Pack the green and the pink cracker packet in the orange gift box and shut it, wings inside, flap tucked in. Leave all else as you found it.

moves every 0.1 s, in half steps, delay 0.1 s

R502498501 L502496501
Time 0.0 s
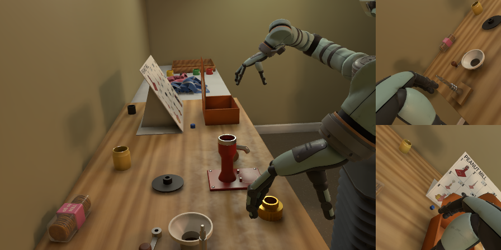C520 R558568534500600500402500520081t513490603i518589604m503590605e632542582 L535568341500600500598500481081t513510603i518411604m503411605e620559321

E502510
E506533
E511558
E513570
E511558
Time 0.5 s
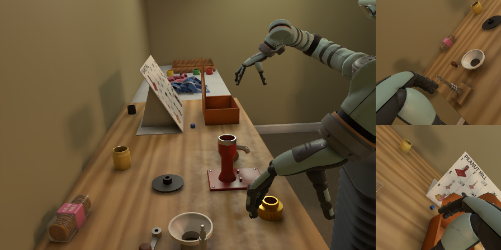C520 R558568534500600500402500519081t513490603i518589604m503590605e632542582 L535568341500600500598500481081t513510603i518411604m503411605e620559321

hold
hold
hold
hold
hold
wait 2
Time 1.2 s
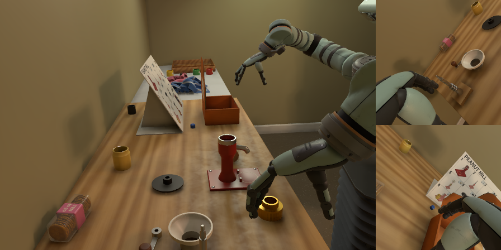C520 R558568534500600500402500519081t513490603i518589604m503590605e632542582 L535568341500600500598500481081t513510603i518411604m503411605e620559321

R502496500
R503496493496500501500
R503498483488500500500
R500498471479500498500e493500497
R500496457471502498500e491496496
R501492443462504495500e489498496
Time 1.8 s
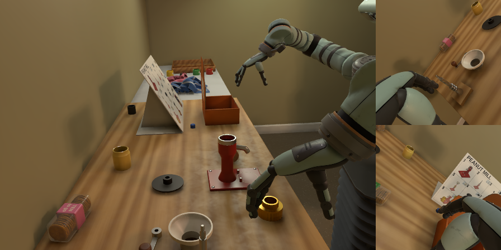C520 R558568530501600492402502519081t513490603i518589604m503590605e631542582 L535568341500600500598500481081t513510603i518411604m503411605e620559321

R505486432452504493500e486498493
R507478421443506489500e487504496
R509468411434510485500e482504493
R511456404424514478500e482498493 Le498496502
R513440402416516470500e482494489
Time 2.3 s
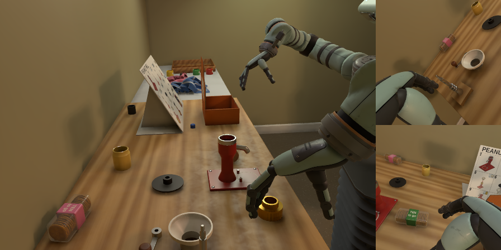C520 R559562505508580441405524520081t513490603i518589604m503590605e628541580 L535568341500600500598500481081t513510603i518411604m503411605e620559321

R513424402408520459500e479500488
R510406408402524450500e480498490 Le500496500
R504394420398524437500
R493382436393526425500e475496487 Le498498502
R479378455391526414500e479486488
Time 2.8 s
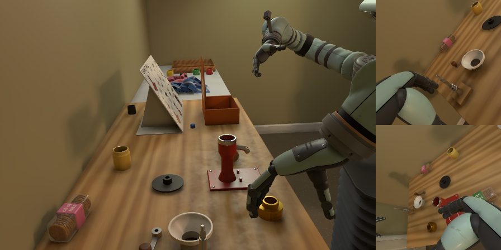C520 R561536479509499400432573493081t513490603i518589604m503590605e622541577 L535568341500600500598500481081t513510603i518411604m503411605e621558321

R465380476391526403500e480490482 Le494506501
R452390495391524393500e475494485
R435414513391522385500e473498485
R425438525391520383500
R419470534392520379500
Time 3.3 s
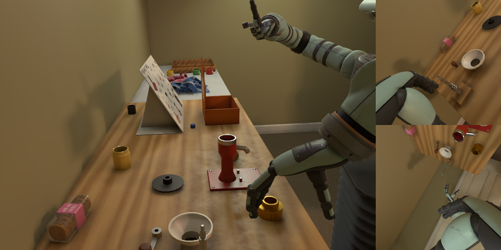C520 R545506477446435447500562422081t513490603i518589604m503590605e616537573 L535568341500600500598500481081t513510603i518411604m503411605e620559321

R420500536394520378500
R429528533398522380500
R441552530403526383500
R454566527408532388500 L504496501
R471574528416540396500
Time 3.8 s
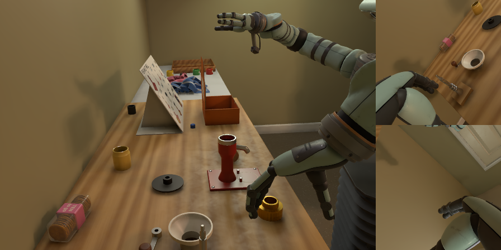C520 R525512487400499499501471404081t513490603i518589604m503590605e610534567 L535568341500600500598500481081t513510603i518411604m503411605e620559321

R488576533430548406500
R503570536447554417500
R517560535461554428500
R529550533473550438500
R538542529481546445500e492480479
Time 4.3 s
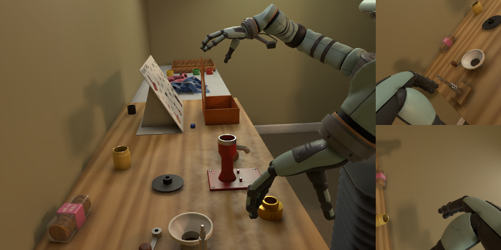C520 R523535495438577513429451449081t513490603i518589604m503590605e606529562 L535568341500600500598500481081t513510603i518411604m503411605e620559321

R542534524486542452500e488490480
R541526520492538459500e490486480
R540516516495532466500e492484481
R539510513498526472500e493490485
R533506512502520477500e493492487
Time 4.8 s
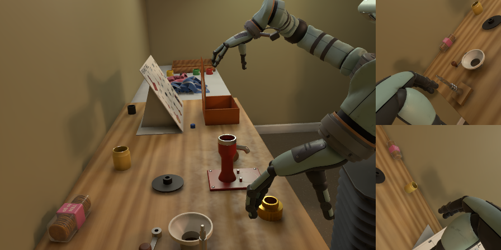C520 R535546502485597518402487489081t513490603i518589604m503590605e605525558 L535568341500600500598500481081t513510603i518411604m503411605e620559321

R525502511503514483500e494494489
R518500509502510487500e496496493
R511500506501506494500e495500493
R507496503500504498500
hold
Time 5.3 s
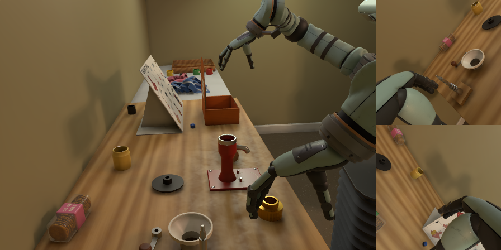C520 R540547504499598520400499499081t513490603i518589604m503590605e605523556 L535568341500600500598500481081t513510603i518411604m503411605e620560321

hold
hold
R502498502
hold
hold
R505496503
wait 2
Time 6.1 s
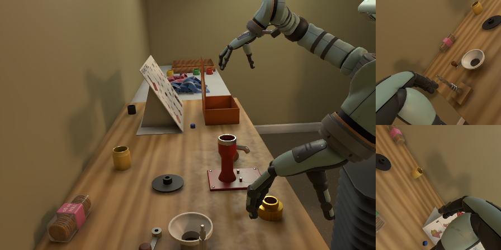C520 R541547504499598520400499500081t513490603i518589604m503590605e605523556 L535568341500600500598500481081t513510603i518411604m503411605e620559321

hold
R483484467508492500500t500503501i500497501m500496500
R466480433516484499500t500510503i500493502
R466514431514486499500t500502501i500499501m500498500
R475556448508492500500t500509502i500493501m500496500
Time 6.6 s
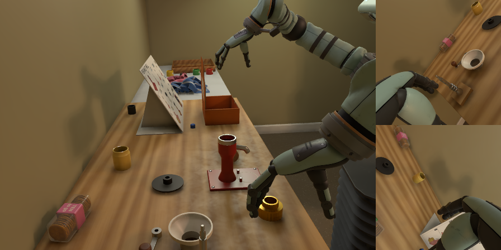C520 R536545495498596526400500493078t513495605i518585606m503586605e600521548 L535568341500600500598500481081t513510603i518411604m503411605e620559321

R487584474t500498500i500501500m500499500
R496594493500498502500
R500596498t500496499m500501500
R501596496500498500500
R501598494502498500500
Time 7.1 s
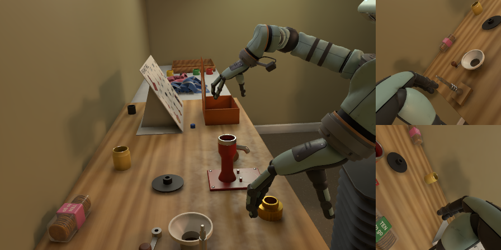C520 R532569489497596529400500490079t513494605i518585606m503585605e593531545 L535568341500600500598500481081t513510603i518411604m503411605e620559321

R498596492502498500500
R499592494
R500584498
R502566500500498500500
R502544500
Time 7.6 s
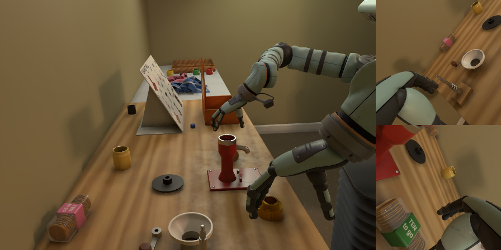C520 R531593487497595531401500489079t513494604i518585606m503585605e589545545 L535568341500600500598500481081t513510603i518411604m503411605e620560321

R502520500
hold
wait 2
R502498502
R502500500t500503500i500499500m500497500
R499516496500498500500t500505500i500497500m500495500
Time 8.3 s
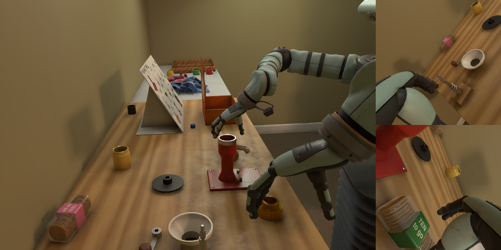C520 R531599487497595531401500488079t513494604i518585606m503585605e588549544 L535568341500600500598500481081t513510603i518411604m503411605e620559321

R495532495i500498500m500495500
R495536497500498502500i500501499
R500534498t500501500i500503498
R504534499i500503498
R504528501t500503500i500506498m500499500
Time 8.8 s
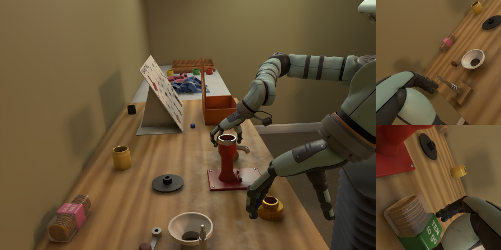C520 R530606486496595531401500487069t513499605i518579607m504580605e587554543 L535568341500600500598500481081t513510603i518411604m503411605e620559321

R502516502500500500500t500512501i500501500m500496500
Rt500499500i500503498m500499500
Rm500501500
Rt500494499i500503498
Ri500503498
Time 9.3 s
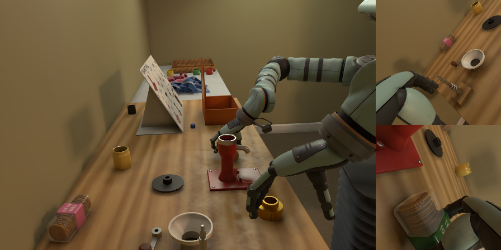C520 R530612486496595531401500487065t513501605i517580607m504578605e586557543 L535568341500600500598500481081t513510603i518411604m503411605e620559321

hold
R502496502
Rt500509501i500502500m500497500
Rt500500501i501506498m499500500
R502496502t500498500i501503498m500501500
Ri500500499
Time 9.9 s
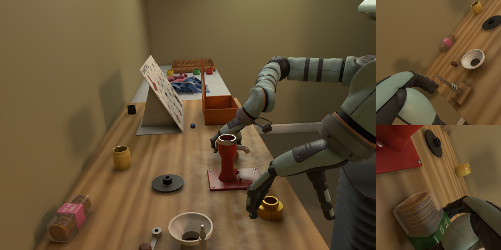C520 R530612486496595531401500487066t513502605i518582606m503579605e586557543 L535568341500600500598500481081t513510603i518411604m503411605e620559321

Rt500499500m501500500
Rt500505501i500498501m500496500
Rt500504500i500496500m500495500
Rt500502499m500495500
Rt500500499m500495500
Rt500502500i500497500m500495500
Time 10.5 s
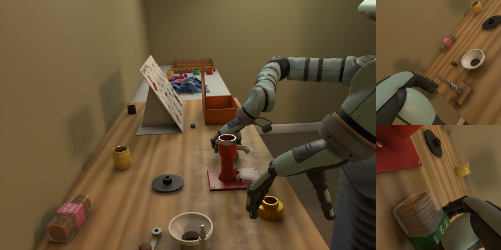C520 R530612486496595531401500487062t513503605i518579606m504576605e586557543 L535568341500600500598500481081t513510603i518411604m503411605e620559321

Rt500505500i500496500m500495500
Rm500495500
Rt500504500i500497500m500495500
Rt500504500i500496500m500495500
Rt500504500m500495500
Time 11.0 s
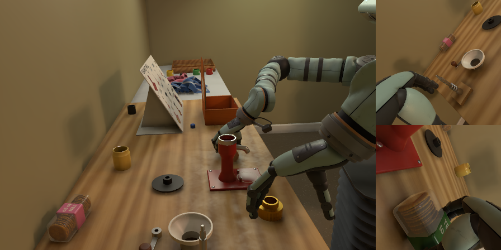C520 R530612486496595531401500487052t513507605i518574606m504568605e586557543 L535568341500600500598500481081t513510603i518411604m503411605e620559321

Rt500499500i500496500m499500500
Ri500496500m500501500
Ri500496500
Ri500495500
Ri500495500
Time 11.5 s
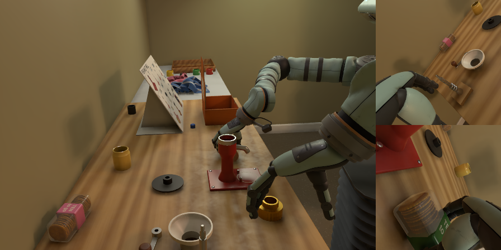C520 R530612486496595531401500487048t513507605i517568606m503567606e586557543 L535568341500600500598500481081t513510603i518411604m503411605e620559321

Ri500499500m500499500
Rt500505500i500498500m500498500
Rt500509499i500497499m500497499
hold
Ri500495499m500497499
Rt500507500i500494500m500496500
hold
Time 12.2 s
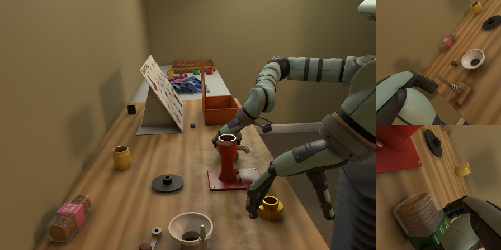C520 R530612486496595531401500487044t513509604i518565605m504566605e586557543 L535568341500600500598500481081t513510603i518411604m503411605e620560321

hold
R502462502
R504430501
R511422506500494500500
R519426513500488500500
R526438519500478500500
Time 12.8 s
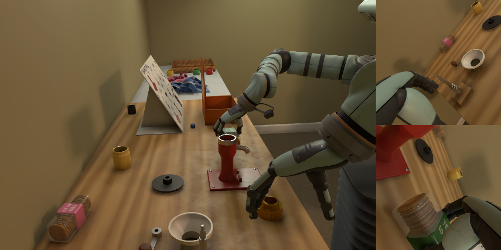C520 R531601486495595531401500485043t513509605i518564606m504564606e588550544 L535568341500600500598500481081t513510603i518411604m503411605e620560321

R533450522500468500500
R537456523500464500500
R538458525500462498500
R538458527500462498500
R540458527500464500500
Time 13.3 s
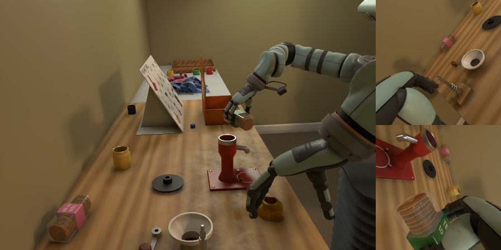C520 R540586492486595527411500454043t513509605i518564606m504564606e597546558 L535568341500600500598500481081t513510603i518411604m503411605e620560321

R540460527500464500500
R540460527500462498500
R540458527500462498500
R538458527500464500500
R536462526500464500500
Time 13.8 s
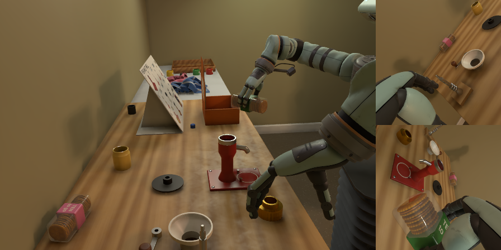C520 R550575499477595521433500426043t513509605i518564606m504564606e609544570 L535568341500600500598500481081t513510603i518411604m503411605e620560321

R536466526500462498500
R533468524500462498500
R531472522500464498500
R536478526500464498500
R538486529500466498500
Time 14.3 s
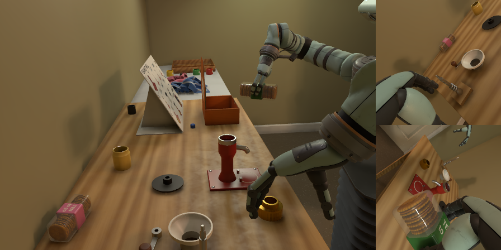C520 R559567505471595512462500407043t513509605i518564606m504564606e620544577 L535568341500600500598500481081t513510603i518411604m503411605e620560321

R533506524500474500500t501508500m500498499
R522524516500480500500
R510520508500488498500
hold
R502498500
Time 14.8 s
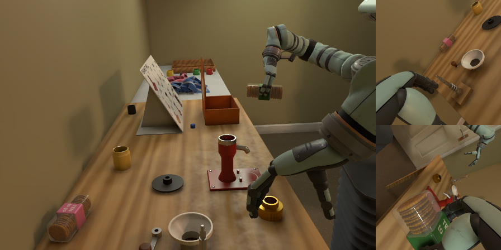C520 R564570509470595506481500402043t513509605i518564606m504564605e627546581 L535568341500600500598500481081t513510603i518411604m503411605e620560321

hold
hold
hold
R504490501 L504490501e500488500
R504474501e497496496 L506472501500500502500e508464500
R506456501500500502500e497488495 L508456500e512444500
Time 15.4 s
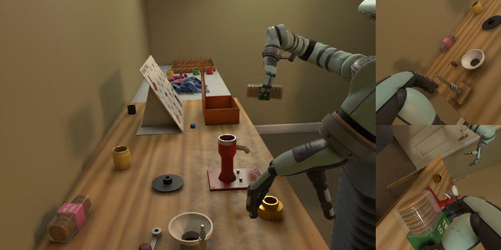C520 R564570509470595506481500402042t513509605i518564606m504564605e627546581 L535568341500600500598500481081t513510603i518411604m503411605e620559321

R506450501e498476492 L506448501e508438500
R504450501e500468492 L502448502e506432501
R500460502e500472492 L500460502e506436501
R498478502e500480492 L498478502e506448501
R496494503500500498500 L498492502e504474499
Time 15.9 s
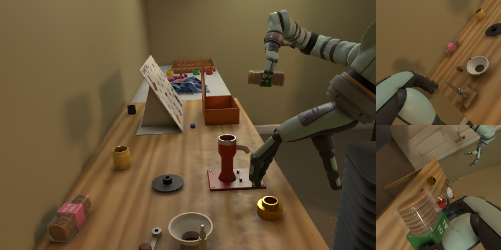C520 R565558509469595506481500402042t513509605i518564606m504564605e628539579 L536556341499600500598501481081t513510603i518411604m503411605e623543321

Le496496501
L500500502500500500500
hold
hold
B502500499
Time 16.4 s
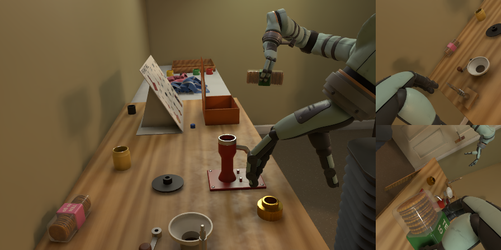C520 R564558509470595506481500402042t513509605i518564606m504564605e628538579 L535556341500600500598500481081t513510603i518411604m503411605e623540321

B510501493
L502496502 B523503485
R492502502 L492500502500500498500 B536505476
B547506469
L488502503 B553507464
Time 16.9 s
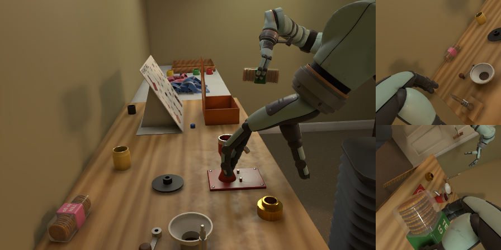C520 R560557514470595508477500403042t513509605i518564606m504564605e624538581 L523554347499600500597501476081t513510603i518411604m503411605e609539324

R497498503 B555507463
B553506465
B546505470
B535504476
B522503484
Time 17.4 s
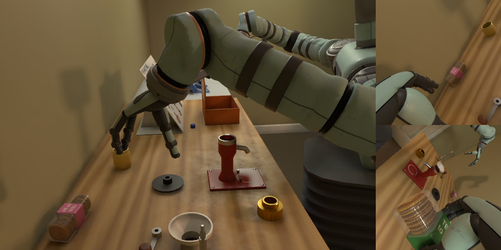C520 R538558531472595511464500407042t513509605i518564606m504564605e614538589 L480556371501600500593499464081t513510603i518411604m503411605e565540336

hold
hold
hold
hold
hold
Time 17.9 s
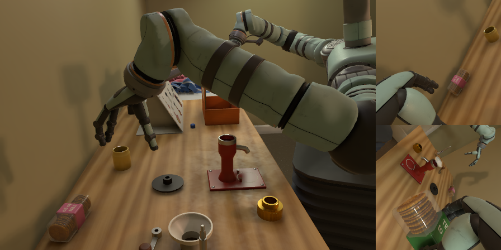C520 R536557535472595512462500408043t513509605i518564606m504564605e612538591 L474555376500600500592500461081t513510603i518411604m503411605e556540339

hold
hold
hold
Rt499507499i500495499
hold
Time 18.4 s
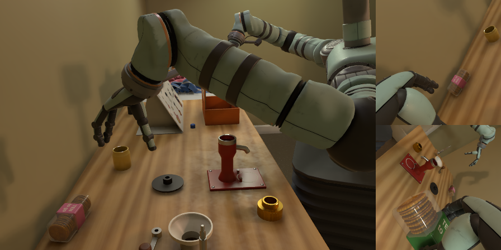C520 R535557535472595512462500408043t513509605i518564606m504564605e612538591 L473555377500600500592500461081t513510603i518411604m503411605e556540339

hold
Le496506502
Le488520503
L501498502t500498501i500502501m500503500e485522506
L485514511500496500500t500495501i500505501m500505500e486502508
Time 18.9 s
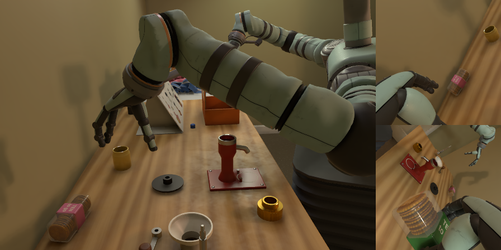C520 R535557535472595512462500408043t512509604i518564606m504564605e612538591 L473555376500600500592500461081t513510603i518411604m503411605e555542340

L464538524500492500500t500496501m500505500e478488514
Rt501507500m500499500 L447542533501492502500t500494500i500505500m500505500e471474519
L442556533501490502500t500498500i500501500m500501500e458494524
Re499498498 L440558534501488502500t500487501i500507501m500504500e446528531
L439560536501488502500t500499500i500502500m500502500
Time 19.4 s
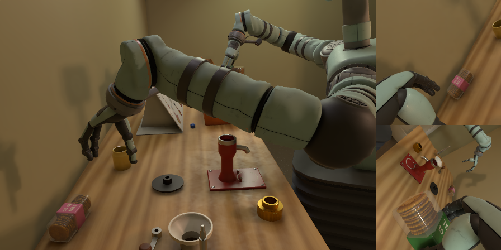C520 R535557535472595512462500408043t512509605i518564606m504564605e611538591 L462566383501600500595499467074t513503604i518418605m503417605e548540344

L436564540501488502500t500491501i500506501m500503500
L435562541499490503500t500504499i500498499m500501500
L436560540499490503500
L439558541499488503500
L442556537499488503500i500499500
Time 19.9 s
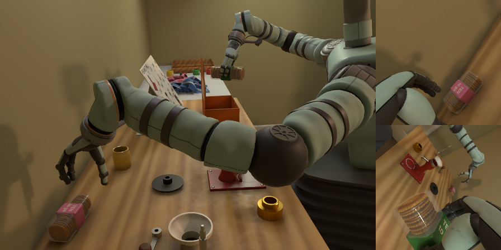C520 R535557535472595512462500408043t513509605i518564606m504565605e612538591 L444583392501600500597499478067t513500605i518421605m503419605e532555357

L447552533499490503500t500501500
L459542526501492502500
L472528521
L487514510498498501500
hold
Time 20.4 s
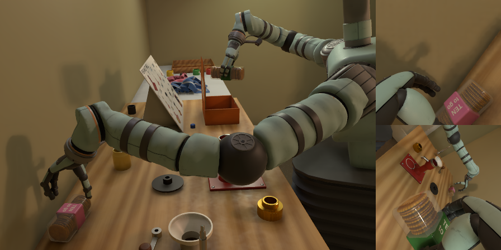C520 R536557535472595512462500408043t513509605i518564606m504565605e612538591 L431596400501600501599500486070t513502604i518419605m504419605e523563371

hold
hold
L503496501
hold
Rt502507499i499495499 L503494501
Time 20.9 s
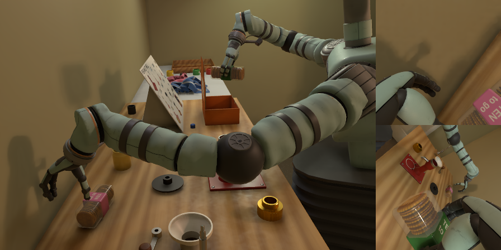C520 R536557535472595512462500408043t513509605i518564606m504565605e612538591 L430597401500600500599500486070t513502604i518419605m504419605e522563372

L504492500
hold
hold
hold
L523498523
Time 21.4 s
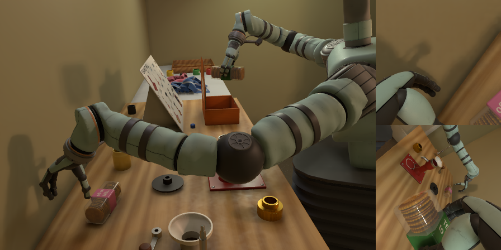C520 R536557535472595512462500408043t514509604i517564605m504565605e612538591 L430596401500600500599500486070t513502604i518419605m504419605e522563372

Rt499507500 L544498547501502502500
L556498557
L557500558502502499500
L545516546
L528532530499502498500
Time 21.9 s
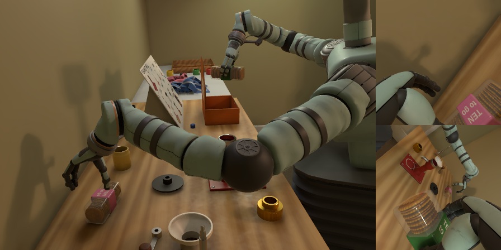C520 R536557535472595512462500408043t513509604i517564605m504565605e612538591 L439597410499600500599501485070t513502604i518419605m504419605e525565368

L514540513
L506540504
L503538501
L502532499
L504516498
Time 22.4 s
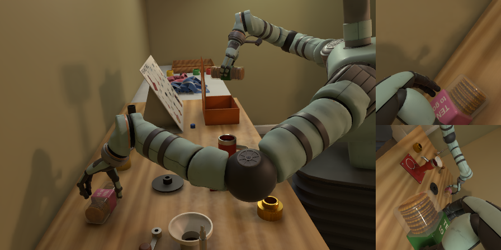C520 R536557535472595512462500408043t513509605i517564605m504565605e612538591 L444608416500600499599500484070t513502604i518419605m504419605e527570368

hold
hold
L502496499
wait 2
Lt500494500i500505500m500505500
hold
Lt500494500i500505500m500505500
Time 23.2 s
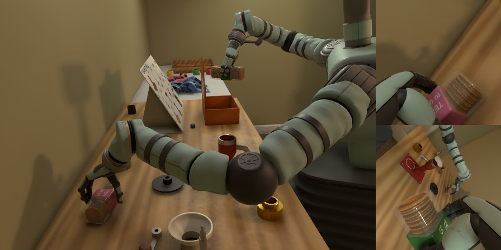C520 R536557535472595512462500408043t513509605i517564605m504565605e612538591 L444610416500600500599500484068t513501604i518421605m504421605e527571368

Lt500494500i500505500m500505500
Lt500494500i500505500m500505500
Lt500495500i500505500m500505500
Lt500495500i500505500m500505500
Lt500495500i500505500m500505500
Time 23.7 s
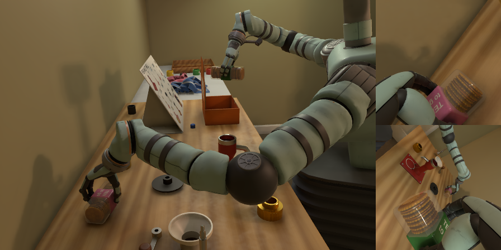C520 R536557535472595512462500408043t513509605i517564605m504565605e612538591 L444610416500600500599500484050t513492604i518429605m504429605e527571368

Lt500495500i500505500m500505500
Rt499507499i500495499m500498500 Lt500499500i500501500m500501500
Lt500494500i500503500
Lt500493500m500501500
Lt500492499i500504499m500503499
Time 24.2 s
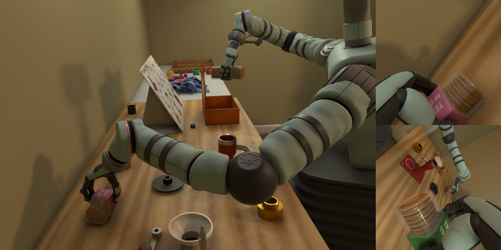C520 R536557535472595512462500408043t512509604i517564605m504565606e612538591 L444610416500600500599500484045t513489605i518432605m504432605e527571368

Li500505499
Lm500504499
Li500505500
Lm500503500
L503478501
L503446501
L509428505501504502500
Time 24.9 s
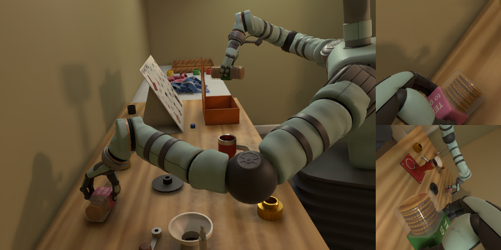C520 R536557535472595512462500408043t512509604i517564605m504564606e612538591 L444608416500600500599500484043t513488604i518433605m504433605e527570368

L521430513501512502500
L530444520500522500500
L538460528499532498500
L544472532500536500500
L547476534502538499500
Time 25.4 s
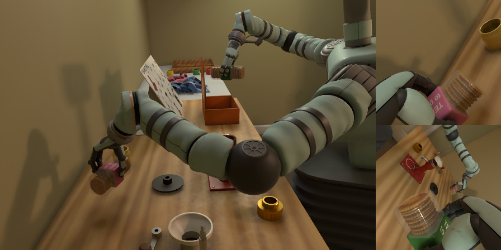C520 R536557535472595512462500408043t512509604i517564605m504564606e612538591 L450594420500600499595500469043t513488604i518433605m504433605e527564365

L547478534502538499500
L547478534500538500500
L548478536499538498500
L548478536499538498500
L548478536502538499500
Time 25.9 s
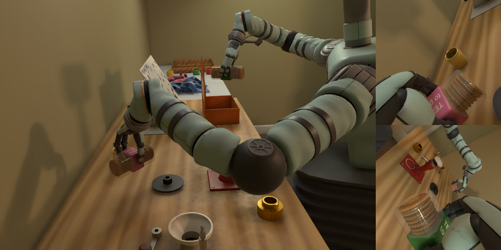C520 R536557535472595512462500408043t512509604i517564605m504564606e612538591 L463588431500600499576500435043t513488604i518433605m504433605e529562362

Rt501507500 L547476534502538499500
L547476534500538500500
L548478536500538500500
L548478536502538499500
L547478534501538497500
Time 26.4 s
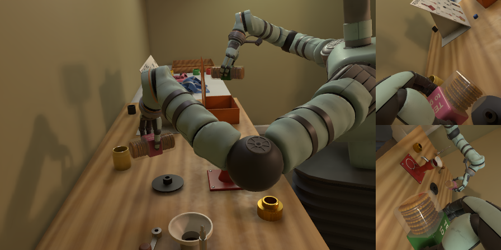C520 R536557535472595512462500408043t513509604i517564605m504564606e612538591 L476583441499600500548500412043t513488604i518433605m504433605e528561363

L547478534499538498500
L547478534500538500500e484508524
L548476536500538500500
L547478534500536500500
L547478534502536499500
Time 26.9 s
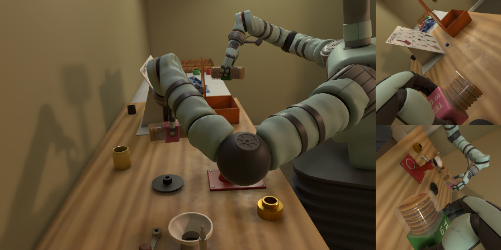C520 R536557535472595512462500408043t513509604i517564605m504564606e612538591 L488578450499600499514499401043t513488604i518433605m504433605e524561368

L549478534502538499500
L547476534500538500500
L547476534499538498500t501493500
L544480533499536498500
L541480530500532500500
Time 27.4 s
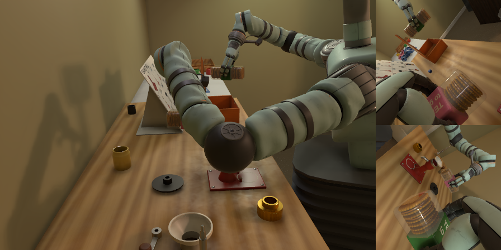C520 R536557535472595512462500408043t513509604i517564605m504564606e612538591 L501573460500600500478500402043t513488604i518433605m504433605e519560376

L533482523500524500500
L523488514502516499500
L514492507502510499500
hold
hold
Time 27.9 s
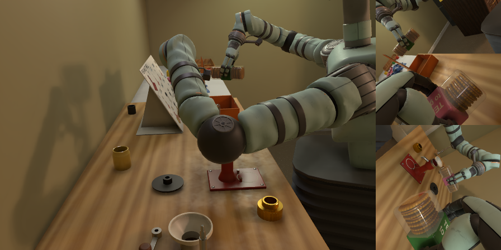C520 R536557535472595512462500408043t513509604i517564605m504564606e612538591 L507570465500600500461500408043t513488605i518433605m504433605e516558383

hold
hold
hold
L503498497
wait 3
B500498501
B498492504
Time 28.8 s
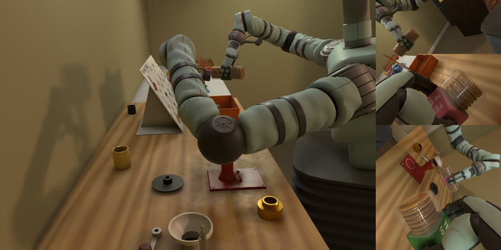C520 R536557535472595512462500408043t513509604i517564605m504564606e612538591 L507570465500600500461500408043t513488605i518433605m504433605e516558382

B495484508
B493476513
B491468517
B489460521
B487453524
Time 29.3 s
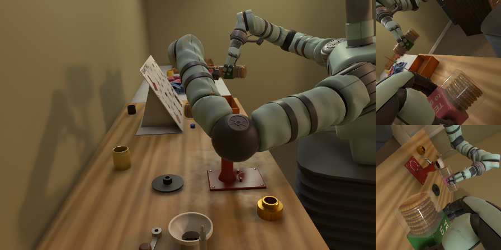C520 R539557539471595511465501406043t513509604i517564605m504564606e614538599 L513570468500600500465500406043t513488605i518433605m504433605e526558387

B485447527
B484443530
B484439532
B483435534
B482433535
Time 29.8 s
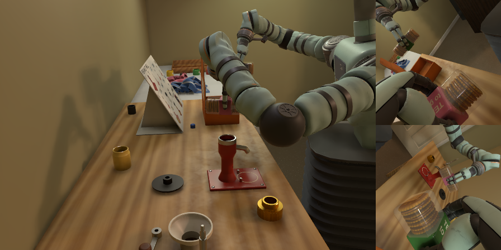C520 R549557554470595508475500403043t513509604i517564605m504564606e616538621 L531570480500600500475500403043t513488605i518433605m504433605e552558401

B482433535
B482433535
B483435534
B483438532
B484441531
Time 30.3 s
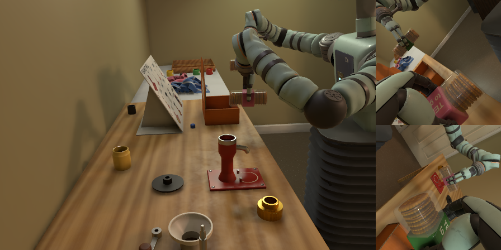C520 R559557574470595504489500401043t513509604i517564605m504564606e616538648 L551570499500600500488500401043t513488605i518433605m504433605e582558422

B486446528
B487451525
B488457522
B490465519
B492473515
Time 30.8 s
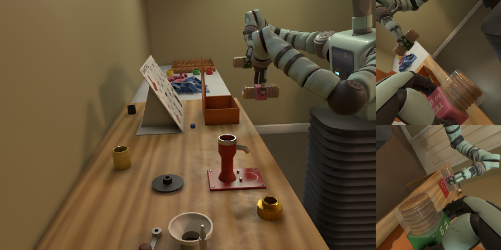C520 R564557591469595500499500400043t513509604i517564605m504564606e614538670 L564570515500600500499500400043t513488605i518433605m504433605e603559442

B494480510
B497489506
hold
hold
hold
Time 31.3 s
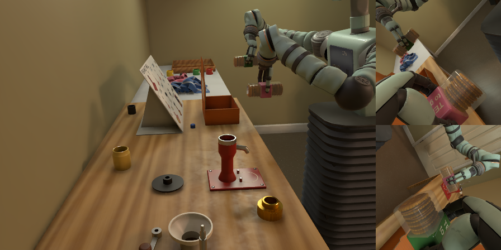C520 R566557596469595499502500400043t513509604i517564605m504564606e612538677 L568570520500600500502500400043t513488605i518433605m504433605e610559448

hold
hold
hold
hold
hold
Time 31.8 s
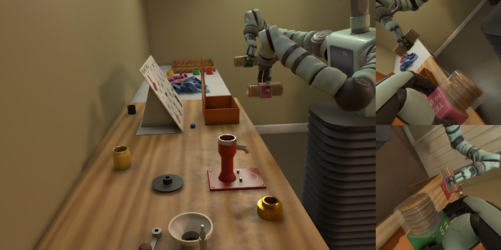C520 R566557595469595500502500400043t513509604i517564605m504564606e613538677 L568570519500600500502500400043t513488605i518433605m504433605e610558448

R478518498i501496500m500497499 L488500524
R452540497 L473502554
R434556499 L463504573
R426562499 L456504581
R426564497 L458504581
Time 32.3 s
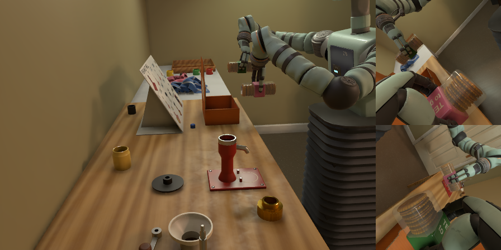C520 R556565595470595500502500400043t513509604i518564605m504564605e608544674 L563571529500600500502500400043t513488605i518433605m504433605e603559456

R430562495 L463504575
R440558495 L471502559
R452552497 L481500542
R464546497 L492498522
R474538498 Lt499493499
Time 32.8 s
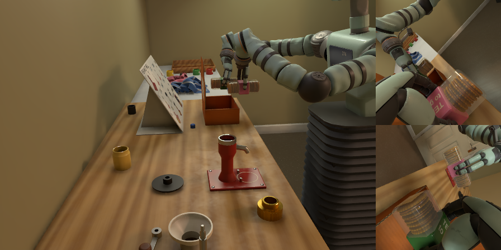C520 R538583594470595499503500400043t513509604i518564606m504564605e601555665 L553573547500600500502500400043t513488605i518433605m504433605e593558473

R486520498
R498504498
hold
hold
hold
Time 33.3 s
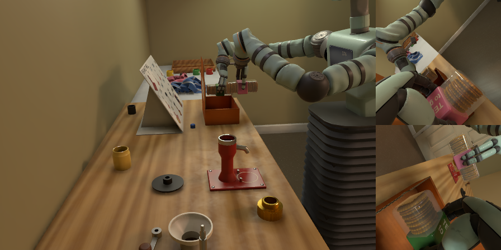C520 R534588594470595500502500400043t513509604i518564606m504564605e600558663 L552573548500600500502500400043t512488604i518433605m504433605e593559473

R502496500 L502496500
R502496498
hold
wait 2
R496518500
R490540502498502502500 Lt501493499
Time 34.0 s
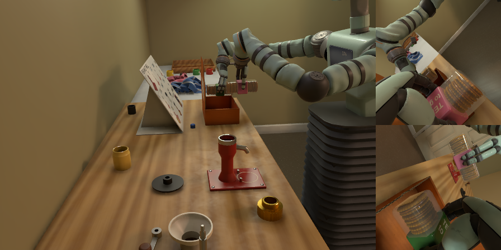C520 R534589594469595500502500400043t513509604i518564606m504564605e600558663 L552573548500600500502500400043t512488604i518433605m504433605e593558474

R492550502
R498550500
R502548500
R502548500t502507499i499496499m500498499
R500538498
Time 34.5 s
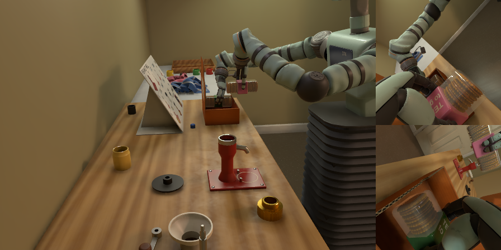C520 R532603594469595499502499400043t513509604i518564606m504564605e601566661 L552573548500600500502500400043t513488604i518433605m504433605e593558474

R498528498
R496520498
R498514500t499507500m500498500
R500506500
hold
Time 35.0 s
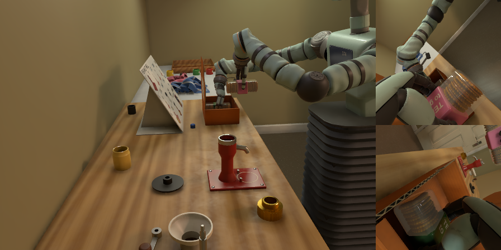C520 R531611594469595499502499400043t514509604i517564605m504564605e601571659 L552573548500600500502500400043t513488604i518433605m504433605e593558474

hold
Rt500503500i500498500m500499500
Rt501500500i501500500m500500499
Rt500499500i500501500m500501500
Rt500498500i500502500m500502500
Rt500498500i499502500m500503500
Rt500497500i500503500m500503500
Rt499493500i500509500m500510500
Rt499495500i500509500
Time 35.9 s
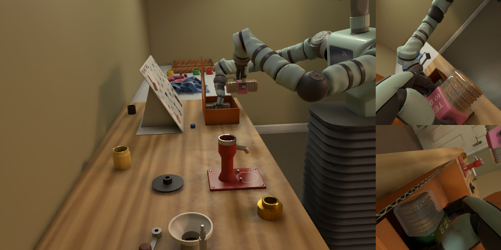C520 R530611594469595499501499400048t514507604i517567605m504567605e601571659 L552573548500600500502500400043t513488604i518433605m504433605e593559474

Rt499497500
Rt499500500
R502480500500500494500
R500448500500500482500
R498422500500500474500 L496498512
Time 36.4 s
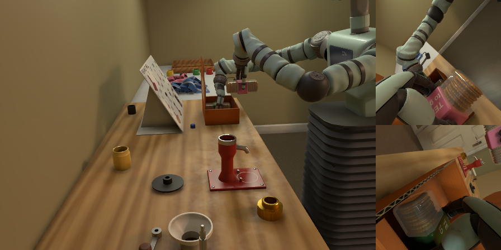C520 R531610594470596499501499400062t513502604i517576605m503576605e601570659 L552573548500600500502500400043t513488604i518433605m504433605e593559474

R498408500501500468500 L485504536
R498412506501496472500 L477508560
R496428516500494484500 L471512577500500500500e478504584
R496446526498490502500 L466514583
R497462532496484518500 L466516581
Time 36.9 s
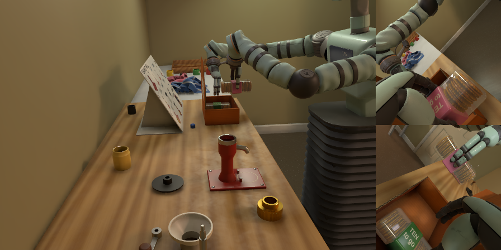C520 R530590595492600499503499400062t513502604i517576605m503576605e593556653 L548575557500600500502500400043t513488604i518433605m504433605e589558486

R497474534493482528500 L469520567
R497480536493482532500 L469528545500500502500
R495480538493482532500 L470534523
R495482538493482530500 L474536508
R495482538495482530500 L484526500
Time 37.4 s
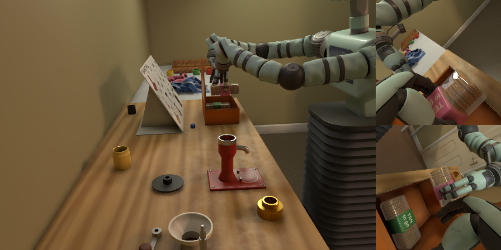C520 R527582606470595490521496402062t513502604i517576605m503576605e598557660 L537583575501600499501499400043t513488604i518433605m504433605e588557505

R493482538495482530500 L494508496
R491484538493482530500 L502498496
R487490534491480530500e508510506 Lt502493500i499504500
R479494530491480528500
R468500525492478524500
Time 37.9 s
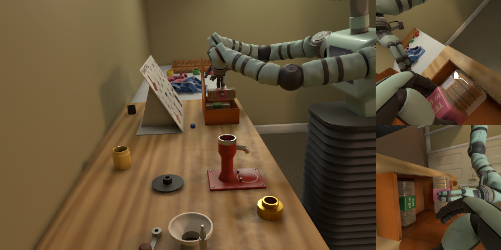C520 R524578616448582477539498408062t513502604i517576605m503576605e602560666 L535587575500600500502500400043t513488604i518433605m504433605e588558507

R466506519492478520500
R474504512494482516500
R486500506496490510500 Lt499493499
R496496502
R502496498
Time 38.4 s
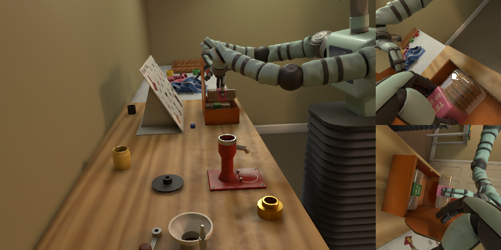C520 R515579621440570461554499416062t513502604i517576605m503576605e598561659 L534587575500600500502500400043t514488605i517433606m504433605e588558507

L504496498
hold
hold
hold
R506496496 L504494496
hold
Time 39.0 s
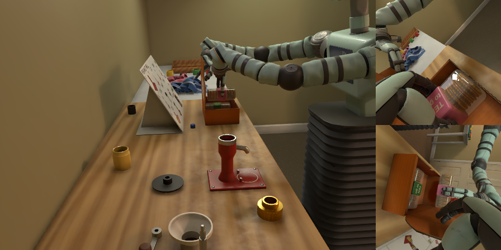C520 R515579621440570461554500416062t513502604i517576605m503576605e598561659 L535587575500600500502500400043t513488605i517433606m504433605e588558508

hold
hold
Rt500506500i500495500m500495500 L496518496
L490540496t499494499
Ri500495500m500495500 L494550498502500502500
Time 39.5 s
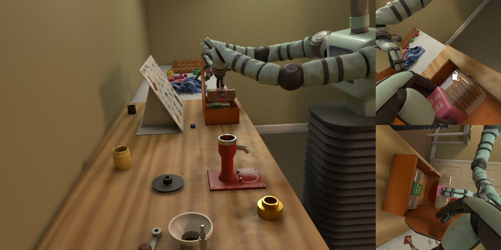C520 R515579621440570462554500416062t513502604i517576605m503576605e598561659 L534588575500600500502500400043t513488605i517433606m504433605e588559508

Rt500505500i500495500m500495500 L500550498
Rt500501500i500499500m500499500 L504550498
Rt500505500i500497500m500499500 L502548498500500500500
Rt500502500m500498500 L500538498
Rt500502500m500499500 L500526498
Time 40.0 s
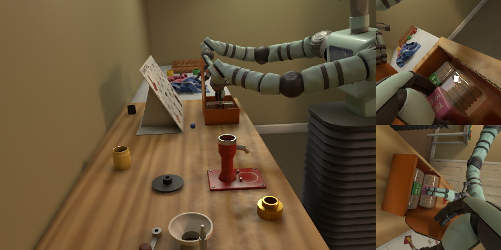C520 R515579621440570462554500416048t513509604i517569605m504570605e598561659 L532604575500600500502500400043t513488604i517433606m504433605e590565510

Rt500506500i500495500m500497500 L498520498
Rt500501500i500499500m500499500 L498514496
Rm500499500 L502504496
Rt500498500 L504498498
hold
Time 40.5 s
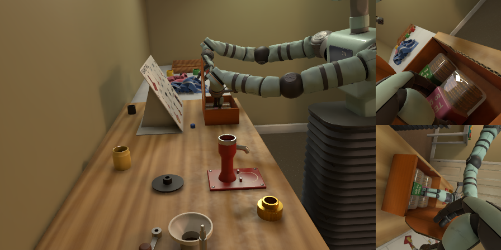C520 R515579621440570462554500416042t513512604i517566605m504567605e598561659 L531610575500600500502500400043t513488604i517433606m504433605e591567512

hold
Lt500495500i500503500m500502500
Lt500498500i500501500m500501500
L504498496t500501500i500499500m500499500
Lt500501500i500498500m500498500
Lt500502500i500498500m500498500
Lt500502500i500498500m500497500
L504496498t500505500i500495500m500495500
Lt500507500i500492500m500493500
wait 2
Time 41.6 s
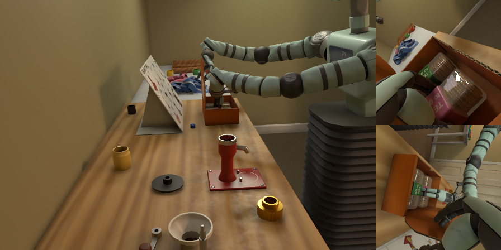C520 R515579621440570462554500416043t513512604i517566605m504567605e598561659 L531610575500600500502500400053t512493604i517428606m503428606e591567513

L504490496i501499500
L504464496
L504434498
L504412496
L502404492500502502500
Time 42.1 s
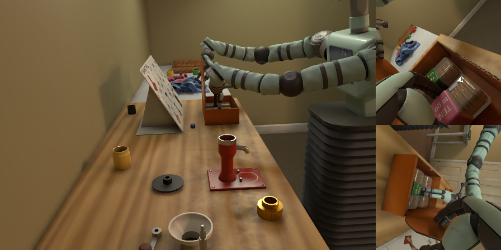C520 R515579621440570462554500416043t513512604i517566605m504567605e598561659 L531603575500600500502500400062t512498604i518423606m503424605e590564512

L502420482502506510500
L501446472504510518500
L499466466506514524500
L497474464505518528500
L497480462505518530500
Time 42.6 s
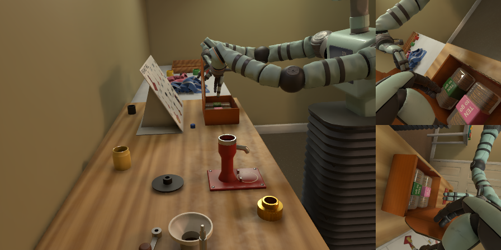C520 R515579621440570461554500416043t513512604i517566605m504567605e598561659 L530585570487599503495502400062t512498604i518423606m503424605e588560503

L497482462505518530500
L497482460505518528500
L497482460505518528500
L495484460505518530500e509514462
L493484460505518530500
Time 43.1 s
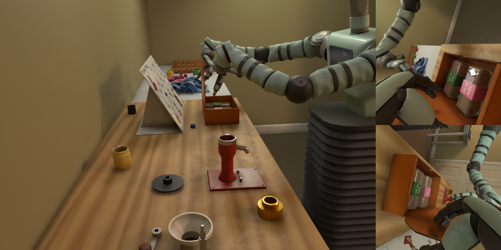C520 R515579621440570461554500416043t513512604i517566605m504567605e598561659 L527580560461591512477503403062t512498604i518423606m503424605e590566491

L489488462505518528500
L485494466506520526500
L475500470508522524500
L468504473510522520500
L472504481508518516500
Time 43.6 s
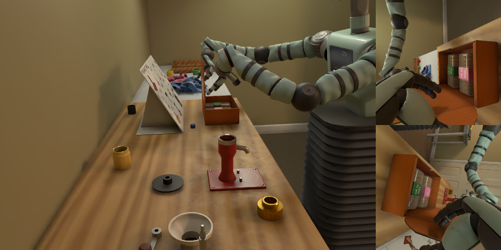C520 R515579621440570462554500416043t513512604i517566605m504567605e598561659 L523578552444579525460500408062t512498604i518423606m503424605e593570484

L478502488506514512500
L490500492
R504496498
L504496498500500502500
hold
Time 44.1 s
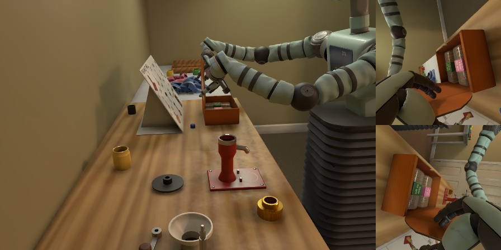C520 R515579621440570462554500416043t513512604i517566605m504567605e598561659 L517579549440571536449500414062t512498604i518423606m503424605e592570486

hold
R500496492 L498498504500496500500t500497500i500501500m500503500
R496496486502504500500 L496496512500494500500t500494500i500506500m500505500
R498496484502506498500 L500496514500494500500i500510500
R504496486500508500500 L504496512500492500500t500495500m500505500
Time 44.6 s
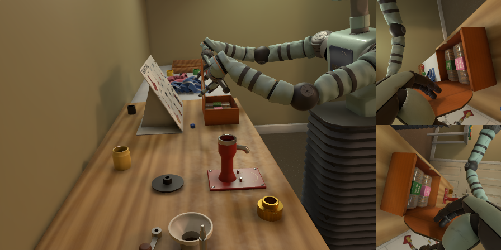C520 R515579619440570463553500415043t513512604i517566605m504567605e598561659 L516579550438571535451500413057t512496604i518425606m503426605e592570487

R510496490500512500500 L508496508500486500500t500495500i500503500m500505500
R514496494500518500500 L512496504500482500500t500497500m500501499
R514496494500522500500 L516496502500478500500t500493499i500504499m500503499
R516498494500526500500 L516496502500474500500t501500500i500501499m500501500
R518498492500528500500 L518498504500474500500t500496500i500503499m500502500
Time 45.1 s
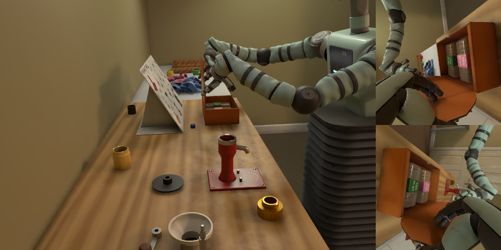C520 R516579617436571472541500409043t513512604i517566605m504567605e602564663 L517579552434571526464500407044t512489604i518433606m503431605e594573485

R520496490500528500500 L520498508500472500500t500500501i500498500
R520496488500528500500 L518498512500470500500m500501500
R518496484500530502500 L518496514500470500500
R518496480500528502500 L520494516502472500500t501497500m500500501
R518496476498524500500t500503500i500499500 L520496520502476500500t501495500
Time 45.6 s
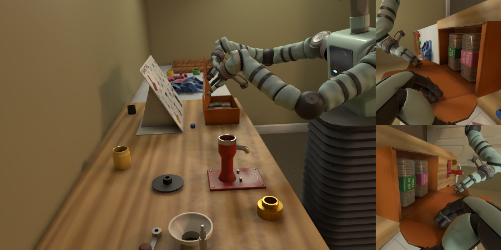C520 R520579616430571491514501401046t512508604i517566605m504566605e610566671 L521579554430571506490499400047t512493605i518433605m504434605e596576483

R518496474498514500500t500508500i500497500m500498500 L518496524500486500500t501493499
R519496472t500511500i500495500 L516498526t500491499
R515498470 L514498526t501491499
R509498468t500504500i501503500m500502500 L510498526500500500500t500492500
R507498470 L506498526
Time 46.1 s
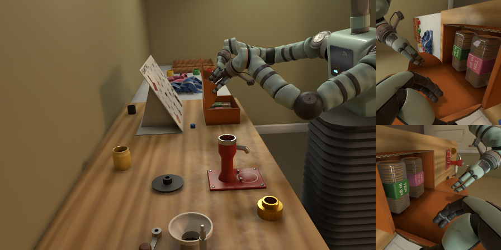C520 R525579610429571498502500400041t512511605i517562605m504565605e611565673 L525579560429571499502500400044t513490604i518433605m504433606e595577486

R505498472i500504500 L504498526
R502498476 L502498522
R500498480t501504500 L500498516
R500498484 L500498510
R500498488t501505500 L500498508t500497500
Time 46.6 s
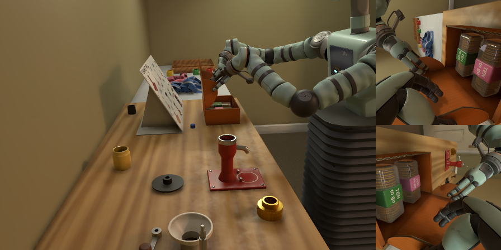C520 R525579604429571498502500400046t512509604i517567605m504567605e609566671 L526579566430571498502500400041t513487604i518433605m504433606e594577491

Rt501505500
Rt501505500 L502498500t500498500
hold
Rt501505500
Rt500502500i500497500m500497500 Lt500498500i500503500m500503500
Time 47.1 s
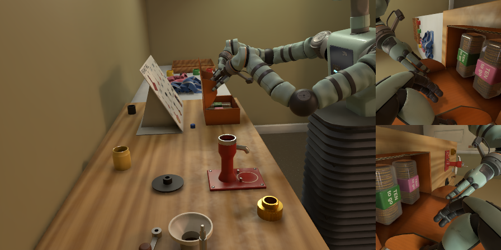C520 R525579602429571498502500400044t513511605i517567605m504567605e608566670 L526579568429571498502500400041t513487605i518433605m504433606e594576492

Rt500500499i500495500m500495500 Lt500499500i500505500m500506500
Rt500499500i500495500 Lt501500500
Ri500495500m500495500 Lt501500500i500505500m500506500
Ri500495500m500495500 Lt500499500i500505500m500506500
Rt500501500i500495500m500495500 Lt500499500m500506500
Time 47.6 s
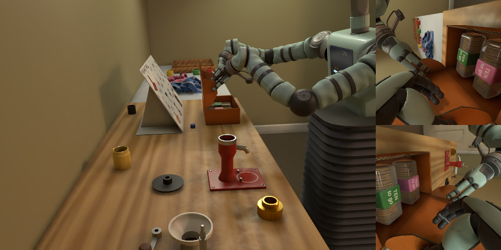C520 R525579602429571498502500400041t512509604i517561605m504562605e608566670 L525579568430571499502500400037t513488605i518438605m504439606e594576492

Ri500495500m500495500 Lt500499500i500504500m500506500
Ri500495500m500495500 Li500504500m500506500
Ri500495500m500495500 Li500504500m500506500
Ri500495500m500495500 Li500504500m500506499
Ri500494500m500495500 Li500504500m500506499
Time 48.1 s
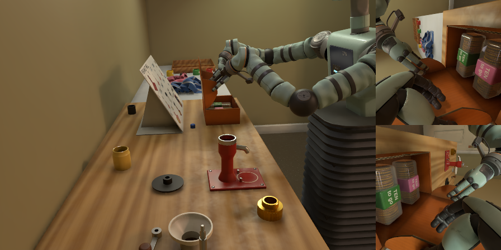C520 R525579602429571498502500400034t512508604i517554605m504554605e608566670 L525579568430571499502500400030t513489605i518445605m504449606e594576492

Ri500494500m500495500 Li500504500m500506500
Ri500494500m500495500 Li500505500m500505500
Ri500494500m500495500 Li500505500m500504500
Ri500495500m500495500 Li500505500
Rm500495500 Li500505500
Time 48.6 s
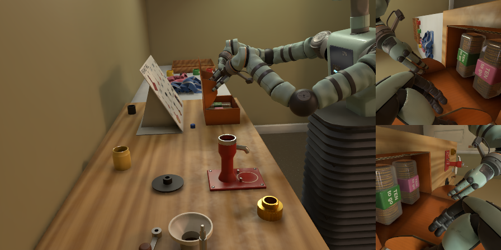C520 R525579602429571498502500400027t512508604i517546606m504548605e608566670 L525579568430571499502500400024t513490605i518450605m504457605e594576492

Rt501509500i500496498m500500499 Li500505500
Rt501517499i499493497m500499498 Lt500493500i500502500
Rt502524496i499489495m500497497 Lt500487499i499504498m500503499
Rt501521496i499491496 Lt501480497i499507496m500505498
R502496496t501519495i499491496m500493498 Lt501477495i499510495m500506497
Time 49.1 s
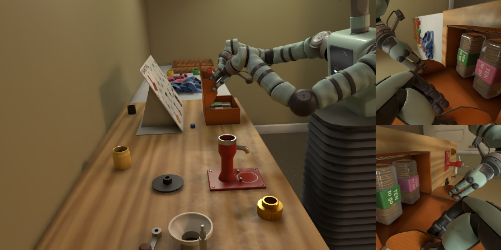C520 R525579602429571498502500400008t513519604i517536603m504543603e608566670 L525579568430571498502500400016t513486605i518457605m504459605e594576492

Ri499490495m500494499
Ri499489494m500494499 Lt501484495i499509497m501506498
Rt501517495m501495500 Li499510496
R504496498t501518495 Lt501484495i498511495
R512500502 L512500494500500502500t501482495i498511495
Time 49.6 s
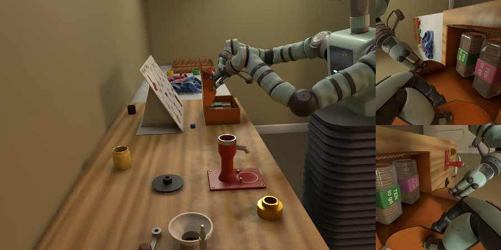C520 R525579602429571498502500400000t514522604i517535603m504534602e608566670 L525579567430571498502500400000t514475604i518463603m503466603e594576492

R520504506500500502500 L520506490500500504500t501482494
R524508504500500508500 L522508492500500508500
R524510500500500512500 L522512496500500512500t501482494
R526514500502500516500m499498498 L522516498500500516500
R526520498500500518500 L524518498500500518500
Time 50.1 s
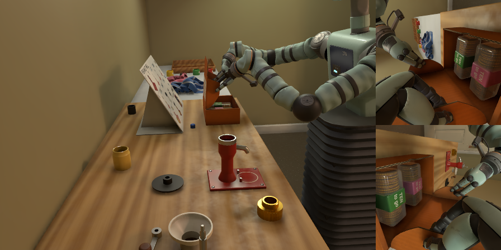C520 R529581604426567498502500400000t513523604i517534603m505534603e613568673 L530581566425567498502500400000t513475604i517464603m503466603e597581489

R528524497500500520500 L528524499500500520500
R528528497500498522500 L528530499500500522500
R526532498500498524500 L526532498500500524500e540552493
R524534500500500524500 L524534498500502524500e542550493
R522534502500500524500 L520534496500502522500
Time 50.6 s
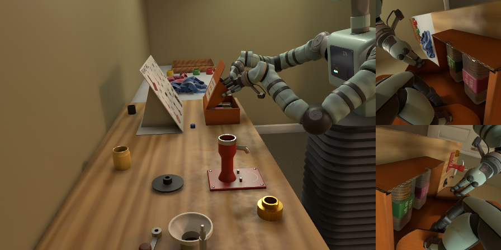C520 R536588604414551498502500400000t512523604i517534603m505533602e623578677 L536588566414551498503500400000t513475604i517464603m503466603e605592486

R518534502500500522500 L518534494500500522500
R514532502500500520500 L514532494500500520500
R510528504500500516500 L510528494500500518500
R508520504500500512500 L508520492500500514500
R506514504500500508500t504517495 L506512494500500508500
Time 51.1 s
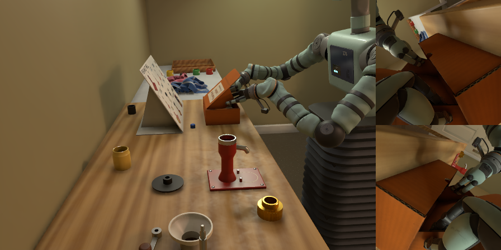C520 R540596606406533498502500400000t512523604i517534602m505534602e634589676 L540596565406533498502500400000t512475604i517464603m503466603e615602483

R502506502500500504500 L504506496
Lt503485496i499509496m501502499
Lt503488497i499507497
Lt503486496i499508496
R502498498 Lt503483494m500503498
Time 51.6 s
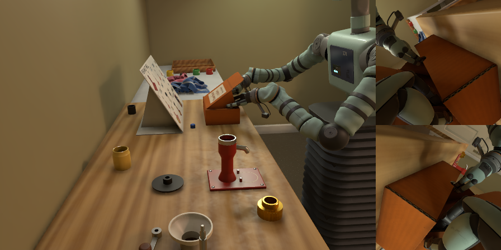C520 R540598606404529498502500400000t512524604i517534602m505534602e636590676 L540598564404529498502500400000t512476604i517465603m504465603e617604482

Rt505517494m499496498 Lt502486496i499507496
Lt501496499i500502499m500501499
L502496498t500501500i501500500m500499500
L502496496t500502500i500499500
Lt500502500i500498501m500498500
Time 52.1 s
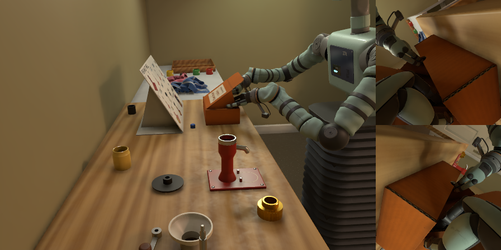C520 R540598606404529498502500400000t512524604i517534602m505534602e636591676 L540598564405530498502500400001t512478604i518464603m505464603e617604482

L502498496t500502500m500497500
L502498494t500504500i500493501m501492501
Rt506517495 Lt500504500i500486501m500485502
L500496496t501503500m499486502
L500496494t501500500i500489500
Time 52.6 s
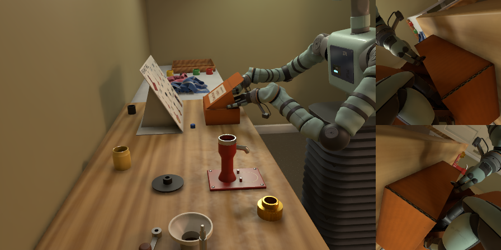C520 R540598606404529498502500400000t512524604i517534602m505534603e636590676 L540598563405530498502500400013t512482604i517457606m505456604e618604482

L506496492t500497500
L524492492t500495500m499498500
L544486493t500495500
L558482489t500495500
L558480477500500494500t500496500
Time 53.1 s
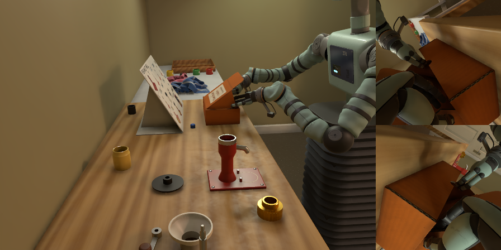C520 R540598606404529498502500400000t513524604i517534602m505534603e636590676 L545597562405530498502500400020t513479604i517446606m503447605e620605480

L539474451502500482500
L517468428503502470500
L503460428503500464500
L497452440505496464500
Rt506517495m500495497 L495448462511490468500
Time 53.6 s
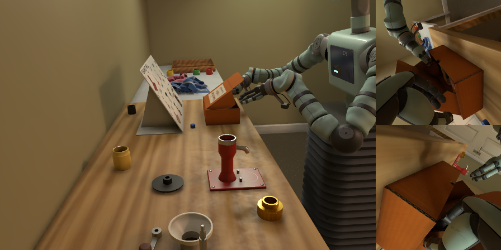C520 R540598606404529498502500400000t513524604i517534602m505534603e636590676 L554589547414550499502501400016t513475604i517446606m503446605e620600468

L492448482515484472500
L490446494517482472500
L490442498519480472500
L490442500518480474500
L490444502518482474500
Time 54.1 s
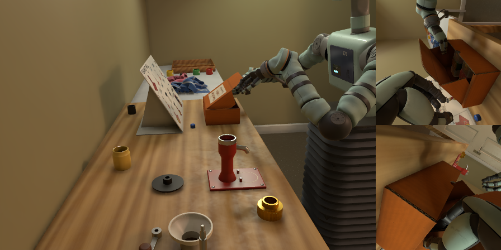C520 R540598606404529498502500400000t513523604i517534602m504534602e636590676 L552576543431572496520513403016t513475604i517446606m503446605e609588467

L492448506518482474500
L494452510516480474500
L496458518517480472500e465462529
L497462528515482472500
L503470546511482472500
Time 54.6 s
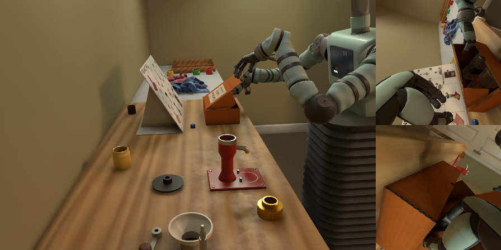C520 R540598606404529498502500400000t513523604i517534602m504534602e636591676 L550564547452588498541521411016t513475604i517446606m503446605e599576472

L509478566509480470500
L513488580507480468500
L516496586507482470500
L516500582507482472500e481472574
L517504574507484472500e487480572
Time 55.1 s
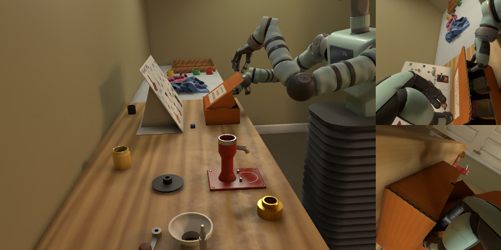C520 R540598606404529498502500400000t513523604i517534602m504534602e636591676 L553561565477597498559512420016t513475604i517446606m503446605e590562488

R502498498 L513514560504488478500
L507526542502490484500
L505532530502492486500
L506532524502494488500
L504518512502496494500
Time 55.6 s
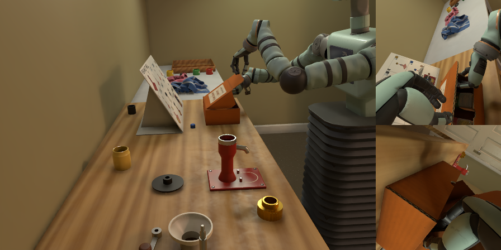C520 R540598606404529498502500400000t513523604i517534602m504534602e636591676 L556568581499600499570500429016t513475604i517446606m503446605e588560501

L502504502
hold
hold
Rt504513497i499492496m501496498 L502498498
R502498500t501504499i500497499m500499499 L502502498
Rt500499500i500501500m500501500
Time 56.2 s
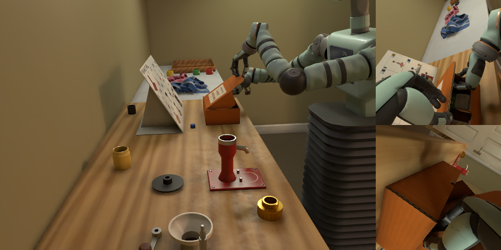C520 R540598606404529498502500400000t513523604i517534602m504534603e636591676 L556570582500600500571500430016t513475604i517446606m503446605e588561503

R502498502
Rt501499500i500502501m500502500
R500496502t501498500i500503502m500503500
R502496502t501495500i501509502m499509501
R502496502t500491500i500524501m500517501
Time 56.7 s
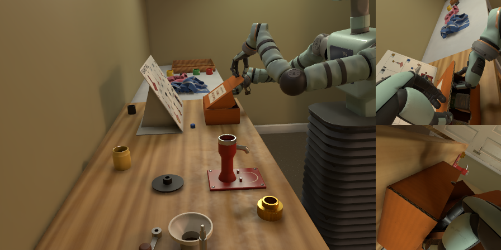C520 R540598607404529498502500400002t513521604i517535603m504536603e637590677 L556570582500600500571500430016t513475604i517446606m503446605e588562503

R502496502t499488500i501531499m500524502
R506496502t499485500i500525499m500523502
R524492502t500483500i500521500m500522501
R542486503t500483499i500517501m500520500
R556482509t500486499i500518501m500520500 Lt499499500
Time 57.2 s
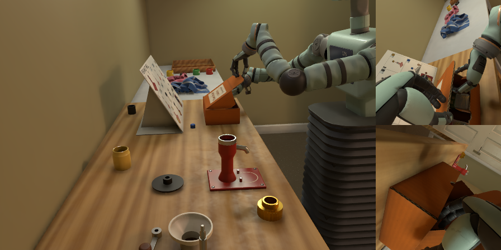C520 R542598608404529498502500400051t513503605i518568605m503566605e639589678 L556570582500600500571500430016t513475604i517446606m503446605e588562503

R558478519500500496500i500513500m500517500
R539474541500500484500i500509498
R517470562501500472500
R497470568501500466500e487348550
R483470564501502464500e479364528 Lt499500500
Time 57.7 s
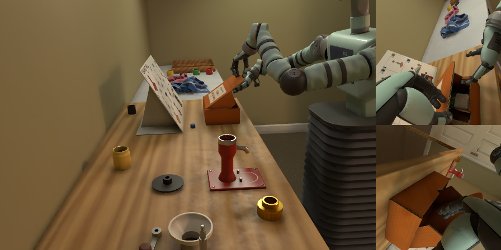C520 R553593615407537498502500400081t513490603i518587605m503589605e647574689 L556570582500600500571500430016t513475604i517446606m503446605e588562503

R463470545503504464500i500503499e460418503 L504502496500500502500
R448474525501502464500e438472485 L506508496500500506500
R438478509499500464500e423506473 L512516498500500510500
R432478503499500464500 L520524498500500516500
R432480499501500464500 L524534498500500522500
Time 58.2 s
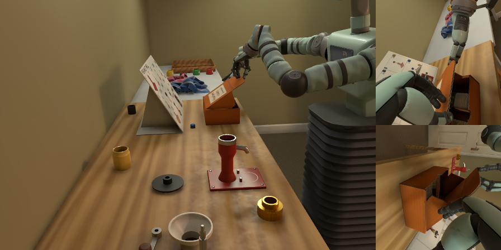C520 R542587629427568499501500400081t513489603i518588605m503589605e634555689 L557572582496600500571503430016t513475605i517446606m503446605e589564502

R434480495501500464500 L528542497500500526500
R438482487503502464500 L530550497499500530500i501500499
R446486479505504466500 L528554499501500532500t498499500
R461490469510514476500 L524554498501500532500
R471492461518524486500 L522552498499500530500i500501500
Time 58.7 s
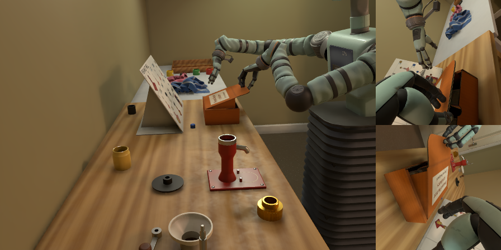C520 R525584627455589500500500400081t513489603i518588605m503590605e610554675 L563584582471596500568521430017t513476605i518446605m503446605e593576498

R479494456522528492500 L518548498500500526500
R483496452522528492500 L512544498500502524500t499499500
R485498446520526490500 L508536498500502520500
R485500442520526490500 L506526498500500514500
R487502440522528492500 L504512498500500508500i500501500
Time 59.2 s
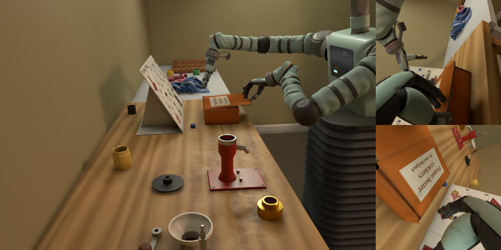C520 R519584617467591524480518404081t513489603i518588605m503590605e598547662 L566596582450587500562536430016t512475605i518446605m503446605e599587494

R487500440522528492500 Lt500499499
R487500442520528492500 L502498498
R489500444520528492500
R493504448520524492500
R497510454516520492500 Lt501501500
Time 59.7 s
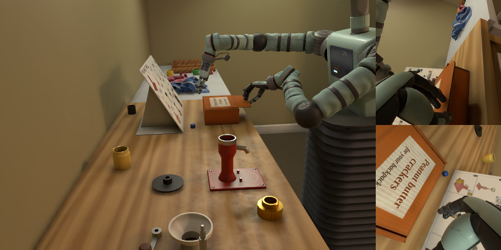C520 R515585603484586548459539418081t513489603i518588605m503590605e588542641 L566599582445584500560539430016t512474604i518446605m503446605e600588494

R505524462508512496500
R511536470
R514540478 Li499501500
R516534482
R520522488
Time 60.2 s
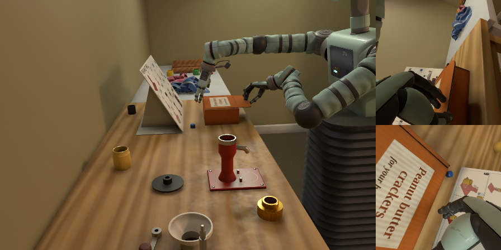C520 R516593592495581558451548427081t513489603i518588605m503590605e585544630 L566599582446584500560539430016t513475604i518446605m503446605e600588494

R522510494 Li500501500
R516500500
hold
R504498500
Li501500500
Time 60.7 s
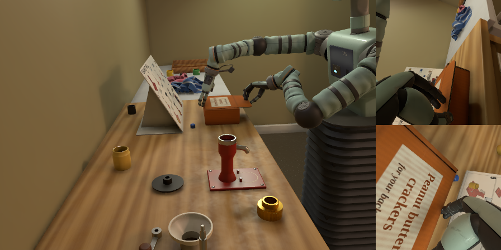C520 R519596590494582557451548427081t513489603i516589604m503590605e585546632 L566599582446584500560539430016t513476604i517447605m503446605e600588494

Ri502501500
Ri503501500 Lt499499501i501499500
L502498500
L502500502
Ri503500500 Li500499500
hold
Lt499498499
Li499499501
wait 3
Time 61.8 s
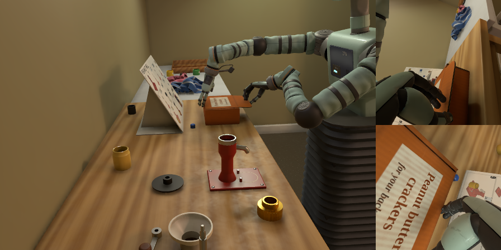C520 R519596591494582557450548427081t513489603i517589604m503590605e585546632 L566599582446584500560539430017t512475605i517446606m503446605e600588494

Ri503500500 Lt500498499
Li500501499
Ri503501500
Li501501499
L500504498500500508500
Ri503500500 L498512498500500518500t500498500
L496520498500500526500
Ri503499500 L496524498499500532500m500501500
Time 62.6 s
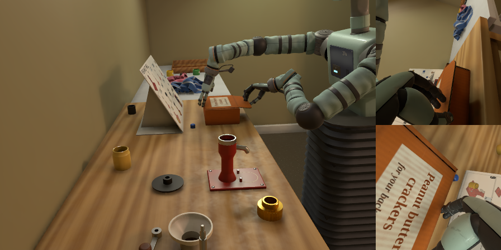C520 R519596590494582557450547427081t513489603i518590604m503590605e585546632 L566601582438579500556544430017t513476604i518446605m503446605e601589493

L494526498499500532500t500493498i499503499m500502499
L490528500499500532500e504504494
L488524500499500530500t499493498m500502499e500500498
L488518500497500528500
L490504498498500518500i500503500
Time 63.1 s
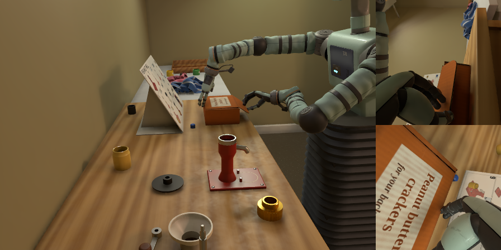C520 R519596590494582557450547427081t513489603i518589604m503590605e585546632 L564607582419558500541558430015t515475604i517447604m503448604e603592492

L492486498500500508500t499493499
L492470500t498492498i500503499m500501500
L492462500t498491498i500503499
L490458500t498490497i500504499
L484454500t498493498i500501500e482474500
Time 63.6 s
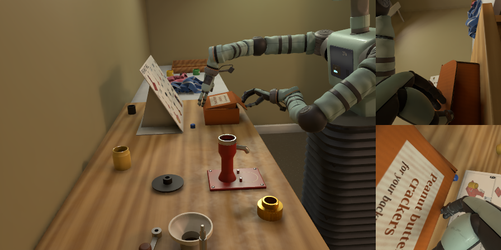C520 R519596590494582557450547427081t513489603i517589604m503590605e585546632 L562601582415553500538560430012t516474604i517449604m503450604e602591492

L480454500t498495498m500499500e480470500
L474460500t497497499i500499500e482470500
L472472499498500498500t497498500i500499501m500498501e484474500
Ri504501500 L472484497498500492500e486478500
Re498496494 L476492498500498486500t498495499i500501500m501500500e488482500
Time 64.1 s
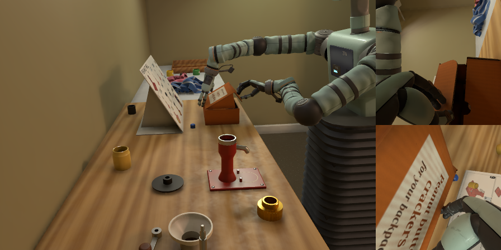C520 R519596590494582557450547427081t513489603i517589604m503590605e585546632 L557593582416554500538560429013t515475604i517449604m503449604e598585492

L480496498500498484500
L484500500500500484500t499502501i500496501m500496502
L488502498500500484500t499504501m499494503
Ri504499501 L492502498500500488500i500497501m499493503
Lm499493503
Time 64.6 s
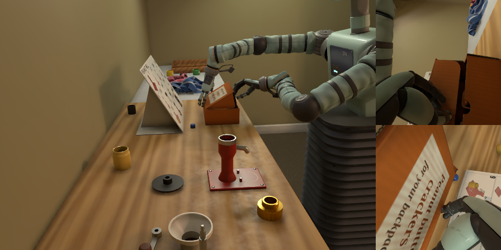C520 R519596591494582557450547428081t513489603i518590604m503590605e585545632 L553593582425566500547553430013t513474605i517446605m504450604e596581492

Lm499492503
Ri503499500
Lm499491504
hold
Lm500491503
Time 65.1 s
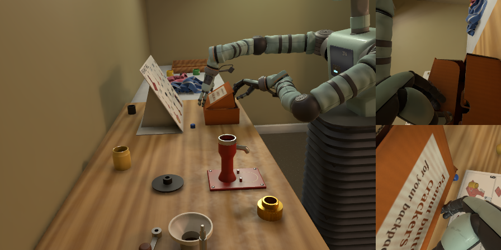C520 R519596591494582557450547428081t513489603i518588604m503590605e585545632 L552593582426567500548553430015t513475605i517446605m503449604e596581492

hold
hold
Ri503500500
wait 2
Ri502499500
Ri502497501
R504500500496498500500i502496501 L498498500500500498500
R504502504486498500500i502495502 L498500500500500494500
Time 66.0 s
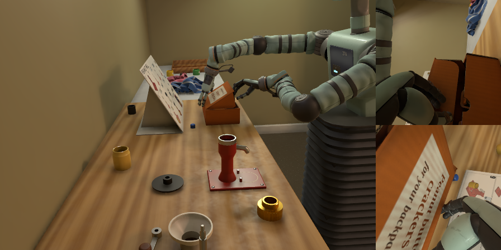C520 R519596591494582557450548428081t513489603i518588604m503590605e585545632 L552593582426567500548553430016t513475605i517446605m503446605e596581492

R504504510476498498500i502494502 L498504500500500492500m500494502
R504504510474500498500i502493502 L500510502498500490500
R504504510478500500500i502492502 L502514500498500490500m500496502
R504504508482498500500i502492502 L504514500500500490500
R504504506484498500500i502491502 L502514500500500490500m500497502
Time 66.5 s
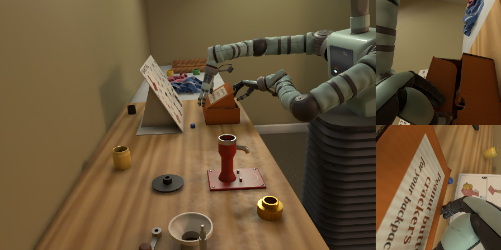C520 R519598592495591542450534420081t512488603i518586605m503590605e587548640 L553595582430572500551549429017t513475605i517446605m504444606e596581492

R504504504488498500500i502491502 L502512498500500490500m500498501
R504504506490498500500t502503501i502491502 L500510498500498492500m500498501
R504502504t502504502i502491502 Lm499499500
Ri502490502 Lm499499500
Rt502505502 L498498500500500498500m499499500
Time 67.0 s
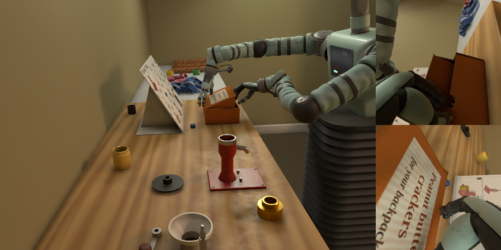C520 R519599592495594533450526417081t512487602i518584605m503590605e588550643 L554598582435576500554546430017t513475605i517446605m504445607e597582492

Rt502506502 Lm499499500
hold
Rt502506502 L504496498t500504500i500496500m498494500
Rt503507502 L518492498t500510500i500491500m498487500
L524482498498502496500t500515500i500486500m498481499e496490498
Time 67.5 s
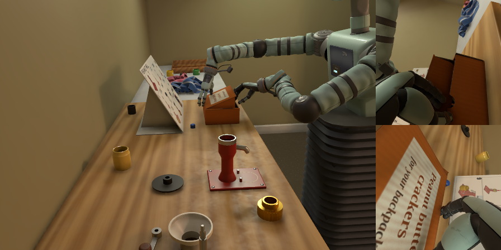C520 R519599592495594533450526417081t512487602i518583606m503590605e588550643 L554598583436577500554546429017t512476605i517445605m504446606e597582492

Rt503509503 L516470498492510490500t500513500i500487500m498479498
R500494504i501493501 L504462498486518486500m499482499
R492476506t503509503 L496454498484522482500m499486499
R488460512496496502500 L492450498484524480500
R498454524488490504500t501501500i500498500 L490450498484526478500m500495501
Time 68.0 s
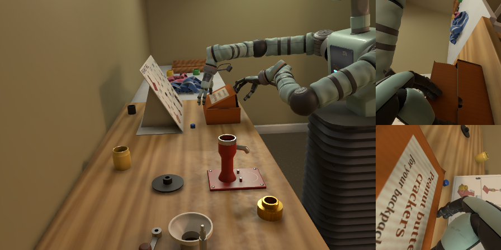C520 R519597593495594533451527417081t513490604i519578607m503590605e588549642 L557592582442581500550536421050t512490605i517430605m502426604e593573490

R509454538482482508500t499496499i499509499 L488456498484526478500m500499501
R517452548478478510500t498495499i499513498 L482466500484528482500m501506502
R521452552474476510500t498496499i499512497 L474478500486530484500m501509501
R527454553474474510500 L464488495488530484500m501508501
R537458549478476508500 L460496495488530484500m501505500
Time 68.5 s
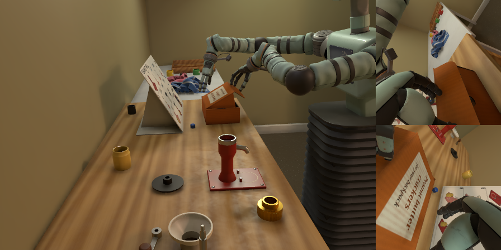C520 R519585603484598515464508407081t513491604i518586605m503590605e594549656 L552582582459591500531513406052t512492605i517430605m503425605e588556488

R553460549486478506500 L460500497488530486500
R569462549494480506500 L464506497490528488500
R585468546500482506500 L474518498492526488500
R595474540504484506500 L486528496494520492500
R597476538504484504500e575472559 L502528496498510496500t499501500
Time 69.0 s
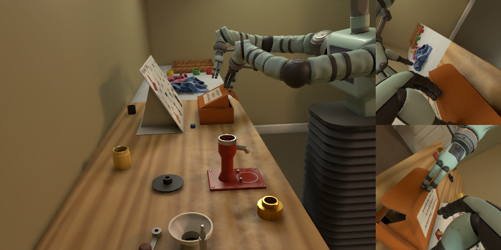C520 R532575615476597500482496402081t513490603i518585605m503590605e609548674 L543583581471596500508502400050t513492605i517430605m504429605e587552494

R597476538504484504500 L510526496t499495500i500504500m500502500
R595476536504484504500 L512528498t500490499i500507500m500504500
R585480532504484502500 L514530498t500487498i500509499m500505499
R566484525504488502500 L512530498t500493499i500504500m500503500
R544490517502492500500 L508526498t500508500i500494500m500497500
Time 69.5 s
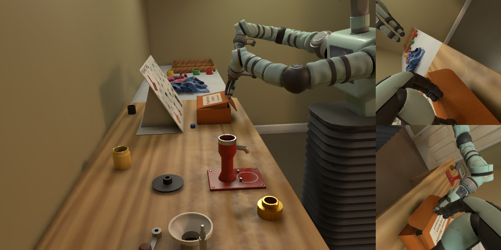C520 R560569626469595500498499400081t513490603i518585605m503590605e631539688 L544593581474597500501500400037t513484604i517436605m503432605e588558494

R522494506 L506520498m500496501
L504514498m500495501
hold
L502506498m501495501
L502506498m501494502
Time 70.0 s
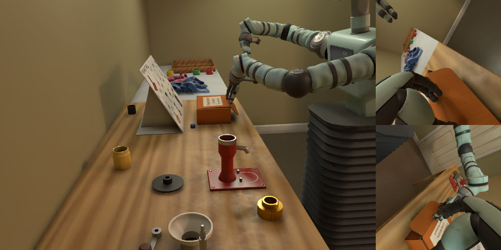C520 R565568628469595499502500400081t513490603i518585605m503590605e637535690 L545597581474597501501501400047t513491604i517430605m503432604e589561494

hold
Lm501493502
hold
Lm502493502
Lm502492503
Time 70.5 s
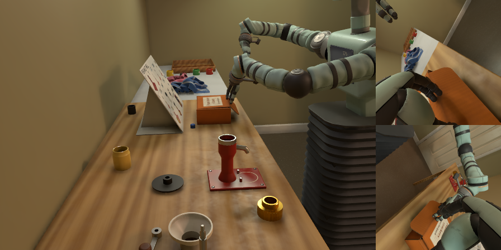C520 R565568629469595499502500400081t513490603i518585605m503590605e637535690 L545597581474597501501501400048t513492604i517430605m503432604e589561494

hold
hold
R500498502 Lm502491502
Lm502491502
hold
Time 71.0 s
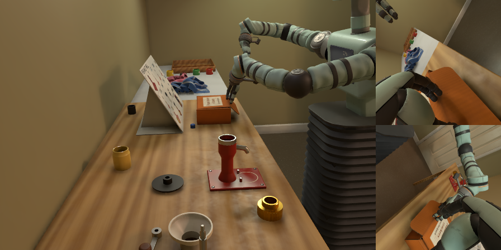C520 R565568629469595499502500400081t513490603i518585605m503590605e637535690 L545597581474596501501501400048t513492604i517430605m503432605e589561494

R502498500 Lm502490502
hold
Li500499500m501488502
L506486500t500506500i500493500m502482501
L512462496t500512500i500488500m502474499
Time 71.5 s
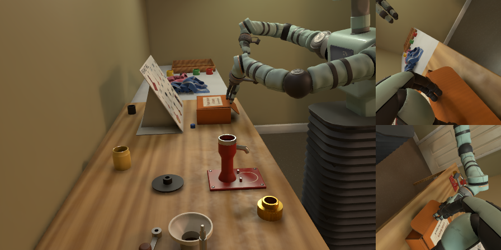C520 R565568629469595499502500400081t513490603i518585605m503590605e637535690 L545597581474596501501501400048t513492604i517430605m504431605e589561493

L520446476t500516500i500487501m501474496
L531444451498500502500t500514499i500490500m500484497
L539446429500500504500i500492499m498500500
L545446419m498509502
L546448417500500502500m499509502
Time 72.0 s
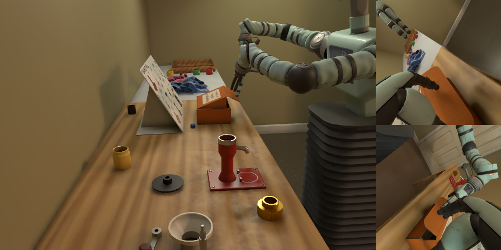C520 R565568629469595499502500400081t513490603i518585605m503590605e637535690 L551585572472596500501500400081t513510603i518413605m505401604e589554482

L546448417498500502500m500505501
L546448419498500502500
L543450423m500501500
L535458435500500500500
L527470450
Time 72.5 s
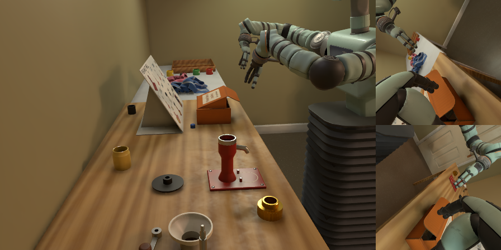C520 R565568629469595499502500400081t513490603i518585605m503590605e637535690 L563572551470595500501500400081t513511603i518412605m504410605e598546461

L515482472500500500500
L506492490
hold
hold
R474506502500502504500 L500506512504492506500t500498501i500502501m500502500
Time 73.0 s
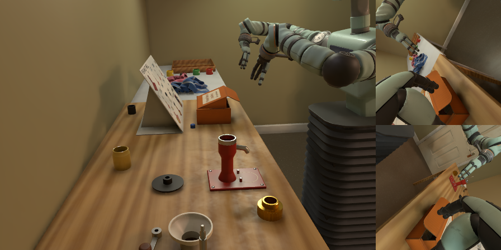C520 R565568629470595499502500400081t513490603i518585605m503590605e637535690 L566568544469595500501500400081t513511603i518412605m504410605e602543454

R442514503500502506500 L499514528510484512500t500493502i500508501m500508500
R420522505500502506500 L497520538514480516500t500488501i500512500m500512500
R408526504500502508500 L497522540514480518500t500488501i500511500m500512500
R406528506502502508500 L499522542514478518500t500490500i500510500m500512500
R408526506502502510500 L501522542516478518500t500491499i500512500m500512500
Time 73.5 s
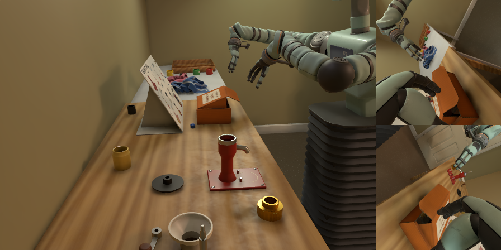C520 R548573630466594499500499400081t513490603i518585605m503590605e625545685 L565573552459591503515509402064t513500605i517424605m504421605e600548458

R408526504502502510500 L501520542516478520500t500491500i500511500m500512500
R408524502502504510500 L501520542516478520500t500490500i500511500m500512500
R412524490502506510500 L499522542516478518500t500489500i500512500m500512500
R420522477504508508500e443510441 L499522542516478518500t500490500i500506500
R441514467512516500500 L499522542516478520500t500490500i500505500m500506500
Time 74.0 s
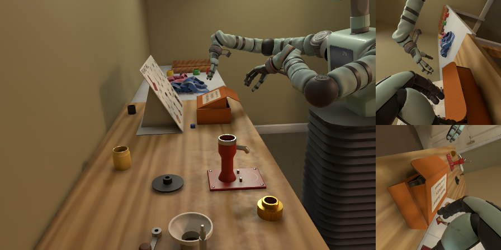C520 R523581631459591501498500400081t513490603i518585605m503590605e607553672 L564579564443582504532527409033t513486605i517441606m504440606e596562468

R465504461520524494500 L499520540516478520500t500497499i500505499m500502499
R477500454522528492500 L497518538516478518500t501484495i500514496m500508498
R483500448520528492500 L497518534514480516500t500497500i500501500m500502500e509548550
R485500444520528492500 L493518530510486514500t501489497i500505498m500503499
R485500444522526490500 L489518528506492510500t499505502i500494502m500498501
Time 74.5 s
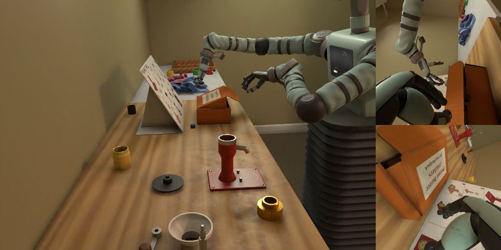C520 R512584623465591521481514403081t513490603i518585605m503590605e596549659 L562584574431572503543544421009t513472603i517453604m504448604e597580484

R485500442522526490500 L488520526506496508500t499504501
R485500442520528490500 L486518524506496508500
R485500442520528490500 L486518520504496506500i500498500
R487500444520526492500 L486518518504498504500
R493504450518522492500 L488516510
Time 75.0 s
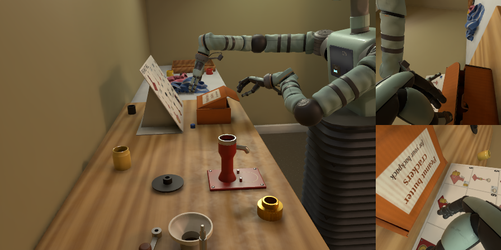C520 R507585607485587547457537418081t513490603i518585605m503590605e587543638 L557591582425566501544552427015t513475604i517447606m504447605e599585491

R497510456516518494500 L492514502
R505524464510512496500 L496508500500500502500
R513536470
R516538478 L502498500500500500500
R518532482498498502500
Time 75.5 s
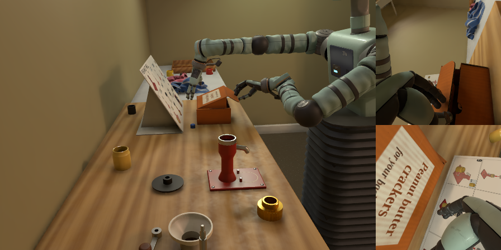C520 R507591596497581559448549430081t513490603i518585605m503590605e584544619 L555594584423564502544554428016t512475604i517447605m504447605e599586492

R520522490
R522510496
hold
R508498500i500504499
Ri501505499
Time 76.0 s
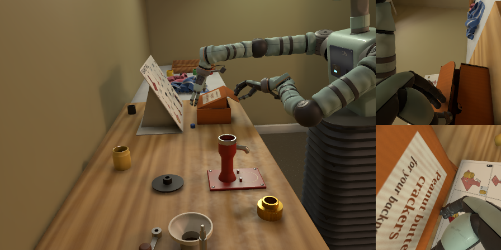C520 R510596594496581558449548429081t513490603i517585605m503590605e584547624 L555594584424565502544554428016t512475604i517447605m504447605e599586492

Ri501505498
hold
L498500500500500504500
Ri501501500 L494502500500500508500
L492502500500500512500
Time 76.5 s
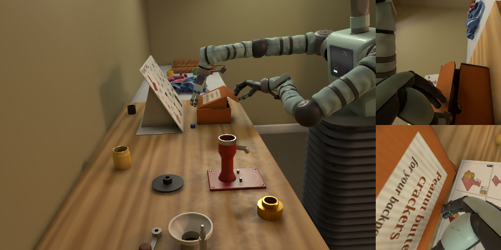C520 R511597594496582558449548429081t513490603i518591603m503590605e584547624 L554594584423564502543554428016t512475604i517447605m504447605e599586492

L490500500502500514500e496494498
Ri501499501 L488498500502500514500
R504496500i501498501 L488496500500500512500
L484486500500500508500
Ri500498501 L480478500
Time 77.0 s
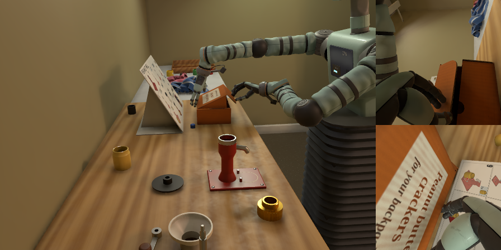C520 R511597594496582558449548429081t513490603i518591603m503590605e584547624 L551595584416554502537559429016t513475604i517447605m504447605e599585492

Ri500497501 L476480500500500496500i501499501
L476486500500500488500
R504496500 L478492500500500486500
Ri501498501 L482498500498500486500i500499500m499498501
L490502500498500486500m499497501
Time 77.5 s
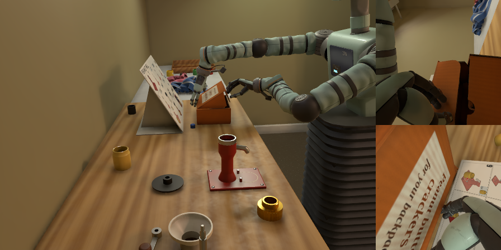C520 R511596594496582558448548429081t513490603i517590604m503590605e584547624 L545591584419559502540557428015t512475604i518446606m504448604e596581492

L494502498500500488500
Ri501497501 L498500498500500492500m500496501
Ri501497501
Li500501500m500496502
hold
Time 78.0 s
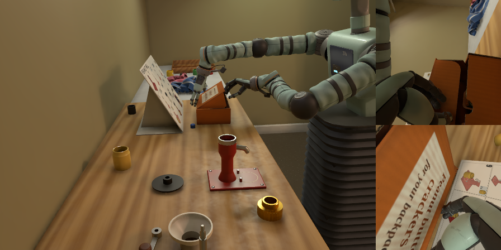C520 R511596593496582558448548429081t513490603i517589604m503590605e584547624 L544592584424565502544553428016t512475604i518446606m503448604e595579492

R504498500498500500500
R504502504486500500500 L500502500500500498500m500495502
R504504510476500500500i502498500 L500504498500500496500
R504504510474500500500i502499500 L502510498500500494500
R504504508478500500500 L504516500500500494500m500496502e498498500
R504504506482500500500i501498500 L504518500500500494500
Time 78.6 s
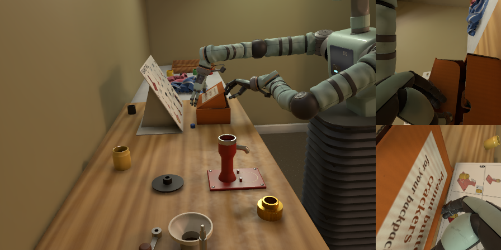C520 R511598594496589546448537423081t513490603i518588604m503590605e585549630 L544593584426567502545553428016t512475604i518447606m504446605e595579492

R504504506484498502500t501500500i501497501e504506520 L504516498500500494500
R504504506488498502500i501496501 L504514498498500494500
R506502504490500500500i501495502 L502512500m499495502
R504502504492500500500i501493502 L502508500
Rt502502501i502492502 L504504500500500498500
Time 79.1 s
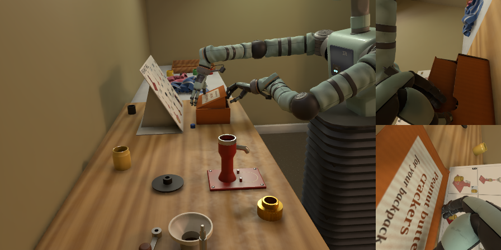C520 R511598595496594535448528419081t512488603i517588604m503590605e586550636 L545597584429570502547550428016t512475604i518447606m504447605e596580492

R504502502496498500500i502491502 L510502498
R506502502496498500500t502504501i502491502 L516500498
R506502504496498502500i502491502 L522496498m500497501
R506502504494498502500t502505502i501491502 L526496498
R506502502494500500500t502506502 L526494500m500501499
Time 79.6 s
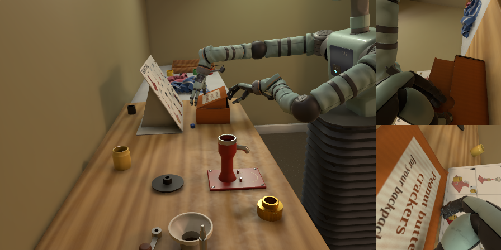C520 R511599595496595531448525418081t512487602i518582606m503590605e587551637 L548598584429571502548550428018t512475604i518447606m503443607e597582492

R504502502494500500500i500495501 L524492500m500503499
Rt502507502 L520492500m500503499
R504504502 L516492500
Rt502508503
Rt502509503i500498500
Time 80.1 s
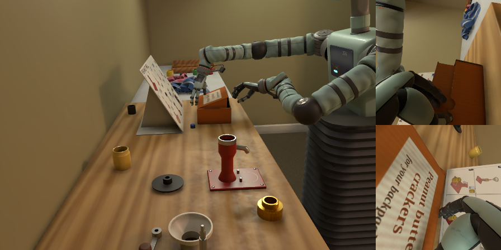C520 R511599595496596529448522418081t512487602i518578607m503590605e587551638 L554597584429571502548550428017t512475604i518447606m503445606e598584492

hold
Rt503509503i500499500
Rt503509503 L502494498t500503500i500497499m500498499
Rt503510502 L500484496496504494500t500508500i500491499m500492499
L498470494490512486500t500513500i500486500m500487500e474452488
Rt502509502 L498460492486516480500t500513500i500486500m500487500e468432481
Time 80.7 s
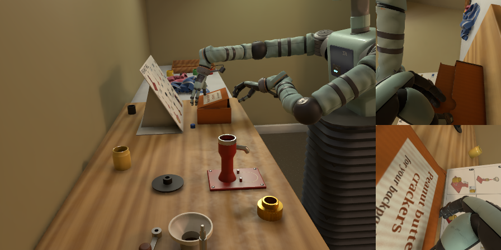C520 R511599596496596529448522418081t513489603i517579606m503590605e587552638 L554596583431572502548548427022t512478604i518444605m503443605e597583491

Rt502508502 L498454490484518476500
Ri501499500 L494454490484520476500
L488462492484520478500
L482470494486522480500
Rt501506501 L476478494486526482500
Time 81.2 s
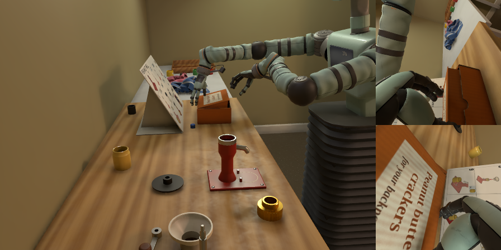C520 R511599596496596528448522418081t513491603i517579606m503590605e587552638 L552586581447585502541527413048t512491604i518430605m503430605e590563487

Rt501505501 L468488493486528484500
Rt501504500 L464494493488528484500
Rt501503500 L462496495488528484500
L460496495488528486500
L462498497488528486500
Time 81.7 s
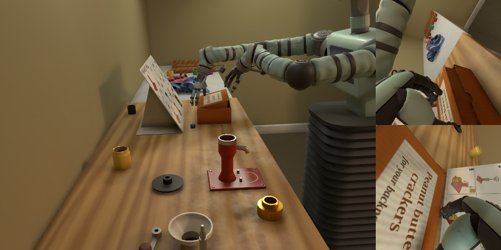C520 R511599596496596529448522418080t513491603i517579606m503590605e587552638 L544583580462593502521511403048t512491604i518430605m503430605e588551488

Ri501498501 L466502497488526488500
Rt502504501 L474516498490524490500
R502498500t502503500i500499500 L482526500494520490500
R494482504 L496528498
R488462508496498502500i501500500 L508526498
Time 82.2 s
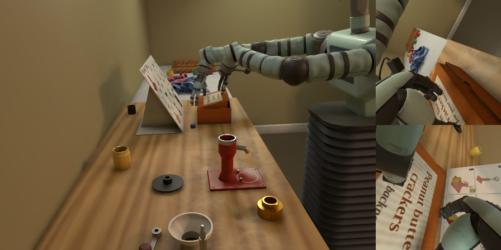C520 R511599596496596528448522418080t513491603i518578607m503590605e587552638 L535587580474597501498500400048t512491604i518430605m503430605e587551498

R496452520492492504500t499498501i500507499 L512524496
R509452534486484508500t498496501i500510498 L512522498
R521452546482478510500i500509498 L512524500
R527450555480476512500 L510524500
R531450555478474512500 L506518500
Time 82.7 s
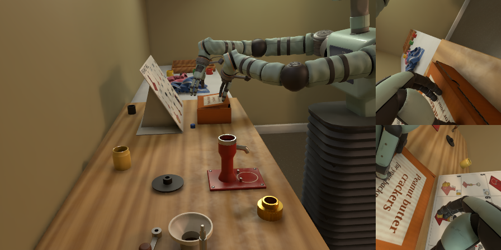C520 R510588603489598518456511411081t513490603i518587605m503590605e590550646 L537594579474597501497500400048t512491604i518430605m503430605e587556497

R539454551478474512500 L504514498i500500501
R559458547488478510500 L504508498
R577462545498482506500 L504504498
R589468542502482504500
R595474536504484504500e563482567
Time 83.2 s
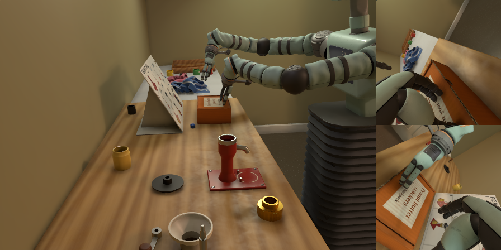C520 R523577616476597501476495403081t513490603i518589604m503590605e602550667 L537598580474597501497500400048t512491604i517431606m503430605e588558496

R597476532504484504500
R597478532504484504500 Li501499500
R595478532504486504500
R589478530504486502500
R572482523504488500500
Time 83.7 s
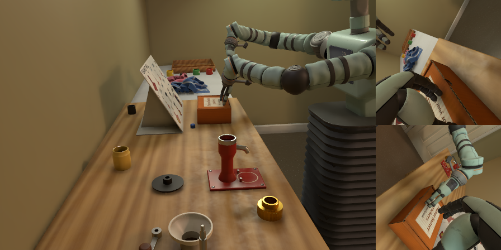C520 R549570626470595501490498400081t513490603i518589604m503590605e623544684 L537598580474597501497500400048t512491604i517431606m503430605e588558496

R552488515502492500500
R528494507
R510496502500498498500
Li501499499
hold
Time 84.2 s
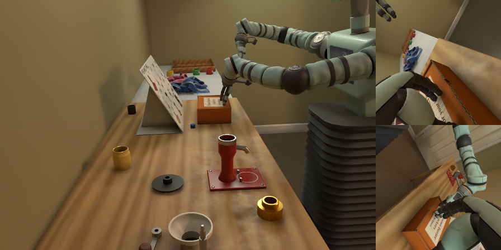C520 R560568630469595501497500400081t513490603i518589604m503590605e633539689 L538598580474597501497500400048t512491604i517430606m503430605e588558496

L502494498t500503500i501496499m500497500
L506474496t500508500i501490500m500492500
L512450492t500514500i500486500m500487500
L523444472t501516499i499488500m500484500
L531446453500502502500t501512499i499493500m500488500
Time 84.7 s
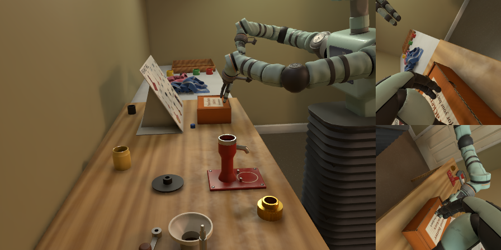C520 R560568630470595501497500400081t513490603i518589604m503590605e633539689 L538593579474597501497500400064t512498604i519420605m503423605e587556495

L535448435i500495499e511468428
L539446425500500502500e517468420
L543446421500500504500e524472418
R502498498 L543448421i500499500
L541450423500500502500
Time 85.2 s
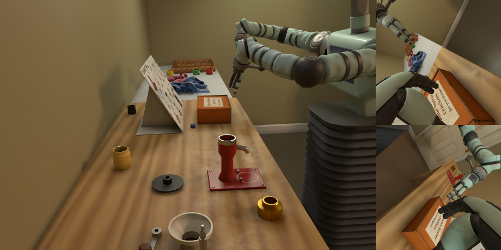C520 R560568630470595501497500400081t513490603i518589604m503590605e633539689 L548579562471596501497500400081t513510603i518411604m503411605e591547475

L539454429
L531462443
L523472458500500500500
L512484478
hold
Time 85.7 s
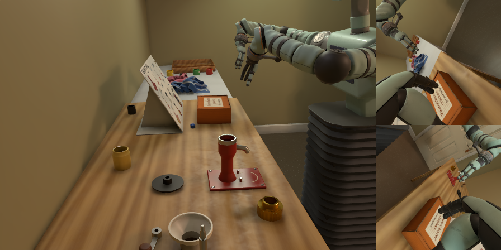C520 R560568630470595501497500400081t513490603i518589604m503590605e633539689 L556569546469595501497500400081t513510603i518411604m503411605e600541459

hold
hold
hold
L504496498
hold
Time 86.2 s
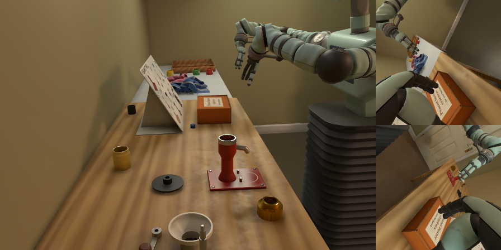C520 R560568630470595501497500400081t513490603i518589604m503590605e633539689 L557568545469595501497500400081t513510603i518411604m503411605e600541458

hold
hold
hold
hold
hold
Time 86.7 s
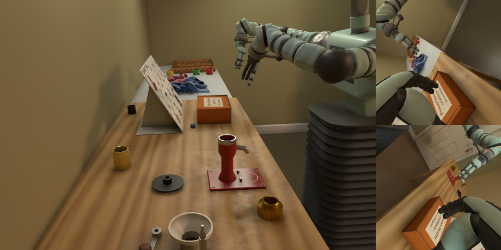C520 R560568630470595501497500400081t513490603i518589604m503590605e633539689 L557568545469595501497500400081t513510603i518411604m503411605e600541458

hold
hold
hold
hold
hold
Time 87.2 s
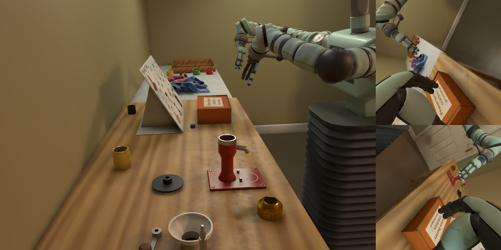C520 R560568630470595501497500400081t513490603i518589604m503590605e633539689 L557568545469595501497500400081t513510603i518411604m503411605e600541458

done
